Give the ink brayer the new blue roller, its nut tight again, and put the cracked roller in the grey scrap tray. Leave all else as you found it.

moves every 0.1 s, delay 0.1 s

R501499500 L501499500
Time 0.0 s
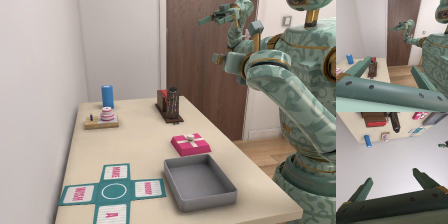C520 R544507540420528446555496416110e597541622 L549530431494507600599517504110e607572369

R502496500e503495501 L501496500e503494497
R503488500500500501500e508486503 L502488500500500501500e507481494
R503479500e511477503 L503480500e509470493
R503475500e510474501 L503475500e508466494
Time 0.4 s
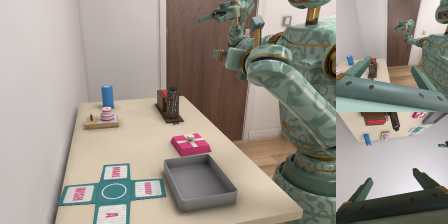C520 R545503540420528446555496416110e598538622 L549527431495507600598517504110e608568368

R501475500e507475500 L501475500e506467495
R499478500e505478499 L499477500e505470497
R498483500e507481500 L498483499e506473498
R498492500500500499500e508487501 L498492500500500499500e506481499
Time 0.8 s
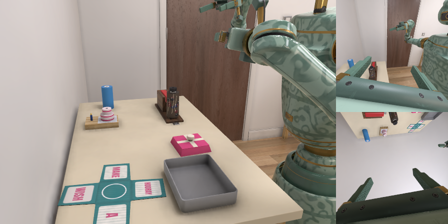C520 R545493540420528446555496417110e602527622 L550516431495507600598518504110e611554366

Le504492499
R499501500
hold
hold
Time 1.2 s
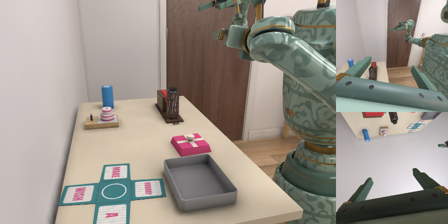C520 R544492540421529446555496416110e604523623 L549516431495507600599516504110e613549365

hold
B501500500
B503499499
B506497499
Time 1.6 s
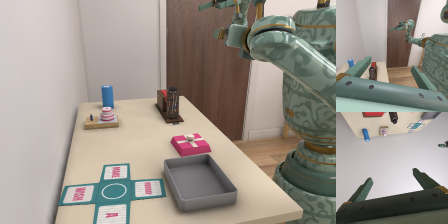C520 R544492540421528446555496416110e603523622 L549515431495507600599517504110e612549365

B510495499
B513494498
B515494497
B518493497
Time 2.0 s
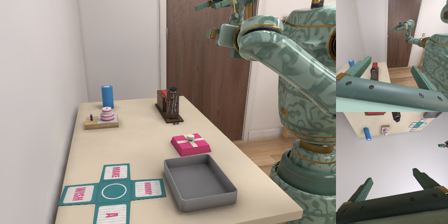C520 R540492543420529447554496416110e600523624 L544515433495507600599516504110e608549367

B521491497
B522490496
B524489496
B526489496
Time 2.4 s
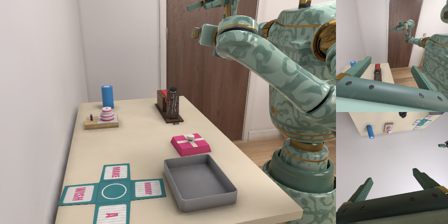C520 R531492548420529448553496416110e592523629 L533515438496507600599516502110e598549371

B526489496
B527488496
B527488496
B527488495
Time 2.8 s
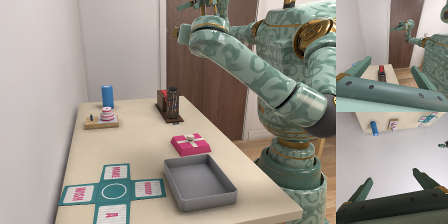C520 R520492554419529449552496415110e582523634 L521515445498507600599516501110e584549377

B527488495
B526489496
B524490496
B523490496
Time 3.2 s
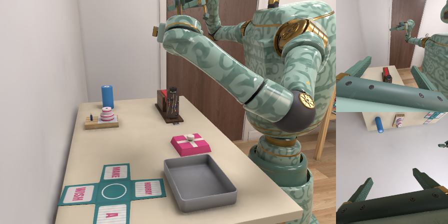C520 R508492561418529450551496414110e572523640 L508515451499507600599516500110e571549382

B521491497
B519492497
B516493497
B513494498
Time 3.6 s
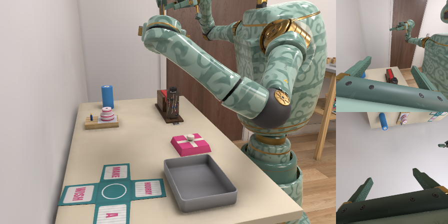C520 R500492566418529451550496414110e564523645 L499515456500507600599516499110e560549387

B510495499
B508497499
B505498499
hold
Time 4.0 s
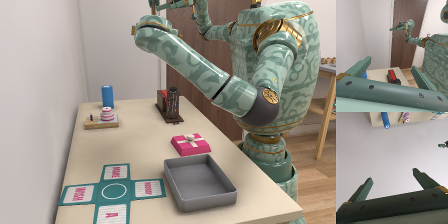C520 R496492569418529451550496413110e560523647 L494515459500507600599516498110e555549390

hold
hold
hold
hold
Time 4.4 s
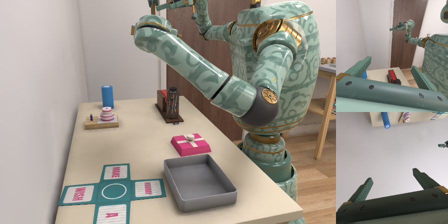C520 R496492569418529451550496413110e560523647 L494515459501507600599516498110e554549390

R498508490499502493500 L498506500494499498500
R496516479498504486500 L496513499489497496500
R495519473498505483500 L494516498487497495500
R496520472498505482500 L494516498487497495500
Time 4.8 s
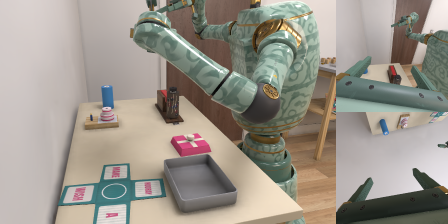C520 R495497563421539453545487412110e553522644 L493519459499518598599512499110e554546389

R497521472497506482500 L495516498487496496500
R498522471498507483500 L495516497487496496500
R498522470499507483500 L495515497487496495500
R499522470499507483500 L495514496486495495500
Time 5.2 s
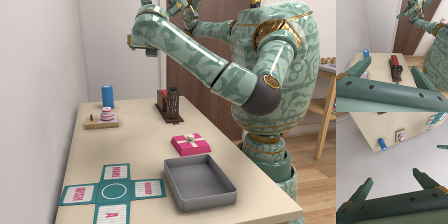C520 R493507550430558459531473409110e537517633 L491526458496537593600505502110e553541387

R500523470499508483500 L495514496486495496500
R502523469499509483460 L495515496487495496470
R503523468499509484460 L495515496487495496500
R503523468500509484460 L496514495487495497500
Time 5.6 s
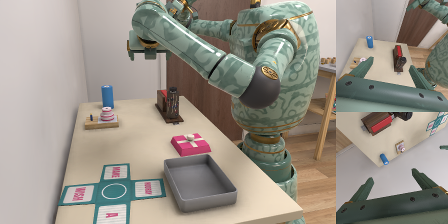C520 R493517536442574466511466407089e525512619 L488533456492555583600499510083e552536387

R504523469501510485481 L496513495487495497500
R506524469501510485500 L495513494487494497500
R507525468501510485500e487496464 L495513494488494497500
R507525468502511485500 L496512494488494497500
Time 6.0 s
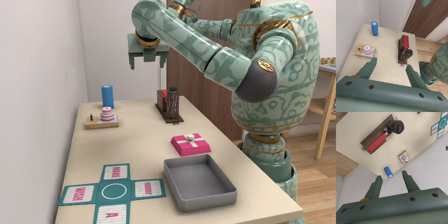C520 R495528521457587475489467406055e516511603 L486539454489571570598497518080e550533387

R508524469503512486500 L496512494487494497500
R510524469503511486500 L496512494487493497500
R511524469503511486500e495502463 L496512493487493497500
R512525470504512486500 L496511493487494498500
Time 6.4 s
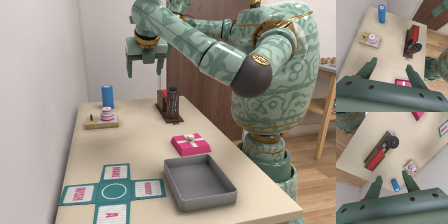C520 R498540507475596485466477409055e512511586 L484545451487583554596497528080e547530388

R513525470505512487500 L496510493488494498500
R513524470505512488500 L497510493489494498500
R513522473505512489500 L498506495493496499500
R512519477504510490500
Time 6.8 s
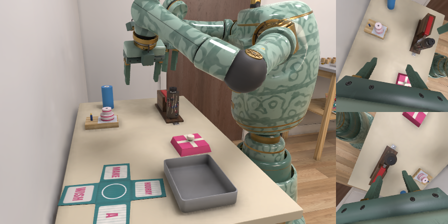C520 R504551494493600497446493416055e511514568 L482550448486592537593499537080e545528389

R508511487502506494500
R503503496
hold
hold
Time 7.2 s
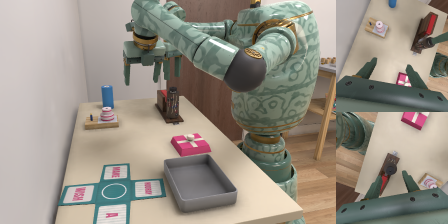C520 R506555489500600500440500420055e513517559 L482550448486592537593500537080e544528389

hold
hold
L501499501
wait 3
R501509502500496500489
R502518503500493500500
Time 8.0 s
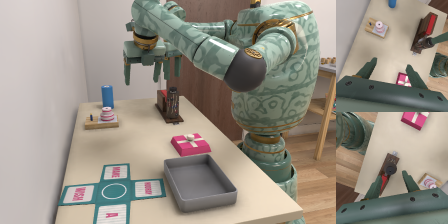C520 R506555489500600500440500420055e513517560 L482550448486592537593500537080e544528389

R503521503500493500500
R502520503500494500500
R501518502
R501514500500499501500
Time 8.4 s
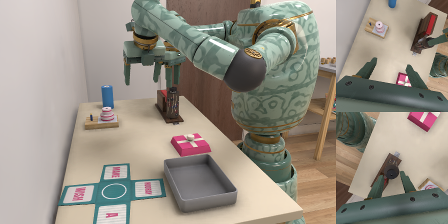C520 R507564490500600500448500415044e512522562 L482550448486592537593500537080e544528389

R501508500
hold
hold
R501499500500500500460
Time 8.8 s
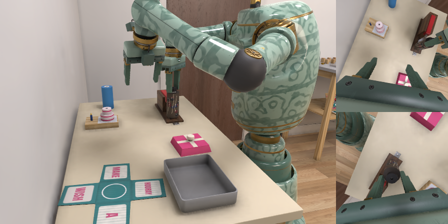C520 R507568490499600500449500414044e512525562 L482549448486592537593500537080e544528389

R501499500500500500460
R500499500500500500461
hold
hold
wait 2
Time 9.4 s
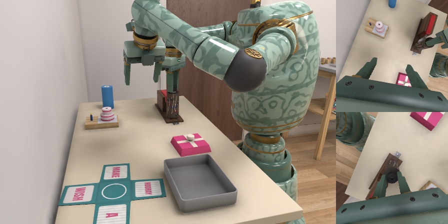C520 R507568490500600500449500414029e512524562 L482550448486592537593500537080e544528389

R501499500500500500500
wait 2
R501498500500478500500
R501498500500457500500
R500498500500449500500e499489501
R500499500500449500500
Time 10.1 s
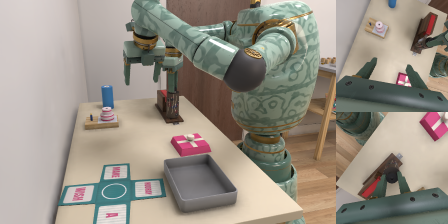C520 R507568490500600500478500402029e512522562 L482550448486592537593500537080e544528389

R500499500500449500500
R501499501500449500500
R501499501500449500500
R501499500500449499500
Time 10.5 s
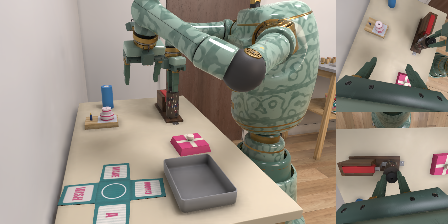C520 R507568490499600499553500415029e512517563 L482549448486592537593500537080e544528389

R500499500501449499500e501491499
R500499500500450500500
R501499501500450500500
R501499501500449500500
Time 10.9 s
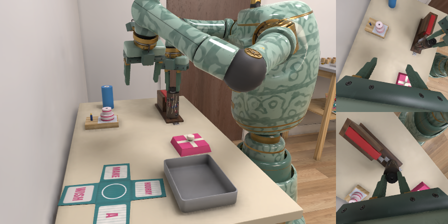C520 R507568490500600500597500477029e512512563 L482549448486592537593500537080e544528389

R501499501500449499500
R500499501500449499500
R501499501500449499500e501493499
R501499501501449499500
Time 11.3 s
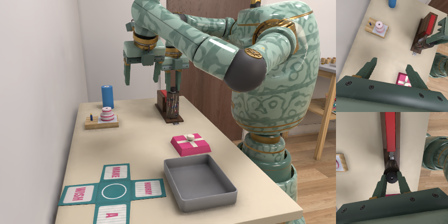C520 R507568490500600499586501552029e513507563 L482550448486592537593500537080e544528389

R501499501501449499500
R501499501501449499500
R501499501501449499500
R501499501501450499500e501496498
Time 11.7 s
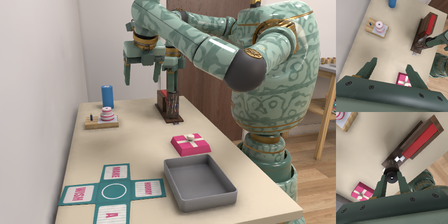C520 R507568490500600499525501597029e513504563 L482550448486592537593500537080e544528389

R501499501501450500500
R501499501501452500500
R501499501501470500500
hold
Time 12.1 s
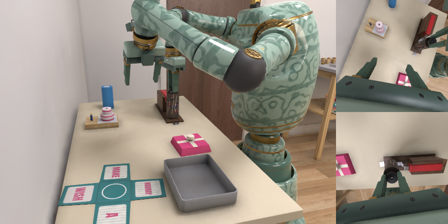C520 R507568490500600499452501588029e514502562 L482550448486592537593500537080e544528389

hold
hold
R500499501501500500510
R500499501500500500507
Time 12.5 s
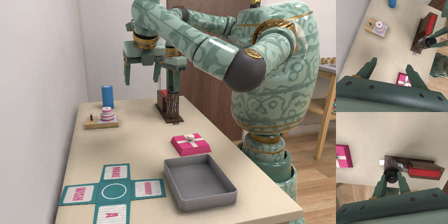C520 R507568490500600500444500583029e514501562 L482550448486592537593500537080e544528389

hold
R501500500
R501500500501512500500
R501500500501533500500
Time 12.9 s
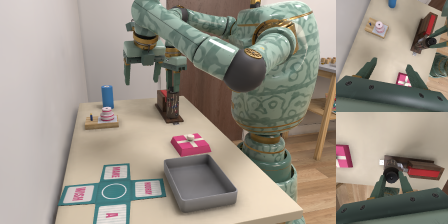C520 R507567491500600500444501583036e514501562 L482550448486592537593500537080e544528389

R500499500500548501500
R500499500500552501500
R501500500500553500500e498510502
R501500500500553500500
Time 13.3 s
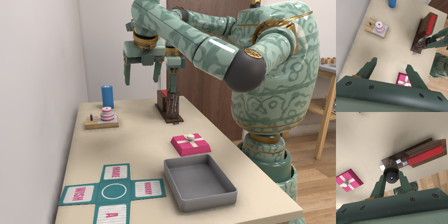C520 R507567491500600500504500600036e514503562 L482550448486592537593500537080e544528389

R500500500500553501500
R500499500500553501500
R501499500500553500500
R501499500500552500500e498511501
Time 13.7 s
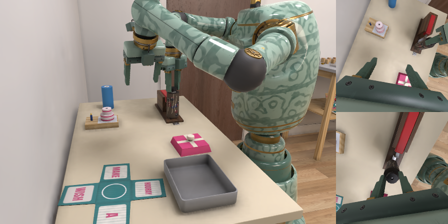C520 R507568490500600500575500566036e513506563 L482550448486592537593500537080e544528389

R500500500500552501500
R500500501501553501500
R501499501500553500500
R501500500500553500500e499513500
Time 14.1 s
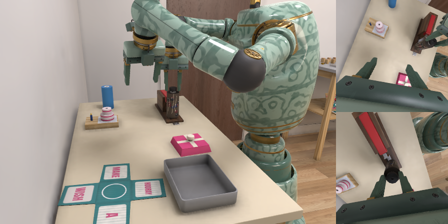C520 R507567491500600500600500492036e512511563 L482550448486592537593500537080e544528389

R500500500500553501500
R500500500500552501500
R501499500500552500500
R501499500501553500500e501513498
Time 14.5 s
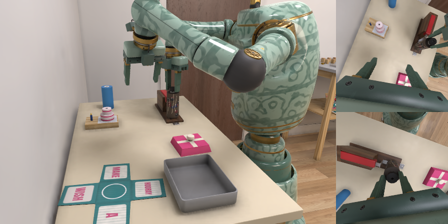C520 R507568490500600499563500422036e512516563 L482550448486592537593500537080e544528389

R501500500501553501500
R501500500500553501500
R501499500500552500500
R500500500500552500500
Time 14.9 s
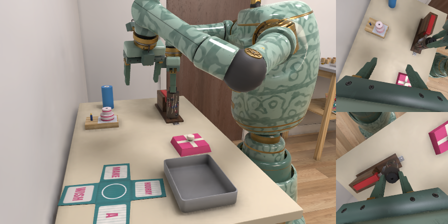C520 R507567490499600500487500401036e512521562 L482550448486592537593500537080e544528389

R500500500500553501500
R501500500501553500500e500502499
R501499500501553500500
R501499500500553500500e500500500
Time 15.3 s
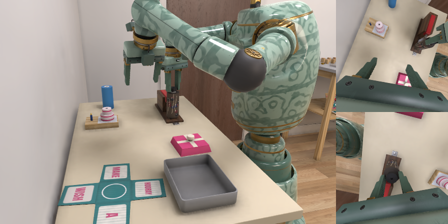C520 R507568490500600500420500441036e512525562 L482550448486592537593500537080e544528389

R501499500500540501500
R500500501500519501500
hold
hold
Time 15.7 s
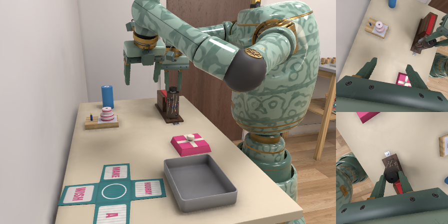C520 R507567490500600500400500494036e513525561 L482549448486592537593500537080e544528389

R501499500500499500464
hold
R501499500500500500500
hold
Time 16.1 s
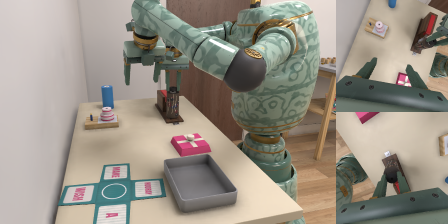C520 R507568491500600500400500493028e513525562 L482550448486592537593500537080e544528389

R500499500500488499500
R500499500500467499500
R500499500500454500500
R501499501500449500500
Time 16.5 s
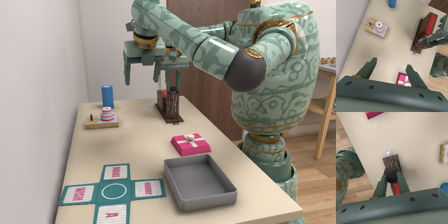C520 R507568490500600500404500471027e512523562 L482549448486592537593500537080e544528389

R501499501500449500500
R501500501500449500500
R500500501500448500500
R500500501500448499500e500491501
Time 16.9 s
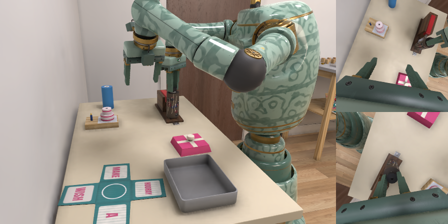C520 R507567490500600500452500412027e512517563 L482550448486592537593500537080e544528389

R500500501500449499500
R500500501500449500500
R501500501500449500500
R501500501500449500500
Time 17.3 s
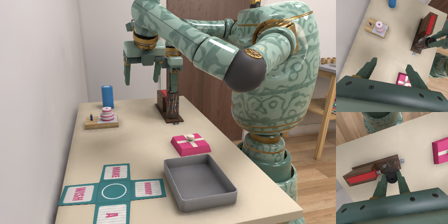C520 R507567490500600500529500404027e512512563 L482550448486592537593500537080e544528389

R500500501500449500500
R500500500501448499500
R500500501501448499500e501494498
R501500501500449500500
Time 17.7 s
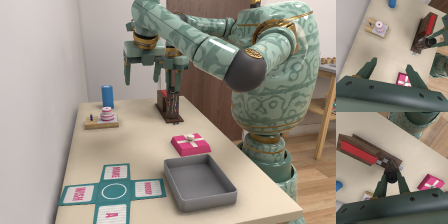C520 R507567490500600500588500453027e513507563 L482549448486592537593500537080e544528389

R501500501500449500500
R501500501500449499500
R500500501500448499500
R501500501500448499500
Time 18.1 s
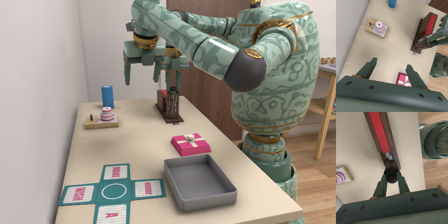C520 R507567490500600499596501528027e513504563 L482549448486592537593500537080e544528389

R501500501500449499500
R501500501501449499500
R501500501501449499500
R501500501500448499500
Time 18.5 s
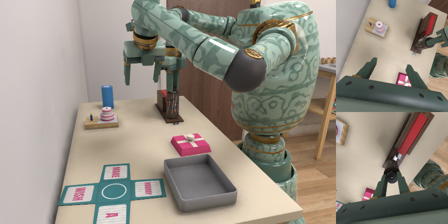C520 R507567490500600499548501588027e514501562 L482550448486592537593500537080e544528389

R501500501501448499500
R501500501501449500500e501498498
R501500501501449500500
R501500501501448499500
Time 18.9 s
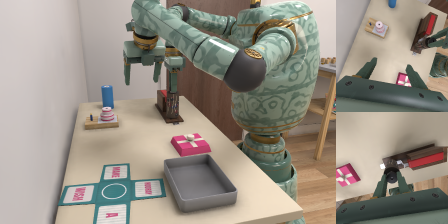C520 R507567490500600499472501596027e514499562 L482549448486592537593500537080e544528389

R500500501501460499500
R500500501501481500500
hold
hold
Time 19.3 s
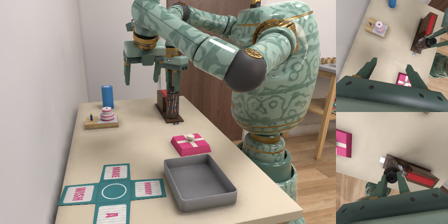C520 R507567490500600500425500566027e515498561 L482550448486592537593500537080e544528389

R500500501501500500510
R500500501501500500509
hold
hold
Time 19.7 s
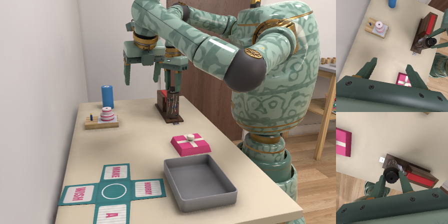C520 R507567491501600500425500566036e515498561 L482550448486592537593500537080e544528389

R501500500500504500500
R501500500500523500500
R501499500500543501500
R500499500500552501500
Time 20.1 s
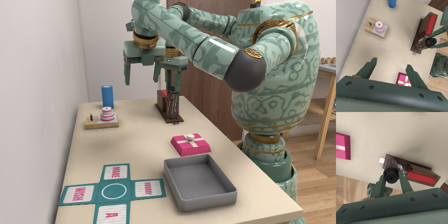C520 R507568490501600501435500576036e515498561 L482549448486592537593500537080e544528389

R501500500500554500500
R501500500500554500500e498507503
R500499500500554501500
R500499500500554501500
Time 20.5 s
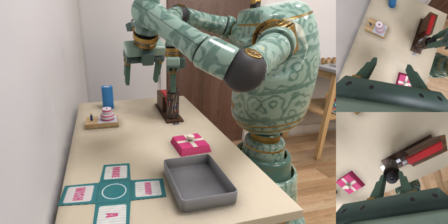C520 R507568490501600500511500599036e514500562 L482549448486592537593500537080e544528389

R501500500500554500500
R501500500500554500500e497511502
R501500501500554501500
R501499500500554501500
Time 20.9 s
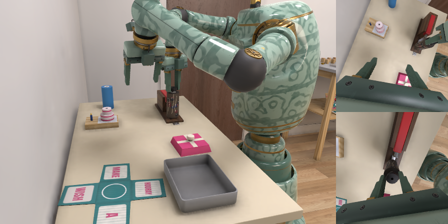C520 R507567490501600500580500560036e513503562 L482550448486592537593500537080e544528389

R500499500500554501500
R500499500500554500500
R500500500500554500500
R501500500501554500500
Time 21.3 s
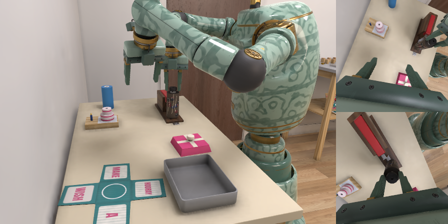C520 R507567490500600499598500482036e513506563 L482549448486592537593500537080e544528389

R501500500501554501500e499511500
R501500500500553501500
R501499500500553501500
R500499501500554500500
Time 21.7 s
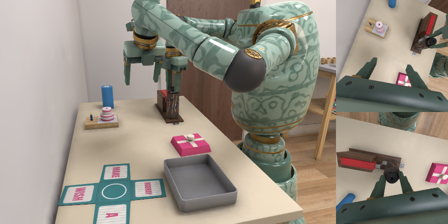C520 R507567490500600500554500416036e512511563 L482549448486592537593500537080e544528389

R500500500500554500500
R501500500500554500500
R501499500501554501500e500514498
R501500500501554501500
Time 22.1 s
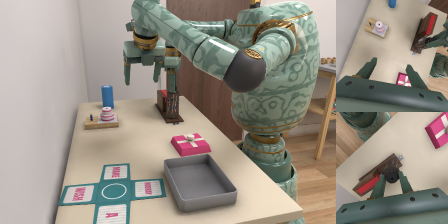C520 R507567490500600500474500403036e512515563 L482550448486592537593500537080e544528389

R501500500500554500500
R500499500500553500500
R500499500500550501500
R501500500500531501500
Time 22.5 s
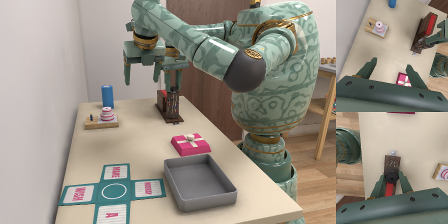C520 R507567491500600500412500453036e512521562 L482550448486592537593500537080e544528389

R501500500500510500500
hold
R501500500500500500464
hold
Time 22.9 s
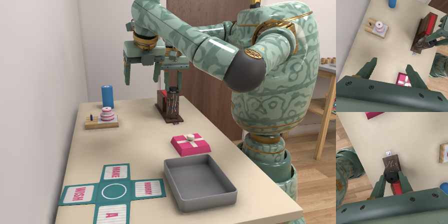C520 R507567490500600500402500479036e512523562 L482549448486592537593500537080e544528389

hold
hold
R500499500500496500500
R500500500500477500500
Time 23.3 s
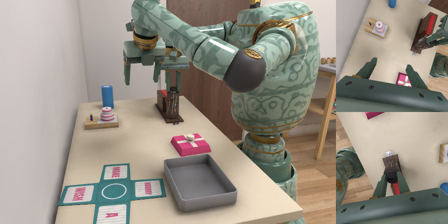C520 R507567490500600500402500479028e512523562 L482550448486592537593500537080e544528389

R500500500500457500500
R500500501500448500500
R500500501500446500500e500489501
R500500501500446500500
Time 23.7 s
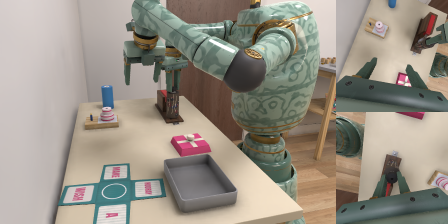C520 R507567490500600500435500424028e512519563 L482550448486592537593500537080e544528389

R500500501500446500500
R500500500500446500500
R500500500500446500500
R500500501500446500500
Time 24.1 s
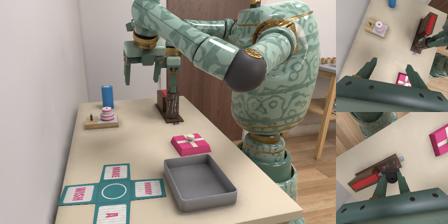C520 R507567490500600500511500401028e512513563 L482550448486592537593500537080e544528389

R500500501500446500500e500493500
R500500501500446500500
R500500501500446499500
R501500501500447499500
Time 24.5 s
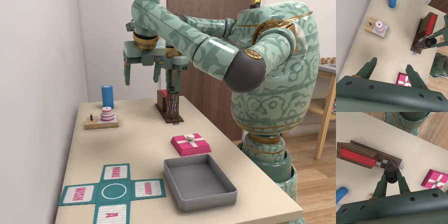C520 R507567490500600499581500441028e512509563 L482550448486592537593500537080e544528389

R501500501500446500500
R500500501500446500500
R500500501500446499500
R500500501500446499500
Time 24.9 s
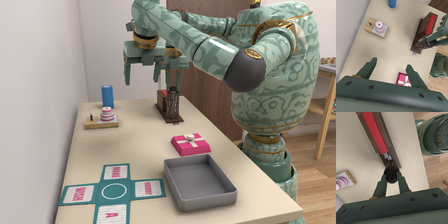C520 R507567490500600499598500519028e513505563 L482549448486592537593500537080e544528389

R501500501500446500500
R501500501500446500500
R500500501501446500500
R500500501501446500500e501498498
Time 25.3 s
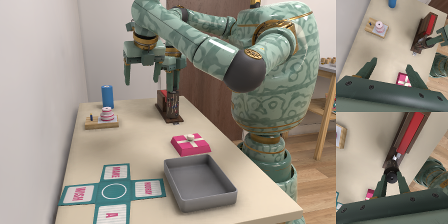C520 R507567490500600499553501585028e514501562 L482550448486592537593500537080e544528389

R500500501500446500500
R500500501500446499500
R501501501501446499500
R500501501500446500500
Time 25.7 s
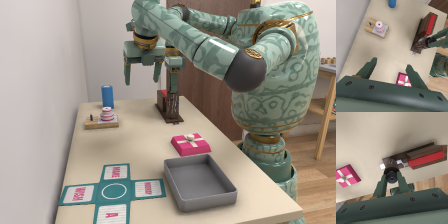C520 R507567490501600500474500596027e514500562 L482550448486592537593500537080e544528389

R500501501500450500500
R500501501500469500500
R500501501500489500500
hold
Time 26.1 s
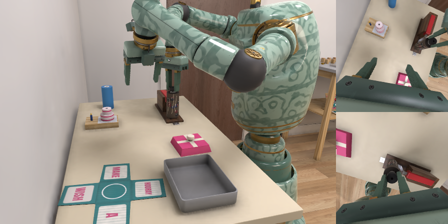C520 R507567490500600500425500566027e515497561 L482550448486592537593500537080e544528389

hold
R500501501500500500510
R500501501500500500509
R501500501500504500500
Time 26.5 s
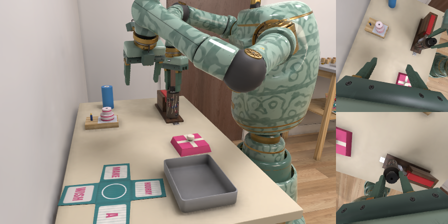C520 R507568490500600500424500565037e515498561 L482550448486592537593500537080e544528389

R501499500501523500500
R501499500501543500500
R500499500500551501500
R500499500500552501500
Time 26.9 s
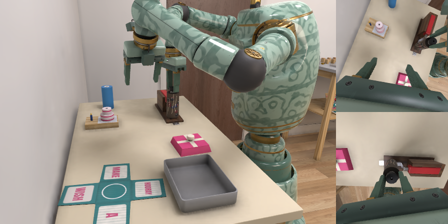C520 R507568491501600500459500591036e515498561 L482549448486592537593500537080e544528389

R501499500500552501500e498507502
R501500500500552501500
R501500500500552500500
R501499500500552500500
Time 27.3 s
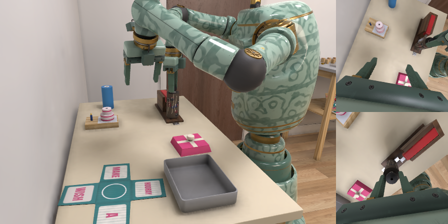C520 R507568491500600500536500593036e514501562 L482549448486592537593500537080e544528389

R500500500500553501500
R500500500500553501500
R501499500500552500500
R501499500500552500500e498510501
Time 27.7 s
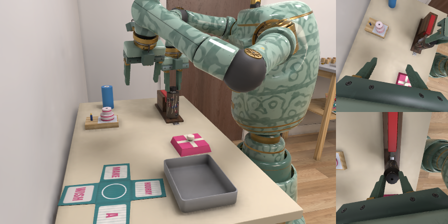C520 R507567490500600500592500538036e514503562 L482550448486592537593500537080e544528389

R501500500500552501500
R500500500500552501500
R500500500500552500500
R500499500500553500500
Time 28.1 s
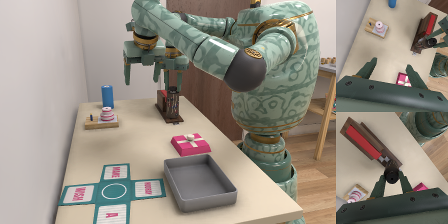C520 R507568490500600500592500461036e513507563 L482549448486592537593500537080e544528389

R501500500501553501500
R501500501501552501500e499511500
R501499500500552501500
R500500500500552500500
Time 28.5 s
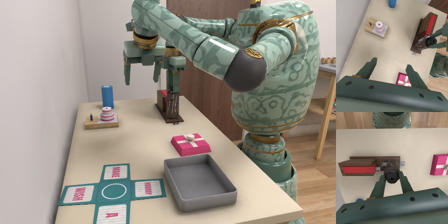C520 R507567490500600500536500407036e512510563 L482549448486592537593500537080e544528389

R500500500500552500500
R501500500500553501500
R501499500500553501500
R501499500500552500500e500514498
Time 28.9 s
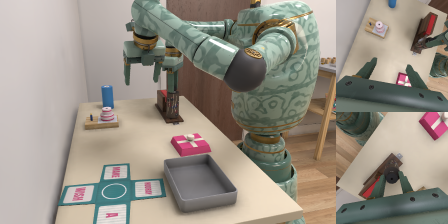C520 R507568490499600500458500409036e512515563 L482550448486592537593500537080e544528389

R500500500500552500500
R500500500501548500500
R501499500501530500500
hold
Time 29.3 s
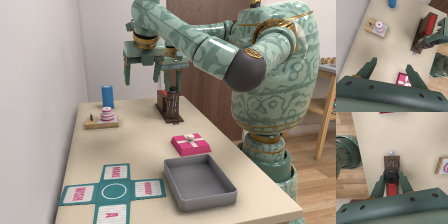C520 R507567490500600500408500460036e512521562 L482550448486592537593500537080e544528389

hold
R501500500500500500464
hold
hold
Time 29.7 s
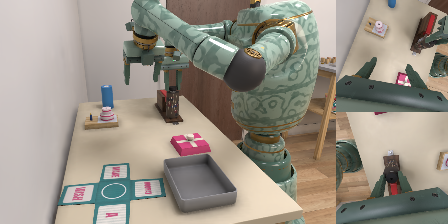C520 R507567490500600501407500464029e512521562 L482550448486592537593500537080e544528389

hold
R500500500500496500500
R500500501500477500500
R500500501499458500500
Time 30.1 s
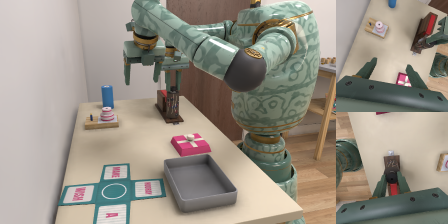C520 R507567490500600501409500458029e512521562 L482549448486592537593500537080e544528389

R500500501500450500500
R500500501500448500500e500490501
R500500500500447500500
R500500501500447500500
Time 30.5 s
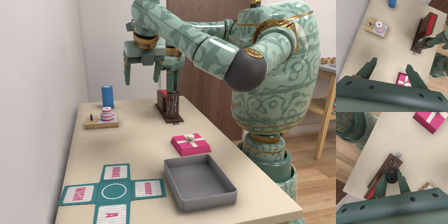C520 R507567490500600500463500407029e512516563 L482549448486592537593500537080e544528389

R500500501500447500500
R500500501500448500500
R500500501500448499500
R500500500500448499500
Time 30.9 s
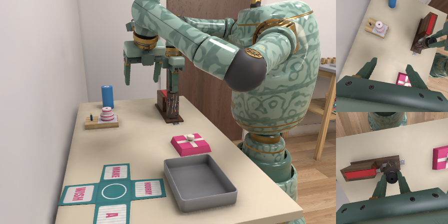C520 R507567490499600500542500409029e512511563 L482550448486592537593500537080e544527389

R500500500500448499500e500495500
R500500501500447500500
R501500501500447499500
R501500501500448499500
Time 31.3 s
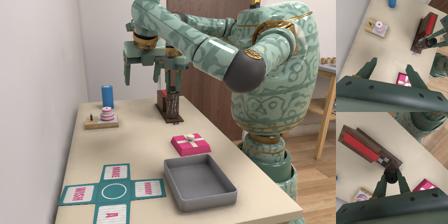C520 R507567490500600500594500467029e513507563 L482550448486592537593500537080e544528389

R501500501500448499500
R501500501500448499500
R501500501500448499500
R501500501500448499500
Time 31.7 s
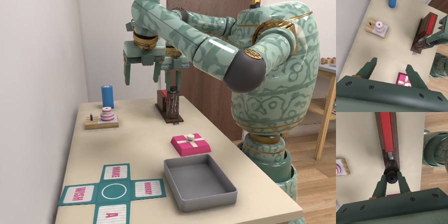C520 R507567490499600499590501544029e513503563 L482550448486592537593500537080e544528389

R501500501501447499500
R501500501501447499500
R501501501501448499500
R501501501501448499500
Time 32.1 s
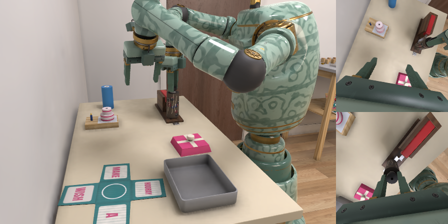C520 R507567490500600499531501595029e514500562 L482550448486592537593500537080e544528389

R501501501501447499500
R501501501501447499500
R500501501501448500500
R500501501501452500500
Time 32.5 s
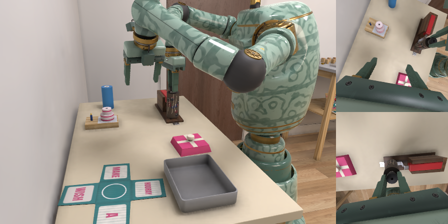C520 R507567490500600499453501588029e515498561 L482550448486592537593500537080e544528389

R500501501501470500500
R500501501501489500500
hold
hold
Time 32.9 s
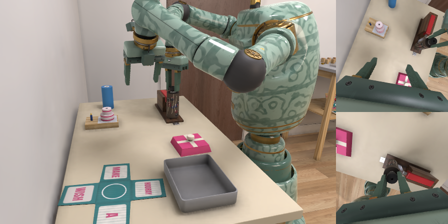C520 R507567490500600500424500565029e515497561 L482550448486592537593500537080e544528389

R500501501500501500510
R500501501500501500507
hold
R501499500
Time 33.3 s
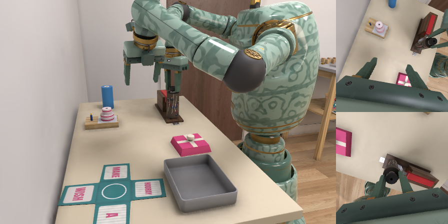C520 R507568491501600500425501566036e515497561 L482550448486592537593500537080e544528389

R501499500500504500500e499504501
R501499500500522500500
R500500501501542501500
R500500500501551501500
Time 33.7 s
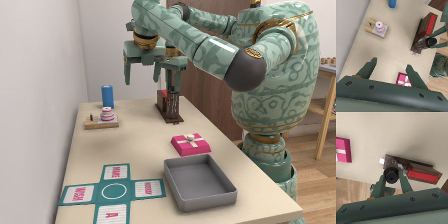C520 R507568491501600500442500581036e515498561 L482549448486592537593500537080e544528389

R501499499500552500500
R501499500500553500500
R500499501500553501500
R500499500500552501500
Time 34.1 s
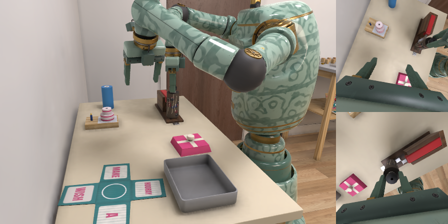C520 R507567490501600500518500598036e514499561 L482550448486592537593500537080e544528389

R501500500500552500500e498508502
R501500500500553500500
R501500500500553501500
R501499500500553501500
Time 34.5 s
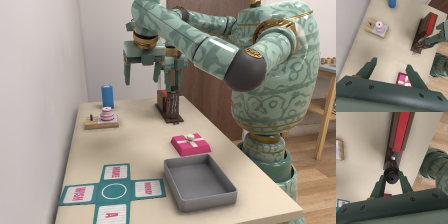C520 R507567490500600500583500555036e514502562 L482549448486592537593500537080e544527389

R501499500500552501500e498509501
R500500500500552500500
R500500500500553500500
R500499501501553500500
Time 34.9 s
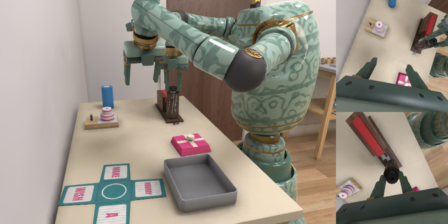C520 R507567490500600499598500479036e513506563 L482550448486592537593500537080e544528389

R501499500501552501500
R501499500500552501500
R501500500500553501500e498513501
R500500500500553500500
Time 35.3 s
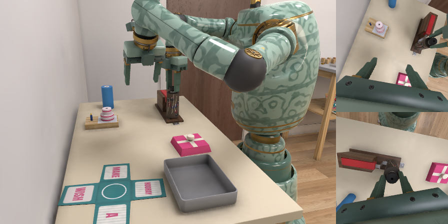C520 R507567490500600500553500415036e513508563 L482549448486592537593500537080e544528389

R500500500500552500500
R500499500500552501500 L501499500
R501499501501553501500
R501499500501553500500
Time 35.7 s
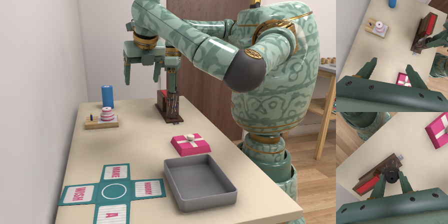C520 R507567490500600500475500403036e512514563 L482549448486592537593500537080e544528389

R501500500500552500500
R501500500500552501500
R501499500500549501500e501514498
R501499500500530500500
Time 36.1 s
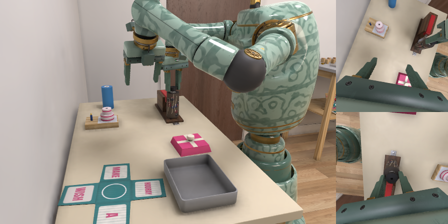C520 R507567491500600500413500450036e512518563 L482550448486592537593500537080e544528389

R501500500500510500500
hold
R500500500500500500464
hold
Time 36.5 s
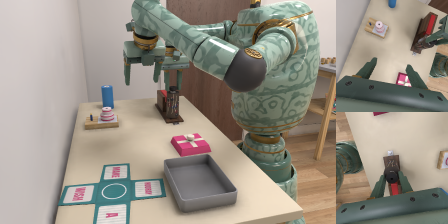C520 R507567490500600500406500467036e512521562 L482550448486592537593499537080e544528389

R501499500
hold
R501499500500496500500
R501499500500477500500
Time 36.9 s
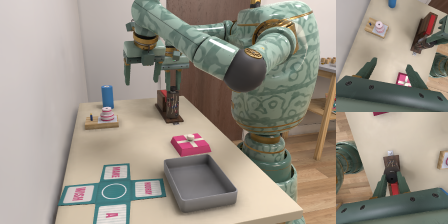C520 R507567490500600500406500466028e512521562 L482550448486592537593500537080e544528389

R500499500500458500500
R500499500500450500500
R500499501500448500500
R500499501500448499500
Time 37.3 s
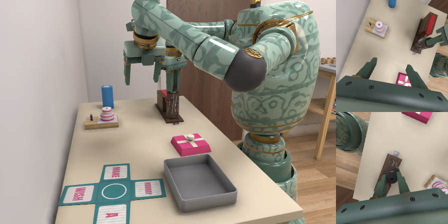C520 R507567490500600500443500418027e512517562 L482549448486592537593500537080e544528389

R500499501500448499500
R501500501500448500500
R501500501500448500500e500493500
R501500501500447499500
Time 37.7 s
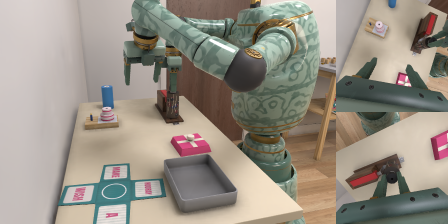C520 R507567490499600500520500402027e512511563 L482550448486592537593500537080e544528389

R500500501500447499500
R500500501500448499500
R501500501500448500500
R501500501500448500500
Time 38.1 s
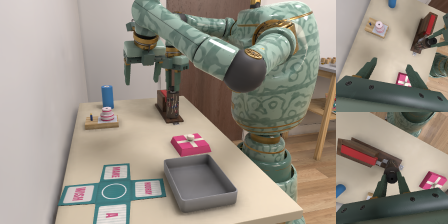C520 R507567490500600499584500446027e513507563 L482549448486592537593500537080e544528389

R500500501500448499500
R500500501501448499500
R501500501500448499500
R501500501500447499500
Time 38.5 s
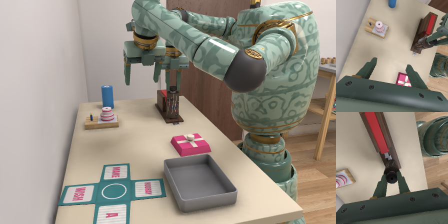C520 R507567490500600499598500522027e513503562 L482550448486592537593500537080e544528389

R501500501500447499500e501497498
R501500501500448499500
R501500501501448499500
R501500501501448499500
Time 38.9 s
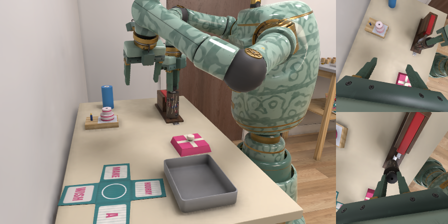C520 R507567490500600499552501585027e514501562 L482549448486592537593500537080e544528389

R501500501500448499500
R501500501501447499500
R501500501501447500500
R500500501501448500500
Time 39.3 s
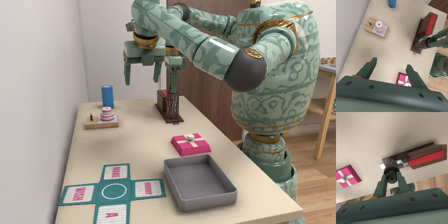C520 R507567490500600499475501597027e515498562 L482550448486592537593500537080e544528389

R500500501501451499500
R500498501501470500500
R501497501500490500500
hold
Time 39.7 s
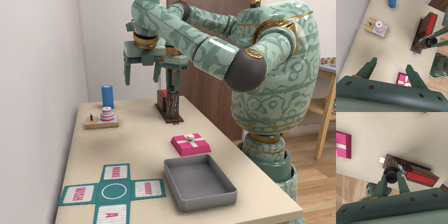C520 R507567490500600500427500568027e515496561 L482550448486592537593500537080e544528389

R500498501500500500500
hold
hold
hold
R501492500
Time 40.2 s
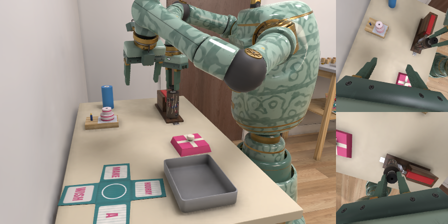C520 R507566490500600500427500568027e515496561 L482550448486592537593500537080e544528389

R501483501500502500500 L502500502499500500496
R502478506500507501500 L506501511
R504479512499511502500 L511503521
R508486524496512505500e498492533 L517506530
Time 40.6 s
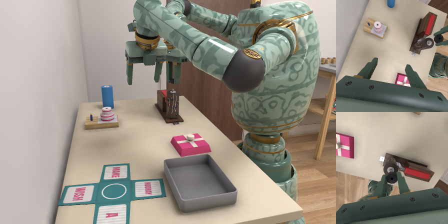C520 R508559492499600500432500573027e516492563 L484550451486592536593500537076e544528390

R511494536494510509500 L521507537
R512498544493509510500 L522507541
R513499545494509510500 L522507540
R513501545494509509500 L522508539500500500500
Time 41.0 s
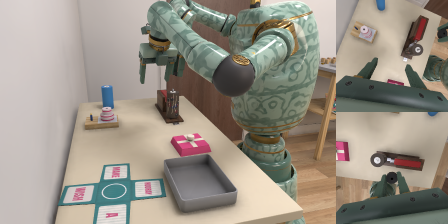C520 R512556508485599491444499583027e517489581 L492553467485592536593500538076e540532393

R512501543494509509500 L522508539
R510500536495507508500 L522508540
R508500527497505506500 L521507538
R505500514499503503500 L517506531500500500500e483509523
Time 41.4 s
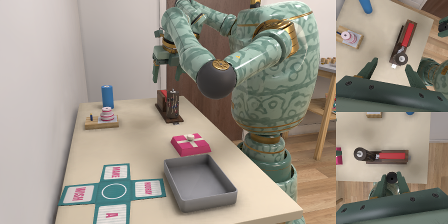C520 R517557525471595485454500589027e522488602 L502557485485592536593500538076e532536401

L512504523e487508519
L507502512
hold
hold
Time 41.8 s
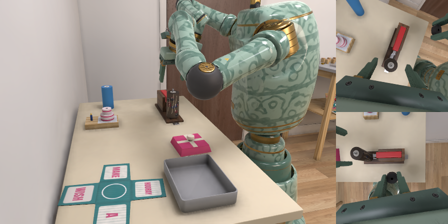C520 R517557527470594485456500590027e524488605 L506558493485592536593500538076e526538409

hold
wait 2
L501509501
L501520502
L500530502
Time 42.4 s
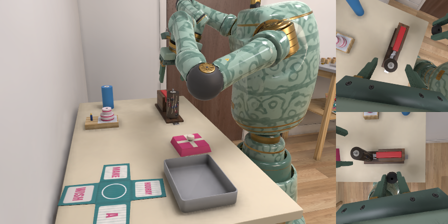C520 R517557527470594485456500590027e524488605 L506560493485592536593500538076e527539409

L500535502
L501533501
L501528500
L500521500
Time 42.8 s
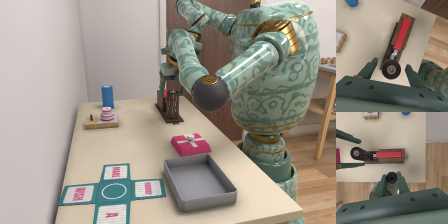C520 R517557527470594485456500590027e524488605 L506574494485592536593500538076e531547408

L500515500
L501508500
hold
hold
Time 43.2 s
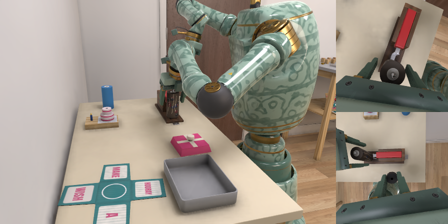C520 R517557527470594485456500590027e524488605 L506581494485592536593500538076e533551407

L500499500500500500460
L500499500500500500460
L500499500500500500460
L500500500500500500490
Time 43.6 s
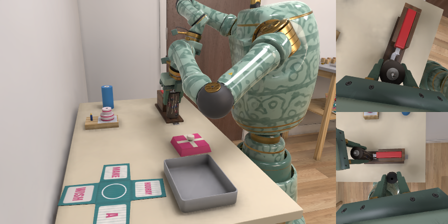C520 R517557527470594485456500590027e524488605 L506581494485592536593500538047e533550407

L501500500500500500490
L501500500500500500490
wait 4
L500490500
L500479500
L501468500
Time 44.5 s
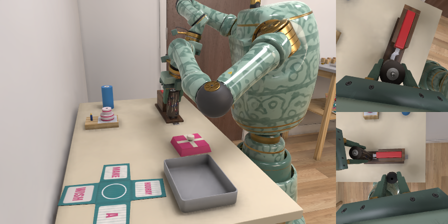C520 R517557527470594485456500590027e524488605 L506579494485592536593500538047e533550407

L501462500e488483505
L501457500
L501455500
L501455499
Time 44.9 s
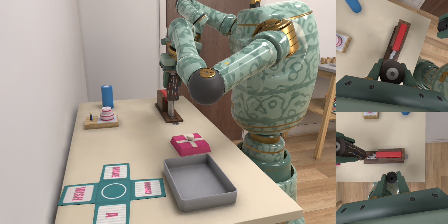C520 R517557527470594485456500590027e524488605 L506561494485592536593500538047e527542409

L501458494500499500500
L503471478500495500500
L504485461500490500500
L505496452500487500500e533501462
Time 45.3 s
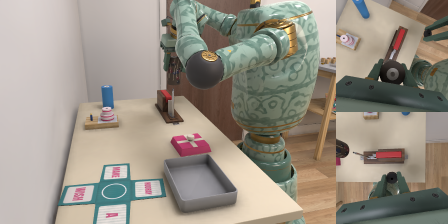C520 R517557528470594485456500590027e524488605 L507547487483592535590500543047e525531407

L506502449500487500500
L506505448500487500500
L506505448500487500500
L507505448499487499500
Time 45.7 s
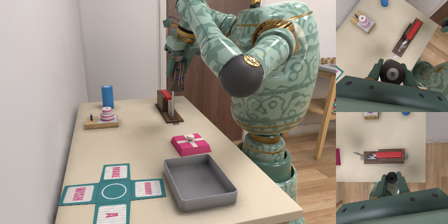C520 R517557527470594485456500590027e524488605 L509547465476592532580500560047e543531390

L506505448499487499500
L505505448500487500500
L506504448500487500500
L507503449499486500500
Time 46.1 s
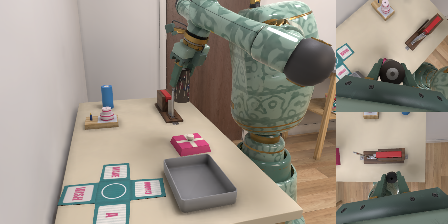C520 R517557527470594485456500590027e524488605 L511550442471592527567499574047e572521377

L506502448499486501500
R500500501 L505502447500487501500
L505503447500487500500
L506504447500486500500
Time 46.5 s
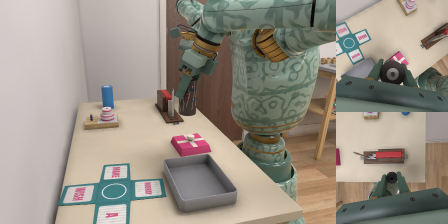C520 R517557528470594485456500590027e524488605 L514552419466592520551500586047e598498379

L506504447500486500500
L506504448499487500500
L506508450499487500500e512499504
L505520457499489500500e506505500
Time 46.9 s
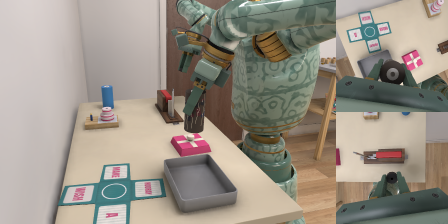C520 R517557527470594485456500590027e524488605 L516554395463592513532500595047e608492383

L504530467499492500500
L502531482499496500500
L501526494
L501515500
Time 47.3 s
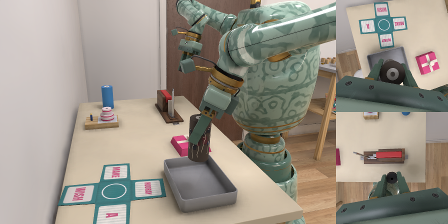C520 R517557527470594485456500590027e524488605 L518566383462592509523500597047e609495383

L500504501500500499500
hold
L500499501500500500500
hold
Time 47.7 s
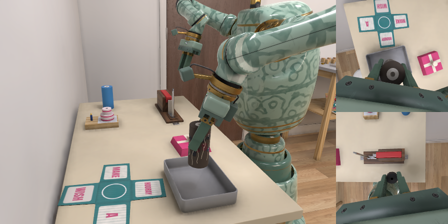C520 R517557527470594485456500590027e524488605 L518569383462592509523500597047e608496382

L501501500
L500512500
L500523501
L500528500
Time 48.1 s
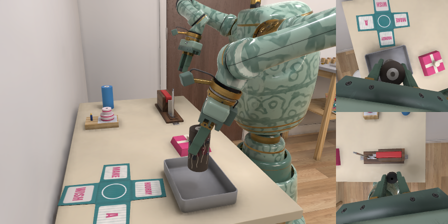C520 R517557527470594485456500590027e524488605 L518573383462592509523500597047e607496382

L500526500
L501519500
L501512501500500500529
L501506501
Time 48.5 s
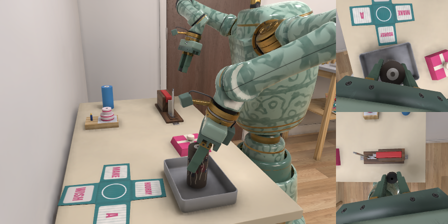C520 R517557527470594485456500590027e524488605 L518584383462592509523500597047e604499380

hold
hold
L500499500
hold
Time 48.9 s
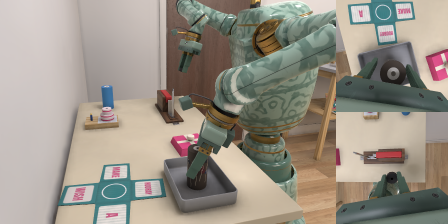C520 R517557527470594485456500590027e524488605 L518585383462592509523500597076e603500380

hold
hold
L500485500
L500469500
L501457502e514491506
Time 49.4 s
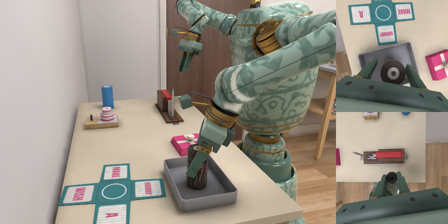C520 R517557527470594485456500590027e524488605 L518582383462592509523500597076e604499380

L499453506
L489464520501501501500
L478481537501502501500
L473494546501502501500
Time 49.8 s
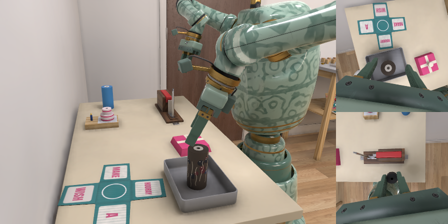C520 R517557527470594485456500590027e524488605 L516564387461592509523500597076e607495382

L472499547500503501500
L472500547500503502500e463527489
L472500548501503502500
L472500548501503502500
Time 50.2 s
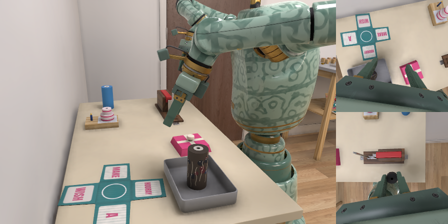C520 R517557527470594485456500590027e524488605 L503563408460591511527500596076e593503378

L472500548501503502500
L472500548501502502500
L472500547501502502500e443547517
L472499548500503502500e445534522
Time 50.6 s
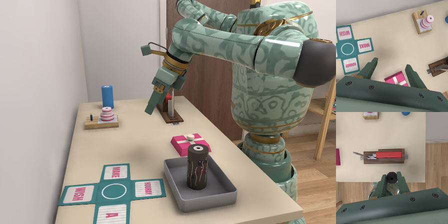C520 R517557527470594485456500590027e524488605 L491563429458590514530499595076e571524378

L472499548500503502500
L472500548500503502500
L472500548501503502500
L473499547501502502500
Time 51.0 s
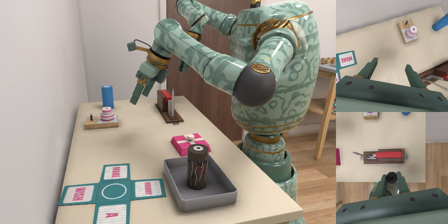C520 R517557527470594485456500590027e524488605 L478563450457589516534500594076e547536389

L473499547501502502500
L472500548501503502500e464497535
L472500548501503502500e467490534
L473500547501502502500e471488535
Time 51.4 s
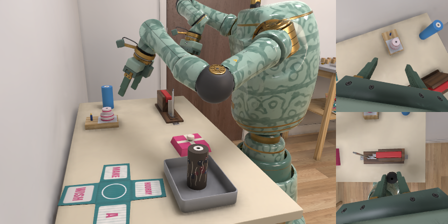C520 R517557527470594485456500590027e524488605 L466563471456588518537499593076e529538405

L473499546501502502500e474487536
L472499546501503503500e476489539
L472500547501503502500e479489541
L472500547501503502500e482490544
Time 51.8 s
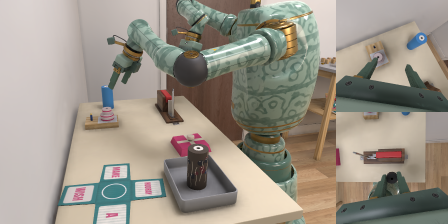C520 R517557527470594485456500590027e524488605 L453563492454586520541500591076e517532422

L472499547501502503500e485490546
L472500547502502502500e488489549
L471500546502502502500
L474499542502502503500
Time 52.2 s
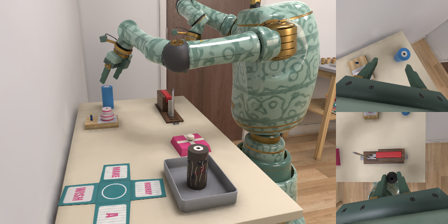C520 R517557527470594485456500590027e524488605 L441563513453585523544500590076e510527443

L479499535501502502500
L487499519
L496500505
L499500499501500501500
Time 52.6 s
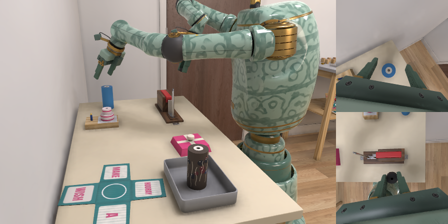C520 R517557528470594485456500590027e524488605 L432563528453585524546501589076e509524463

hold
L501502499
L501509499
L501518498
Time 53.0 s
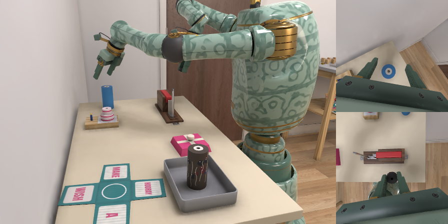C520 R517557528470594485456500590027e524488605 L432563528452584525546500589076e509525463

L502528497
L503535497
L502533498
L501527499
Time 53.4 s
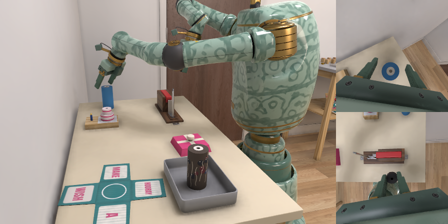C520 R517557527470594485456500590027e524488605 L433575527452584525546500589076e510531461

L500520500
L500515499501500500500
L500507499
hold
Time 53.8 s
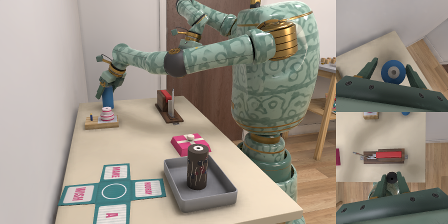C520 R517557528470594485456500590027e524488605 L433585527452584526547500588076e511537462

hold
L501499501500500500460
L501499500500500500460
L501499500500500501460
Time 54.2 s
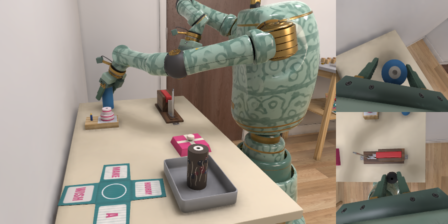C520 R517557527470594485456500590027e524488605 L433586527452584526547499588059e511537462

L500499500500500501490
L500499500500500500490
L500499500500500500490
hold
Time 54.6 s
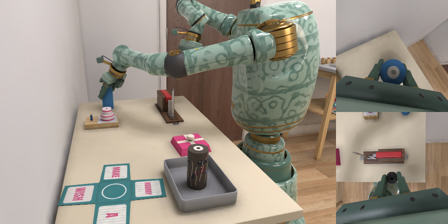C520 R517557527470594485456500590027e524488605 L433586527452584526546500589047e511537462

hold
hold
hold
L501486500
L501471500
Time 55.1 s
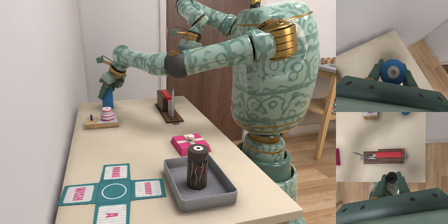C520 R517557527470594485456500590027e524488605 L433585527452584526546500589047e511537462

L501459500
L502451500
L505448498
L511450496500501500500
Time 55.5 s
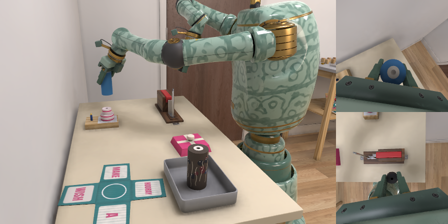C520 R517557528470594485456500590027e524488605 L433566526451583526546500589047e509528460

L521457491500505500500e497482478
L531465487500509499500
L539477483500512499500
L545488481500514499500
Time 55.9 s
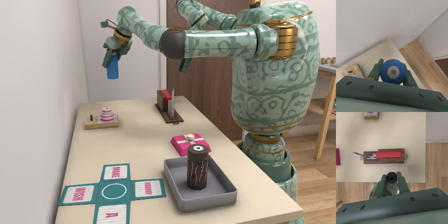C520 R517557527470594485456500590027e524488605 L443549522454583530554500584047e509520450

L548496480499514499500
L549499479499514499500
L550501479500514499500
L549501479500514499500
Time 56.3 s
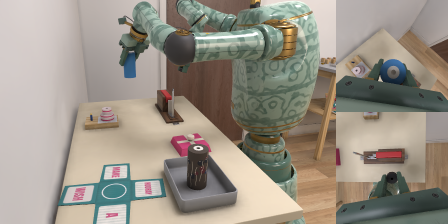C520 R517557528470594485456500590027e524488605 L464547513461584539570500571047e512521430

L549500480500514499500
L549500480500513499500
L549500479500513499500
L549501479499514499500
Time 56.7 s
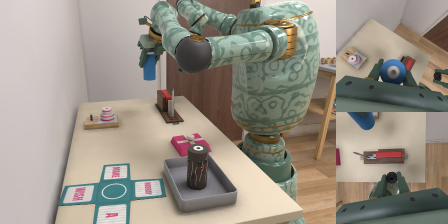C520 R517557527470594485456500590027e524488605 L485547504469583546583500556047e519523415

L547500480499513500500
L543501483500512500500
L529507488500508499500
L515511494500505499500
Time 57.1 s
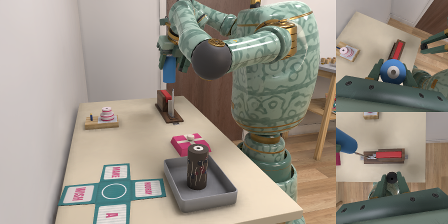C520 R517557527470594485456500590027e524488605 L503547496477584550592501540047e528524402

L506508498
hold
hold
L501504500
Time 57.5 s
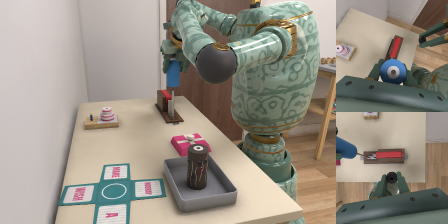C520 R517557527470594485456500590027e524488605 L506550495480584551593500537047e531526400

L501508500
L501509500
L501509500
L500510500
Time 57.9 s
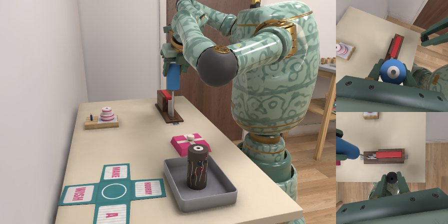C520 R517557527470594485456500590027e524488605 L506554495480584551593500537047e532527399

L500509500
L501505499
hold
L501499500
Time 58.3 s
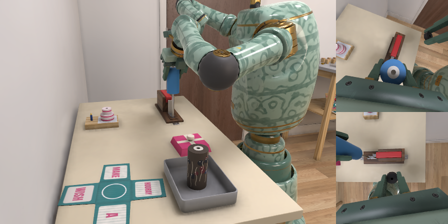C520 R517557527470594485456500590027e524488605 L506557495480584551593500537047e532529399

hold
L501501500
L501511500
L500523500
L500532500
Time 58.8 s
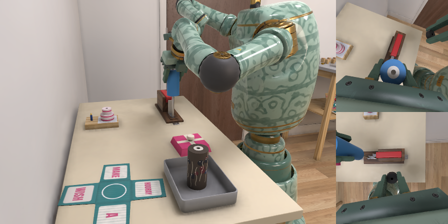C520 R517557527470594485456500590027e524488605 L506561495480584551593500537047e533531399

L500536499
L501534499
L501529500
L500521500
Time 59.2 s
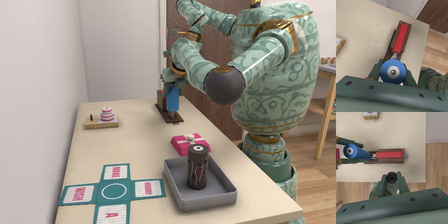C520 R517557527470594485456500590027e524488605 L506576495480584551593500537047e536538398

L500514500500500500529
hold
L501501500
hold
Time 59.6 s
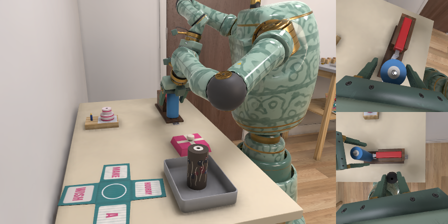C520 R517557527470594485456500590027e524488605 L506581495480584551593500537076e538542398

hold
hold
L500485500
L500469500
L501457500
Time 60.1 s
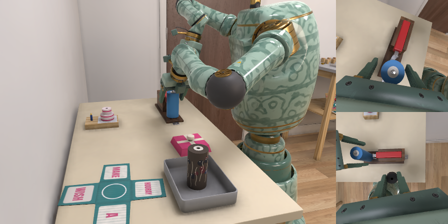C520 R517557527470594485456500590027e524488605 L506577495479584551593500537076e537541398

L500451498500500500514
L494456487
R500499498 L487466474
R497500487501501497500 L481477462
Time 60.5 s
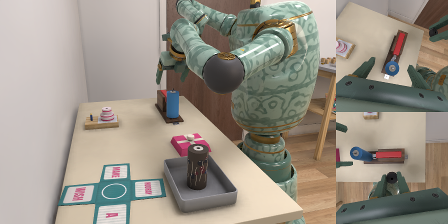C520 R517557528470594485456500590027e524488605 L504558491479584551593500537090e535531397

R493501474503502493500 L477487455
R489502462504502491500 L475492452
R488502454505502489500 L475492452
R488502451505503488500 L475491453
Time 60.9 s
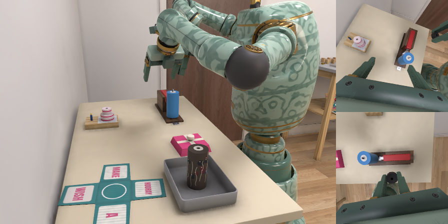C520 R514558515480598491458500591027e519488593 L493552471480584551593500537090e545526388

R487502452504503489500 L476491454
R488503457504503490500 L480493461
R491505465503502491500 L485495470
R495509478502501495500 L492497484
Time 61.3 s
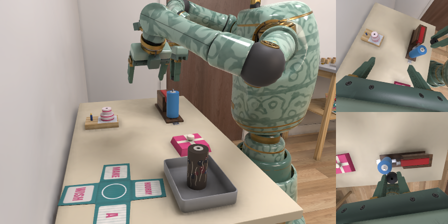C520 R508559495497600499462500593027e516491569 L484549453480584551593500537090e551523384

R497513491
R499509499
hold
hold
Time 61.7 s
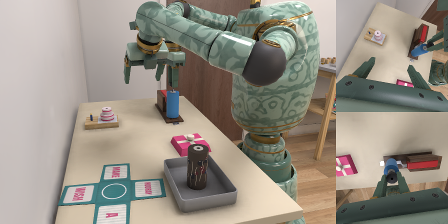C520 R507563491500600500463500593027e516495561 L482549450480584550593500537090e552523384

R500499500
R500500500
R500504500
R501507499
R501508499
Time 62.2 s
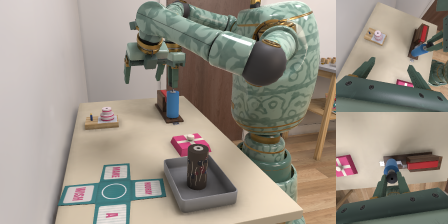C520 R507564491500600500463500593027e515496561 L482549450480584550593500537090e552523384

R500508500
hold
hold
hold
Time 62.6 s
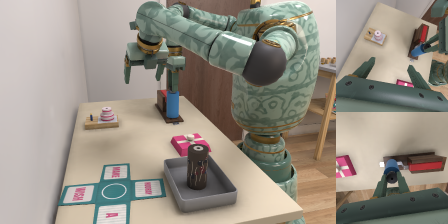C520 R507567490500600500463500593027e515497561 L482549450480584550593500537090e552523384

R500501500500523500500e498507502
R500501500500546501500
R500501500500553501500
R500501500500554501500
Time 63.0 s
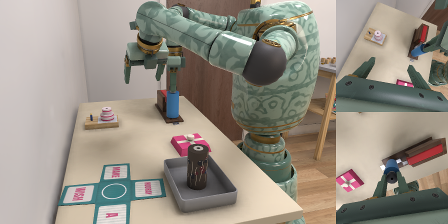C520 R507567490500600500506500600027e514499561 L482549450480584550593500537090e552523384

R500501500500555501500
R500501500500555501500
R500501500500554501500
R500501500501554501500
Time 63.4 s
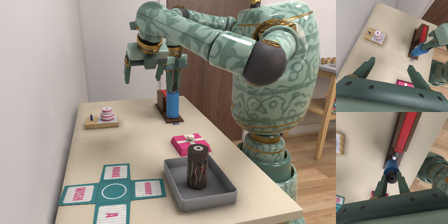C520 R507567490500600499577500564027e514501562 L482549450480584550593500537090e552523384

R500501500501554501500e498510500
R500501500501554501500
R500501500500555501500
R500501500500555501500
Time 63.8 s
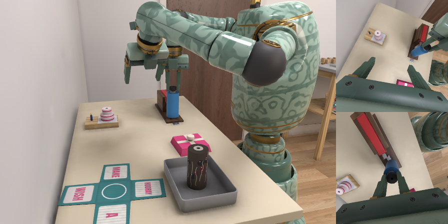C520 R507567490500600500599500488027e513505562 L482549450480584550593500537090e552523384

R500501500501554501500
R500501500501554501500
R500501500500555501500
R500501501500555501500e499512500
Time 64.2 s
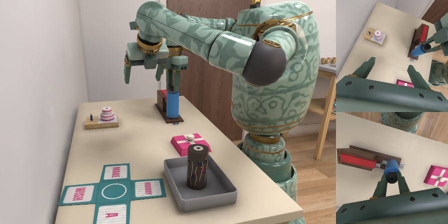C520 R507567490500600500558500419027e513508562 L482549450480584550593500537090e552523384

R500501500501554500500
R500501500501554500500
R500501500501554500500
R500501501501554500500
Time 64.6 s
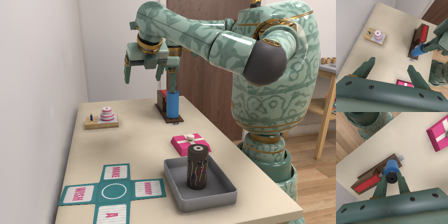C520 R507567490500600500480500402027e512513563 L482549450480584550593500537090e552522384

R500501501501554501500e499516499
R501501500501555501500
R500501500500555500500 L500499500
R500501500500554500500
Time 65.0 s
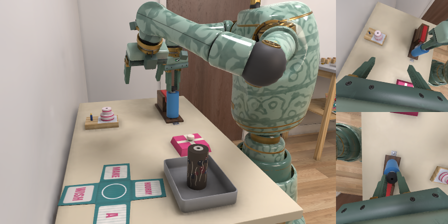C520 R507567490500600500415500448027e512519562 L482549450480584550593500537090e552523384

R501501500500554500500
R501501500500551500500
R501501500500532500500
hold
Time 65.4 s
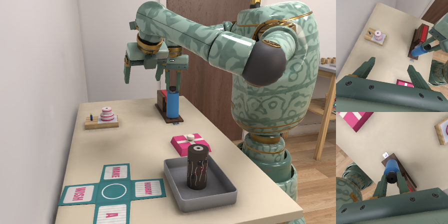C520 R507567490500600500402500520027e512524562 L482548450480584550593500537090e552523384

R500501500500502500500
hold
R500501500500500500510
R500501500500500500509
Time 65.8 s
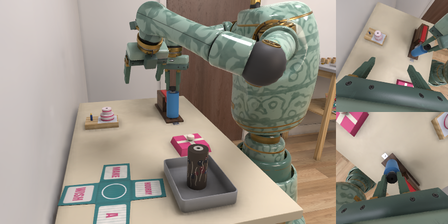C520 R507567490500600500403500525027e512525562 L482548450480584550593500537090e552523384

hold
R501499500
R501499500500496500500
R501499500500478500500
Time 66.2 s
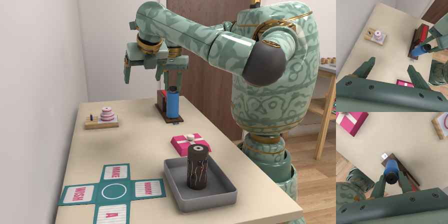C520 R507568490500600500403500524036e512525561 L482548450480584550593500537090e552523384

R501499500500459500500
R501499501500450500500
R500500501500448499500
R500500500500448499500e500491501
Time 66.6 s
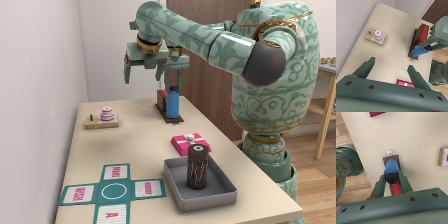C520 R507568490500600501407500463036e512520562 L482548450480584550593500537090e552523384

R501499500499449500500
R501499500499449500500
R500499500500449500500
R500500500500449500500
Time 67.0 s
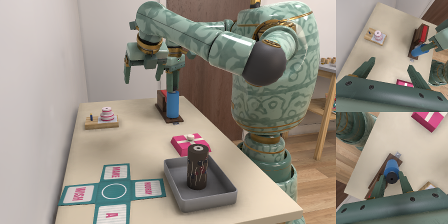C520 R507568490500600500460500408036e512516563 L482548450480584550593500537090e552523384

R501500500500449499500
R501499501500448499500
R500499501500448500500
R500499500500449500500
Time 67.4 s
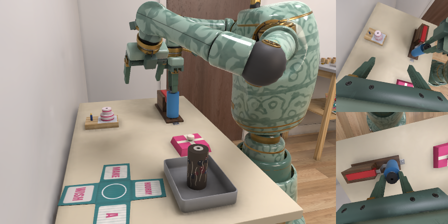C520 R507568490500600500537500407036e512510562 L482549450480584550593500537090e552523384

R501499500500449499500e501495500
R501500500500449499500
R500500500499449500500
R500499500499448500500
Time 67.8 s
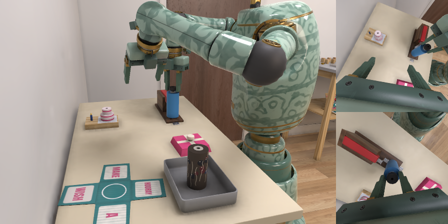C520 R507568490500600501592500460036e513507562 L482548450480584550593500537090e552523384

R500499501500448499500
R501500500500449499500
R501500500500449500500
R501499500500449500500
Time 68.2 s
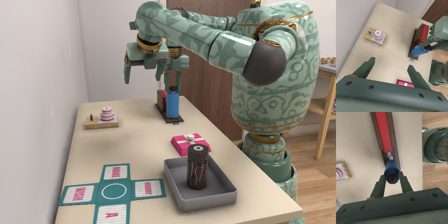C520 R507568490500600500593500537036e514503562 L482549450480584550593500537090e552523384

R500499500500449499500
R500500501500448499500
R501499500500448499500
R501499500500449500500
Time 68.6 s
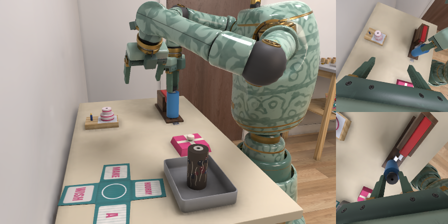C520 R507568490500600500539500592036e514500561 L482549450480584550593500537090e552523384

R501500500499452500500e500499501
R500499501500470499500
R500499501500490500500
R501500500500499500500
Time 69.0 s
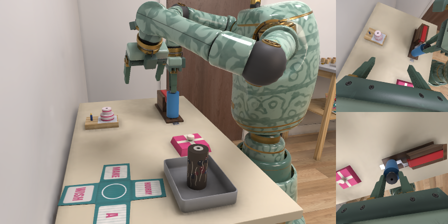C520 R507567490500600500485500599036e515499561 L482549450480584550593500537090e552523384

R501500500500500500464
hold
R500499500
hold
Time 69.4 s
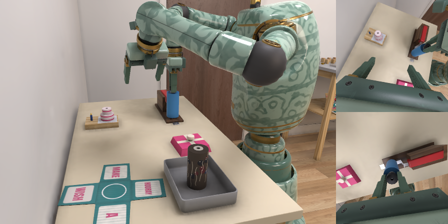C520 R507568490500600500484500599029e515499561 L482549450480584550593500537090e552523384

R500499501500504500500
R500499501500524500500
R500499501500544501500
R500499500500552501500
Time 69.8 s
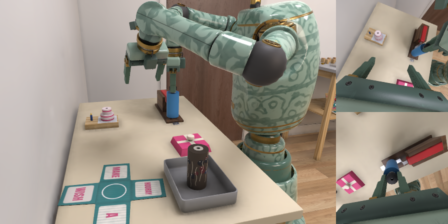C520 R507568490500600500509500600029e514499561 L482549450480584550593500537090e552523384

R500499500500554501500
R500499500500555501500
R500499500500554501500e498508501
R500499500500554501500
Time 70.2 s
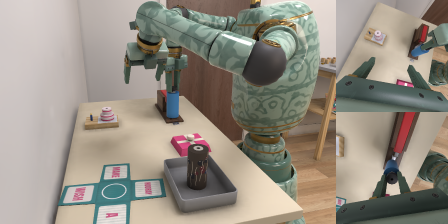C520 R507568490500600500579500561029e514501562 L482548450480584550593500537090e552523384

R500499500500554501500
R500499500500554501500
R500499500501555501500
R500499500501555501500e498511500
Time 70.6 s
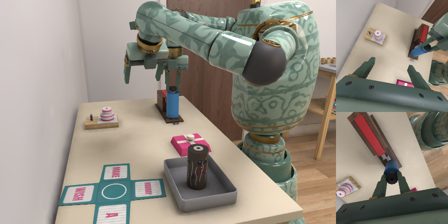C520 R507568490500600500599500483029e513505562 L482548450480584550593500537090e552523384

R500499500500554501500
R500499500500554501500
R500499500501554501500
R500499500501554501500
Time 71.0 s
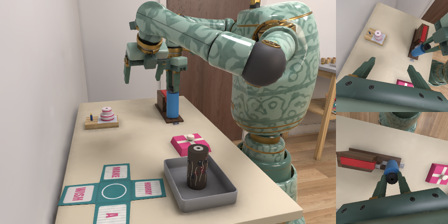C520 R507568490500600500554500416029e512509563 L482548450480584550593500537090e552523384

R500499500501554501500
R500499500501555501500
R500499501501555501500
R501499501500554501500
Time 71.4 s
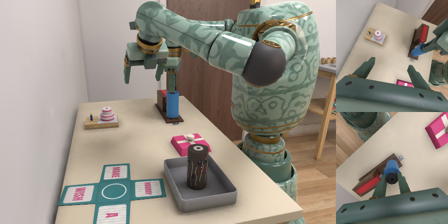C520 R507568490501600500474500403029e512513563 L482549450480584550593500537090e552523384

R501499501500554501500e500514499
R500499500501554501500
R500499500500554500500
R501499500500554500500
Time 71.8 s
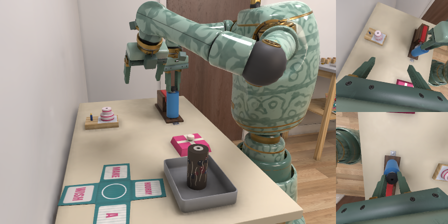C520 R507568490500600500411500454029e512519562 L482548450480584550593500537090e552523384

R501499500500554501500
R501499500500554501500
R501499500500551500500e502516498
R500499500500532500500
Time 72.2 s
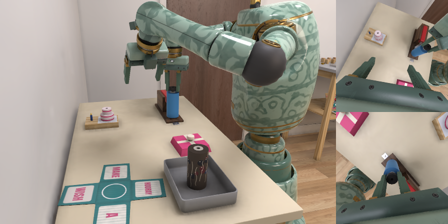C520 R507568490500600500406500533029e512524562 L482549450480584550593500537090e552523384

hold
hold
hold
R501499500500500501510
R501499500500500501507
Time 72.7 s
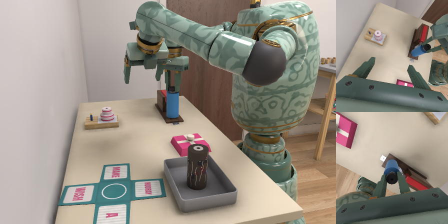C520 R507568490501600500413500550029e513527561 L482549450480584550593500537090e552523384

hold
hold
R500500501500488500500
R500500501500467499500
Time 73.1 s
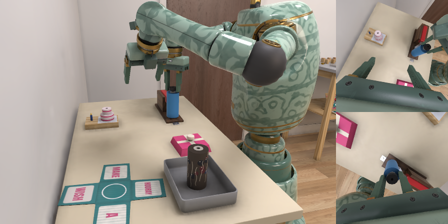C520 R507568490500600500413500550036e513527561 L482549450480584550593500537090e552523384

R501499500500452499500
R501499500500448500500
R501499500500447500500
R500499500500447499500
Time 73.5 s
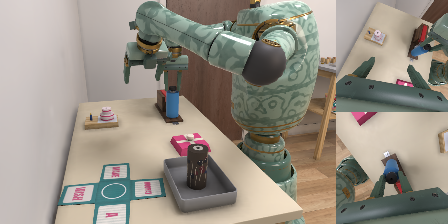C520 R507568490500600501401500489036e512522562 L482549450480584550593500537090e552523384

R500499501500448499500
R500499501499448500500
R501499500499447500500e500492501
R501499500500447499500
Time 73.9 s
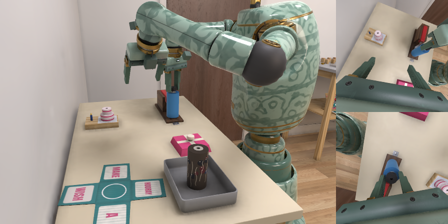C520 R507568490500600500439500421036e512515563 L482549450480584550593500537090e552523384

R501499500500448499500
R500499500500448500500
R500499501500447500500
R501499500499447500500
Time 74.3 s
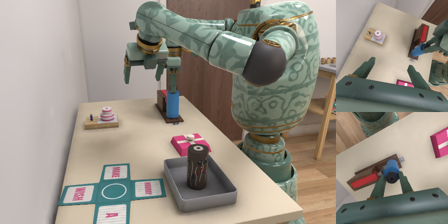C520 R507568490500600501515501401036e512511562 L482549450480584550593500537090e552523384

R501500500499447499500
R500499500500448499500
R500499500500448500500
R501499500500447500500e501495500
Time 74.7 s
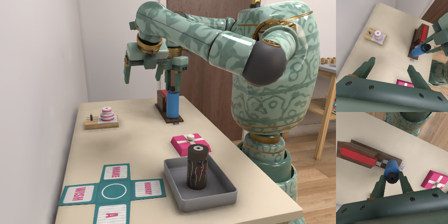C520 R507568490500600500582500442036e513506562 L482549450480584550593500537090e552523384

R501499501500447500500
R500499500499447499500
R500499500500447499500
R501500501500448500500
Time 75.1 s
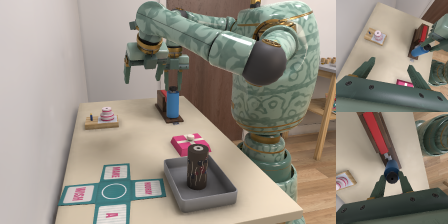C520 R507567490500600500598500519036e513503562 L482549450480584550593500537090e552523384

R501499500500448500500
R500499500500447499500
R500499500500447499500
R501499500500448499500
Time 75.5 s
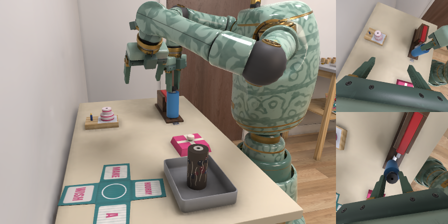C520 R507567490500600500554500584036e514500561 L482549450480584550593500537090e552523384

R501499500500460500500
R500499501500481500500
R500500501500495500500
hold
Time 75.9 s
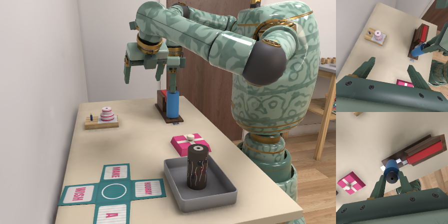C520 R507567490500600500501500600036e515498561 L482549450480584550593500537090e552523384

R501499500500500500464
R501499500
hold
hold
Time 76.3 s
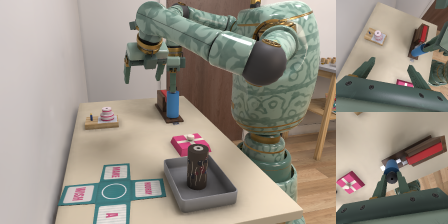C520 R507567490500600500500500600028e515498561 L482549450480584550593500537090e552523384

R500500500500513500500
R500500500500534500500e498507502
R501500500500548501500
R501500500500552501500
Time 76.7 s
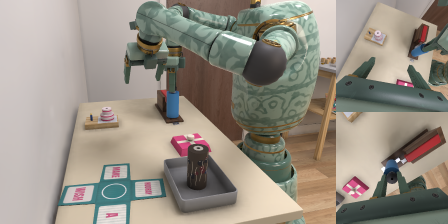C520 R507567490500600500524500597027e514499561 L482549450480584550593500537090e552523384

R500500500500553501500
R500500500500553501500
R500500500500553501500
R500500500500553501500
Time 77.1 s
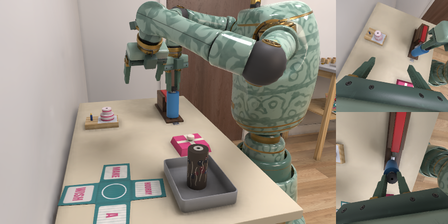C520 R507567490500600500586500550027e514502562 L482548450480584550593500537090e552523384

R500500500500553501500e498509501
R500500500501553501500
R500500500501553501500
R500500500501553501500
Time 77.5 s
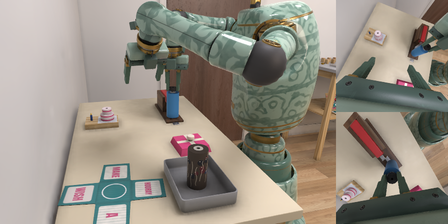C520 R507567490501600500596499472027e513505562 L482549450480584550593500537090e552523384

R500500500501553501500
R500500500501553501500e499510500
R500500500501554501500
R500500500501554501500
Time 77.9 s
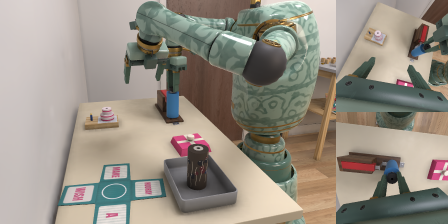C520 R507567490501600500546500411027e513509563 L482548450480584550593500537090e552523384

R500500501501553501500
R500500501501553501500
R500500501501553501500e499513499
R500500501501553501500
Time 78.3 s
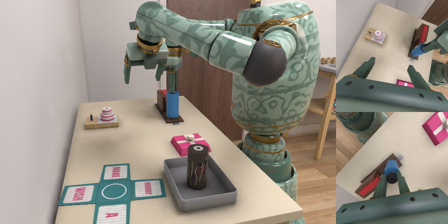C520 R507567490500600500467500406027e512513563 L482549450480584550593500537090e552523384

R500500501501553501500
R500500501501553500500
R500500501500553500500
R500500501500553500500
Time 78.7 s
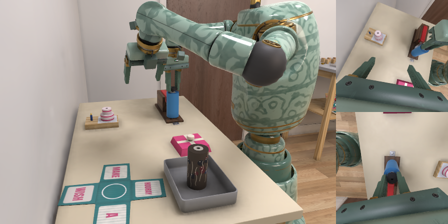C520 R507567490500600500409500459027e512519562 L482548450480584550593500537090e552523384

R501500501500553500500
R501500501500553500500e502516497
R501500501500541500500
R501500501500519500500
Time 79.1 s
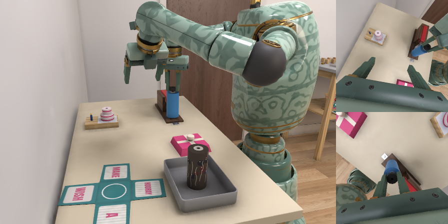C520 R507568490500600500407500537027e512525562 L482549450480584550593500537090e552523384

hold
hold
R501500501500500500510
R501500501500500500509
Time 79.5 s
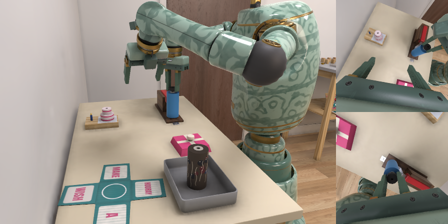C520 R507568490500600500415500553027e513526561 L482549450480584550593500537090e552523384

R501499500500496499500
R500499499500477499500
R500499500500456500500
R501500501500447500500
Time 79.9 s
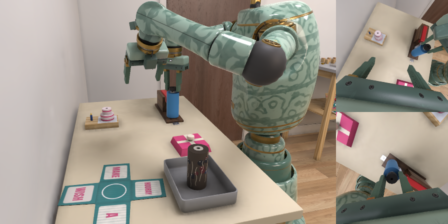C520 R507568490500600500408500540036e513525562 L482549450480584550593500537090e552523384

R501499500500446500500
R500499500500446500500
R501500500500447499500
R501500500500447499500e500491501
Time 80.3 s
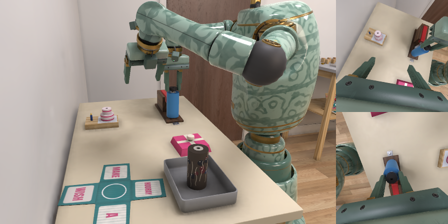C520 R507568490500600500408500461036e512518562 L482549450480584550593500537090e552523384

R500499500500446500500
R500499501500446500500
R501499501500446499500
R501499500499446499500
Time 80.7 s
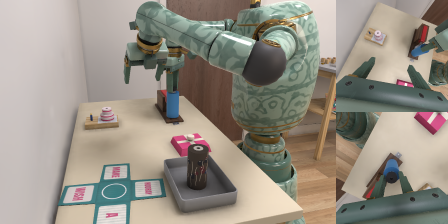C520 R507568490500600501466501406036e512513562 L482549450480584550593500537090e552523384

R500500500499446500500
R500499500500446500500
R501499501500446499500
R501499500500447499500e501494500
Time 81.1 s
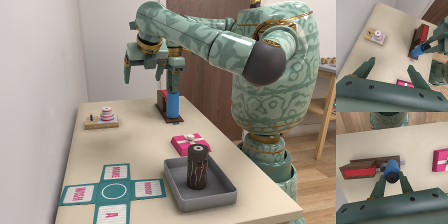C520 R507568490500600500546501411036e513508562 L482549450480584550593500537090e552523384

R500500500500447500500
R500500500499446500500
R501499500499446499500
R501499501500446499500
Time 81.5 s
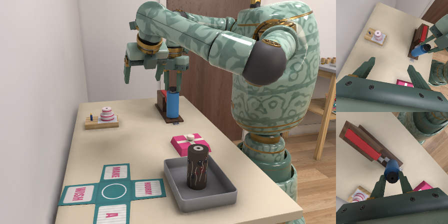C520 R507568490500600500596500473036e513505562 L482549450480584550593500537090e552523384

R500499500500446500500
R501500500500446500500
R501500500500446500500
R500499500500446499500
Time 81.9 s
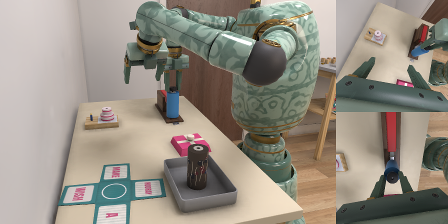C520 R507568490500600500585500553036e514501562 L482549450480584550593500537090e552523384

R500499501500446499500
R500500501500446499500e500499501
R501500500500450499500
R501499500500469500500
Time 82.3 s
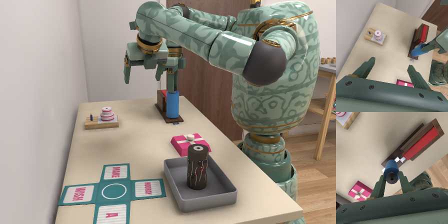C520 R507568490500600500519500598036e514499561 L482549450480584550593500537090e552523384

hold
hold
R500500500500500500464
hold
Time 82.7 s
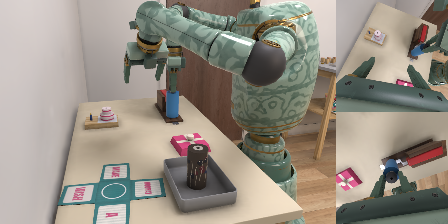C520 R507567490500600500491500600036e515499561 L482548450480584550593500537090e552523384

hold
hold
R500499501500504500500
R500499501500523500500
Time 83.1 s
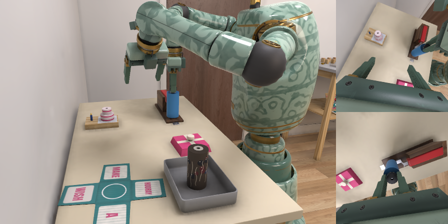C520 R507568490500600500491500600027e515499561 L482549450480584550593500537090e552523384

R500499500500543500500
R501499500500552501500
R501499500500554501500
R501499500500554501500
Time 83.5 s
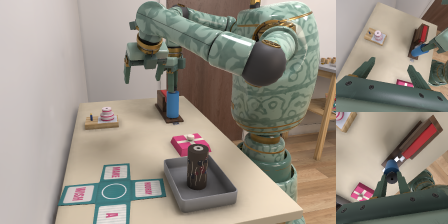C520 R507568490500600500544500590027e514500561 L482549450480584550593500537090e552523384

R500500500500554501500
R500500500500554501500e498509502
R500500500500554501500
R500500500500554501500
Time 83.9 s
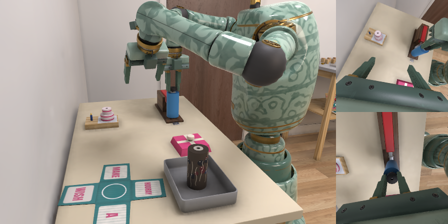C520 R507568490500600500596500529027e514502562 L482548450480584550593500537090e552523384

R500500500500554501500
R500500500500553501500
R500500500500553501500
R500500500500554501500
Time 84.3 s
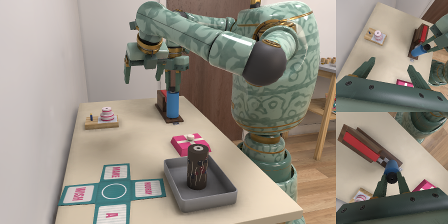C520 R507568490500600500586500450027e513506562 L482549450480584550593500537090e552523384

R500500500500554501500e498513500
R500500500500554501500
R500500500501554501500
R500500500501554501500
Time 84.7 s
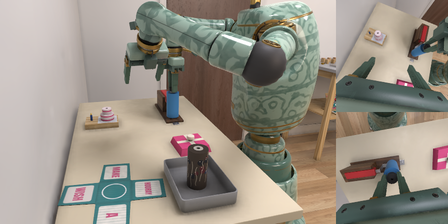C520 R507568490500600500522500402027e512510563 L482549450480584550593500537090e552523384

R500500500500554501500
R500500501500554501500
R500500501500554501500
R500500500500553500500
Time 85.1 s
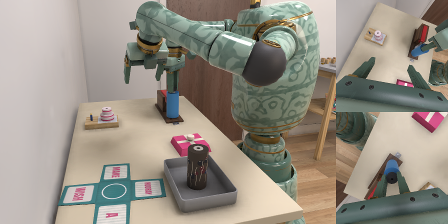C520 R507568490500600500443500418027e512515563 L482548450480584550593500537090e552523384

R500500500500553500500e500515498
R500500500500554501500
R500500500500554501500
R500499500500554501500
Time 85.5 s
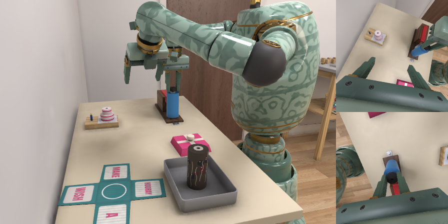C520 R507568490500600500401500485027e512521562 L482549450480584550593500537090e552523384

R500499500500550500500
R500499500500531500500
hold
hold
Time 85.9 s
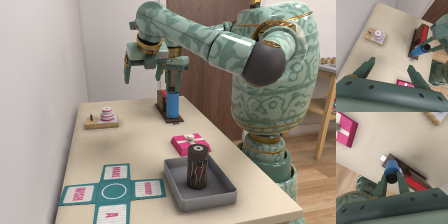C520 R507568490501600500414501550027e512525562 L482549450480584550593500537090e552523384

hold
R501499500500500501510
R501499500500500501509
R501500501500500500500
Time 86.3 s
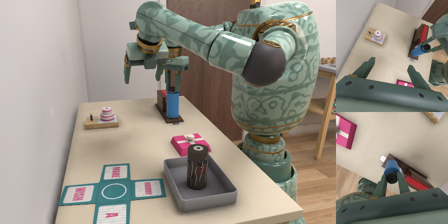C520 R507568490500600500414500551037e512525562 L482549450480584550593500537090e552523384

hold
R500500500500488500500
R501499500500468500500
R501499500500455500500
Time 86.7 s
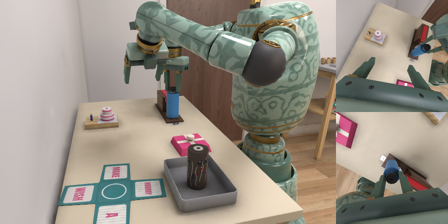C520 R507568490500600500411500545036e512525562 L482549450480584550593500537090e552523384

R501500500500450500500e500490501
R500499500500450499500
R500499501500450499500
R500499501500450500500
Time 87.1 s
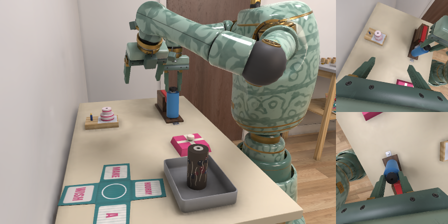C520 R507568490500600500403500475036e512520562 L482548450480584550593500537090e552523384

R501500500500450500500
R501500500500450500500
R500499500499450499500
R500499501500450499500
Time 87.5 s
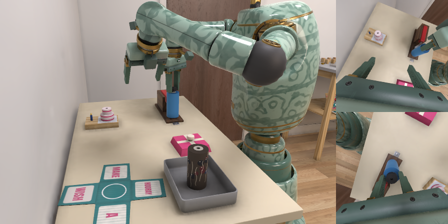C520 R507568490500600501448500415036e512514562 L482549450480584550593500537090e552523384

R500499501500450500500e500494500
R501499500499450500500
R501499500500450500500
R500500500500450500500
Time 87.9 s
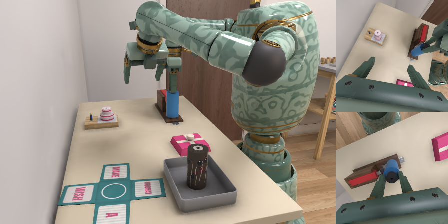C520 R507568490500600500522500402036e512510563 L482549450480584550593500537090e552523384

R501500500500450499500
R501500500500450499500
R500499500499450500500
R500499500499450500500
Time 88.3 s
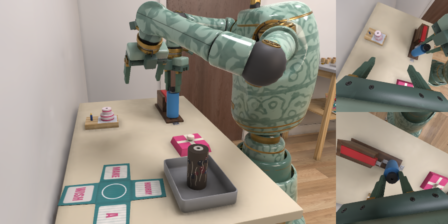C520 R507568490500600500583500445036e513506562 L482549450480584550593500537090e552523384

R501499501500450499500
R501499501500449499500
R500499500500449500500
R500499500500450500500
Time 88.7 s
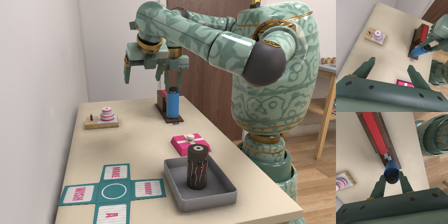C520 R507568490500600500598500518036e514503562 L482549450480584550593500537090e552523384

R501500500500450499500
R501500500500462499500
R500499500500482500500
hold
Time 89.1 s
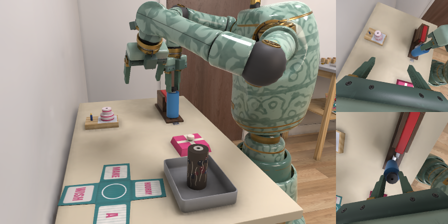C520 R507568490500600500564500577036e514500561 L482549450480584550593500537090e552523384

hold
R501500500500500500464
hold
hold
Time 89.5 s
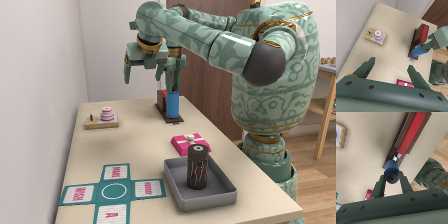C520 R507568490500600500560500580034e514500561 L482549450480584550593500537090e552523384

hold
R500500500500512500500
R500500500500534501500e498508502
R500500500500548501500
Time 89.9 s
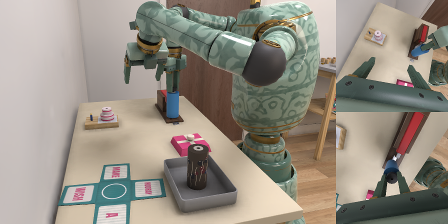C520 R507568490500600500566500575028e514500561 L482548450480584550593500537090e552523384

R500500500500552501500
R500500500500552501500
R500500500500553501500
R500500500500553501500
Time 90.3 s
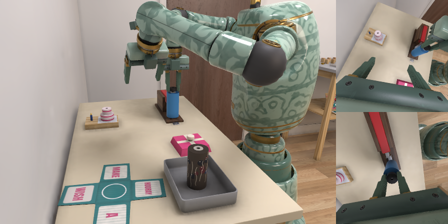C520 R507568490500600500600500509028e513503562 L482549450480584550593500537090e552523384

R500500500500553501500
R500500500500552501500
R500500500501552501500
R500500500501553501500e499511500
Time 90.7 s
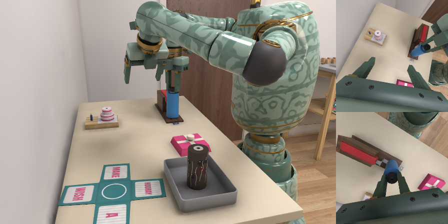C520 R507568490500600500576500435027e513506562 L482549450480584550593500537090e552523384

R500500500501553501500
R500500500500553501500
R500500500500553501500
R500500500500552501500
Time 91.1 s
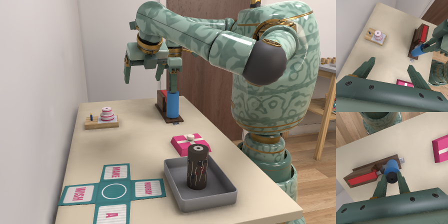C520 R507568490500600500505500400027e512511563 L482548450480584550593500537090e552523384

R500500500500552501500
R501500500500553500500
R500500500500553500500
R500500500500552501500e500515499
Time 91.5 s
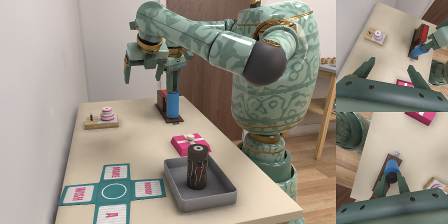C520 R507568490500600500432500427027e512515563 L482549450480584550593500537090e552523384

R500500500500552501500
R500500500500541501500
R501500500500521500500
R501500500500507500500
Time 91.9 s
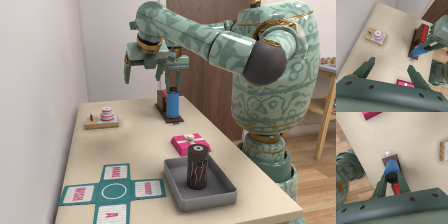C520 R507568490500600500401500489029e512520562 L482548450480584550593500537090e552523384

hold
hold
hold
R500500500500502500531
hold
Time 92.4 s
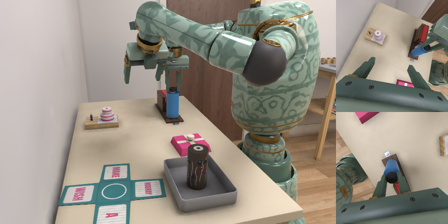C520 R507568490500600500400500494029e512521562 L482549450480584550593500537090e552523384

hold
hold
R501497500
R501486500
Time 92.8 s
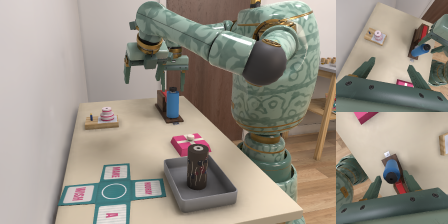C520 R507568490500600500400500495060e512521562 L482549450480584550593500537090e552523384

R501473502500500500540
R503465509497500501540
R506463519494500503540
R509473534491500506518
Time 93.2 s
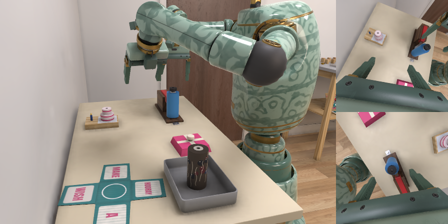C520 R508556493499600497400498495101e512515564 L482549450480584550593500537090e552523384

R511484543488500508500
R512490547486500508500
R512491547486500507500
R511492539489499506500
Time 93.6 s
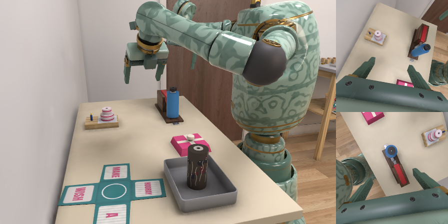C520 R512548511487597478401486497110e512517588 L482549450480584550593500537090e552523384

R508494529492499505500
R505497516496500502500
hold
hold
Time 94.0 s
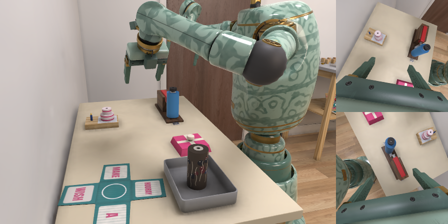C520 R515546522481593468402479498110e518522606 L482548450480584550593500537090e552523384

R500500499500500500500
hold
hold
hold
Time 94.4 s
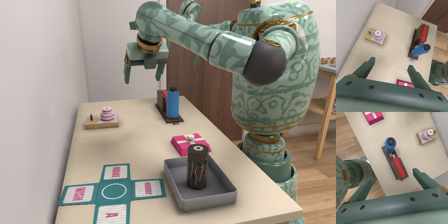C520 R515546522481593468402480498110e518522606 L482548450480584550593500537090e552523384

hold
hold
hold
hold
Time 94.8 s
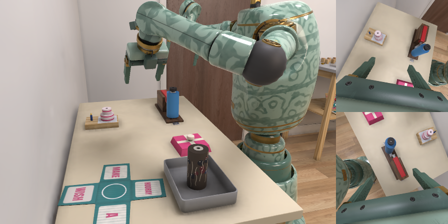C520 R515546522481593468402480498110e518522606 L482548450480584550593500537090e552523384

done
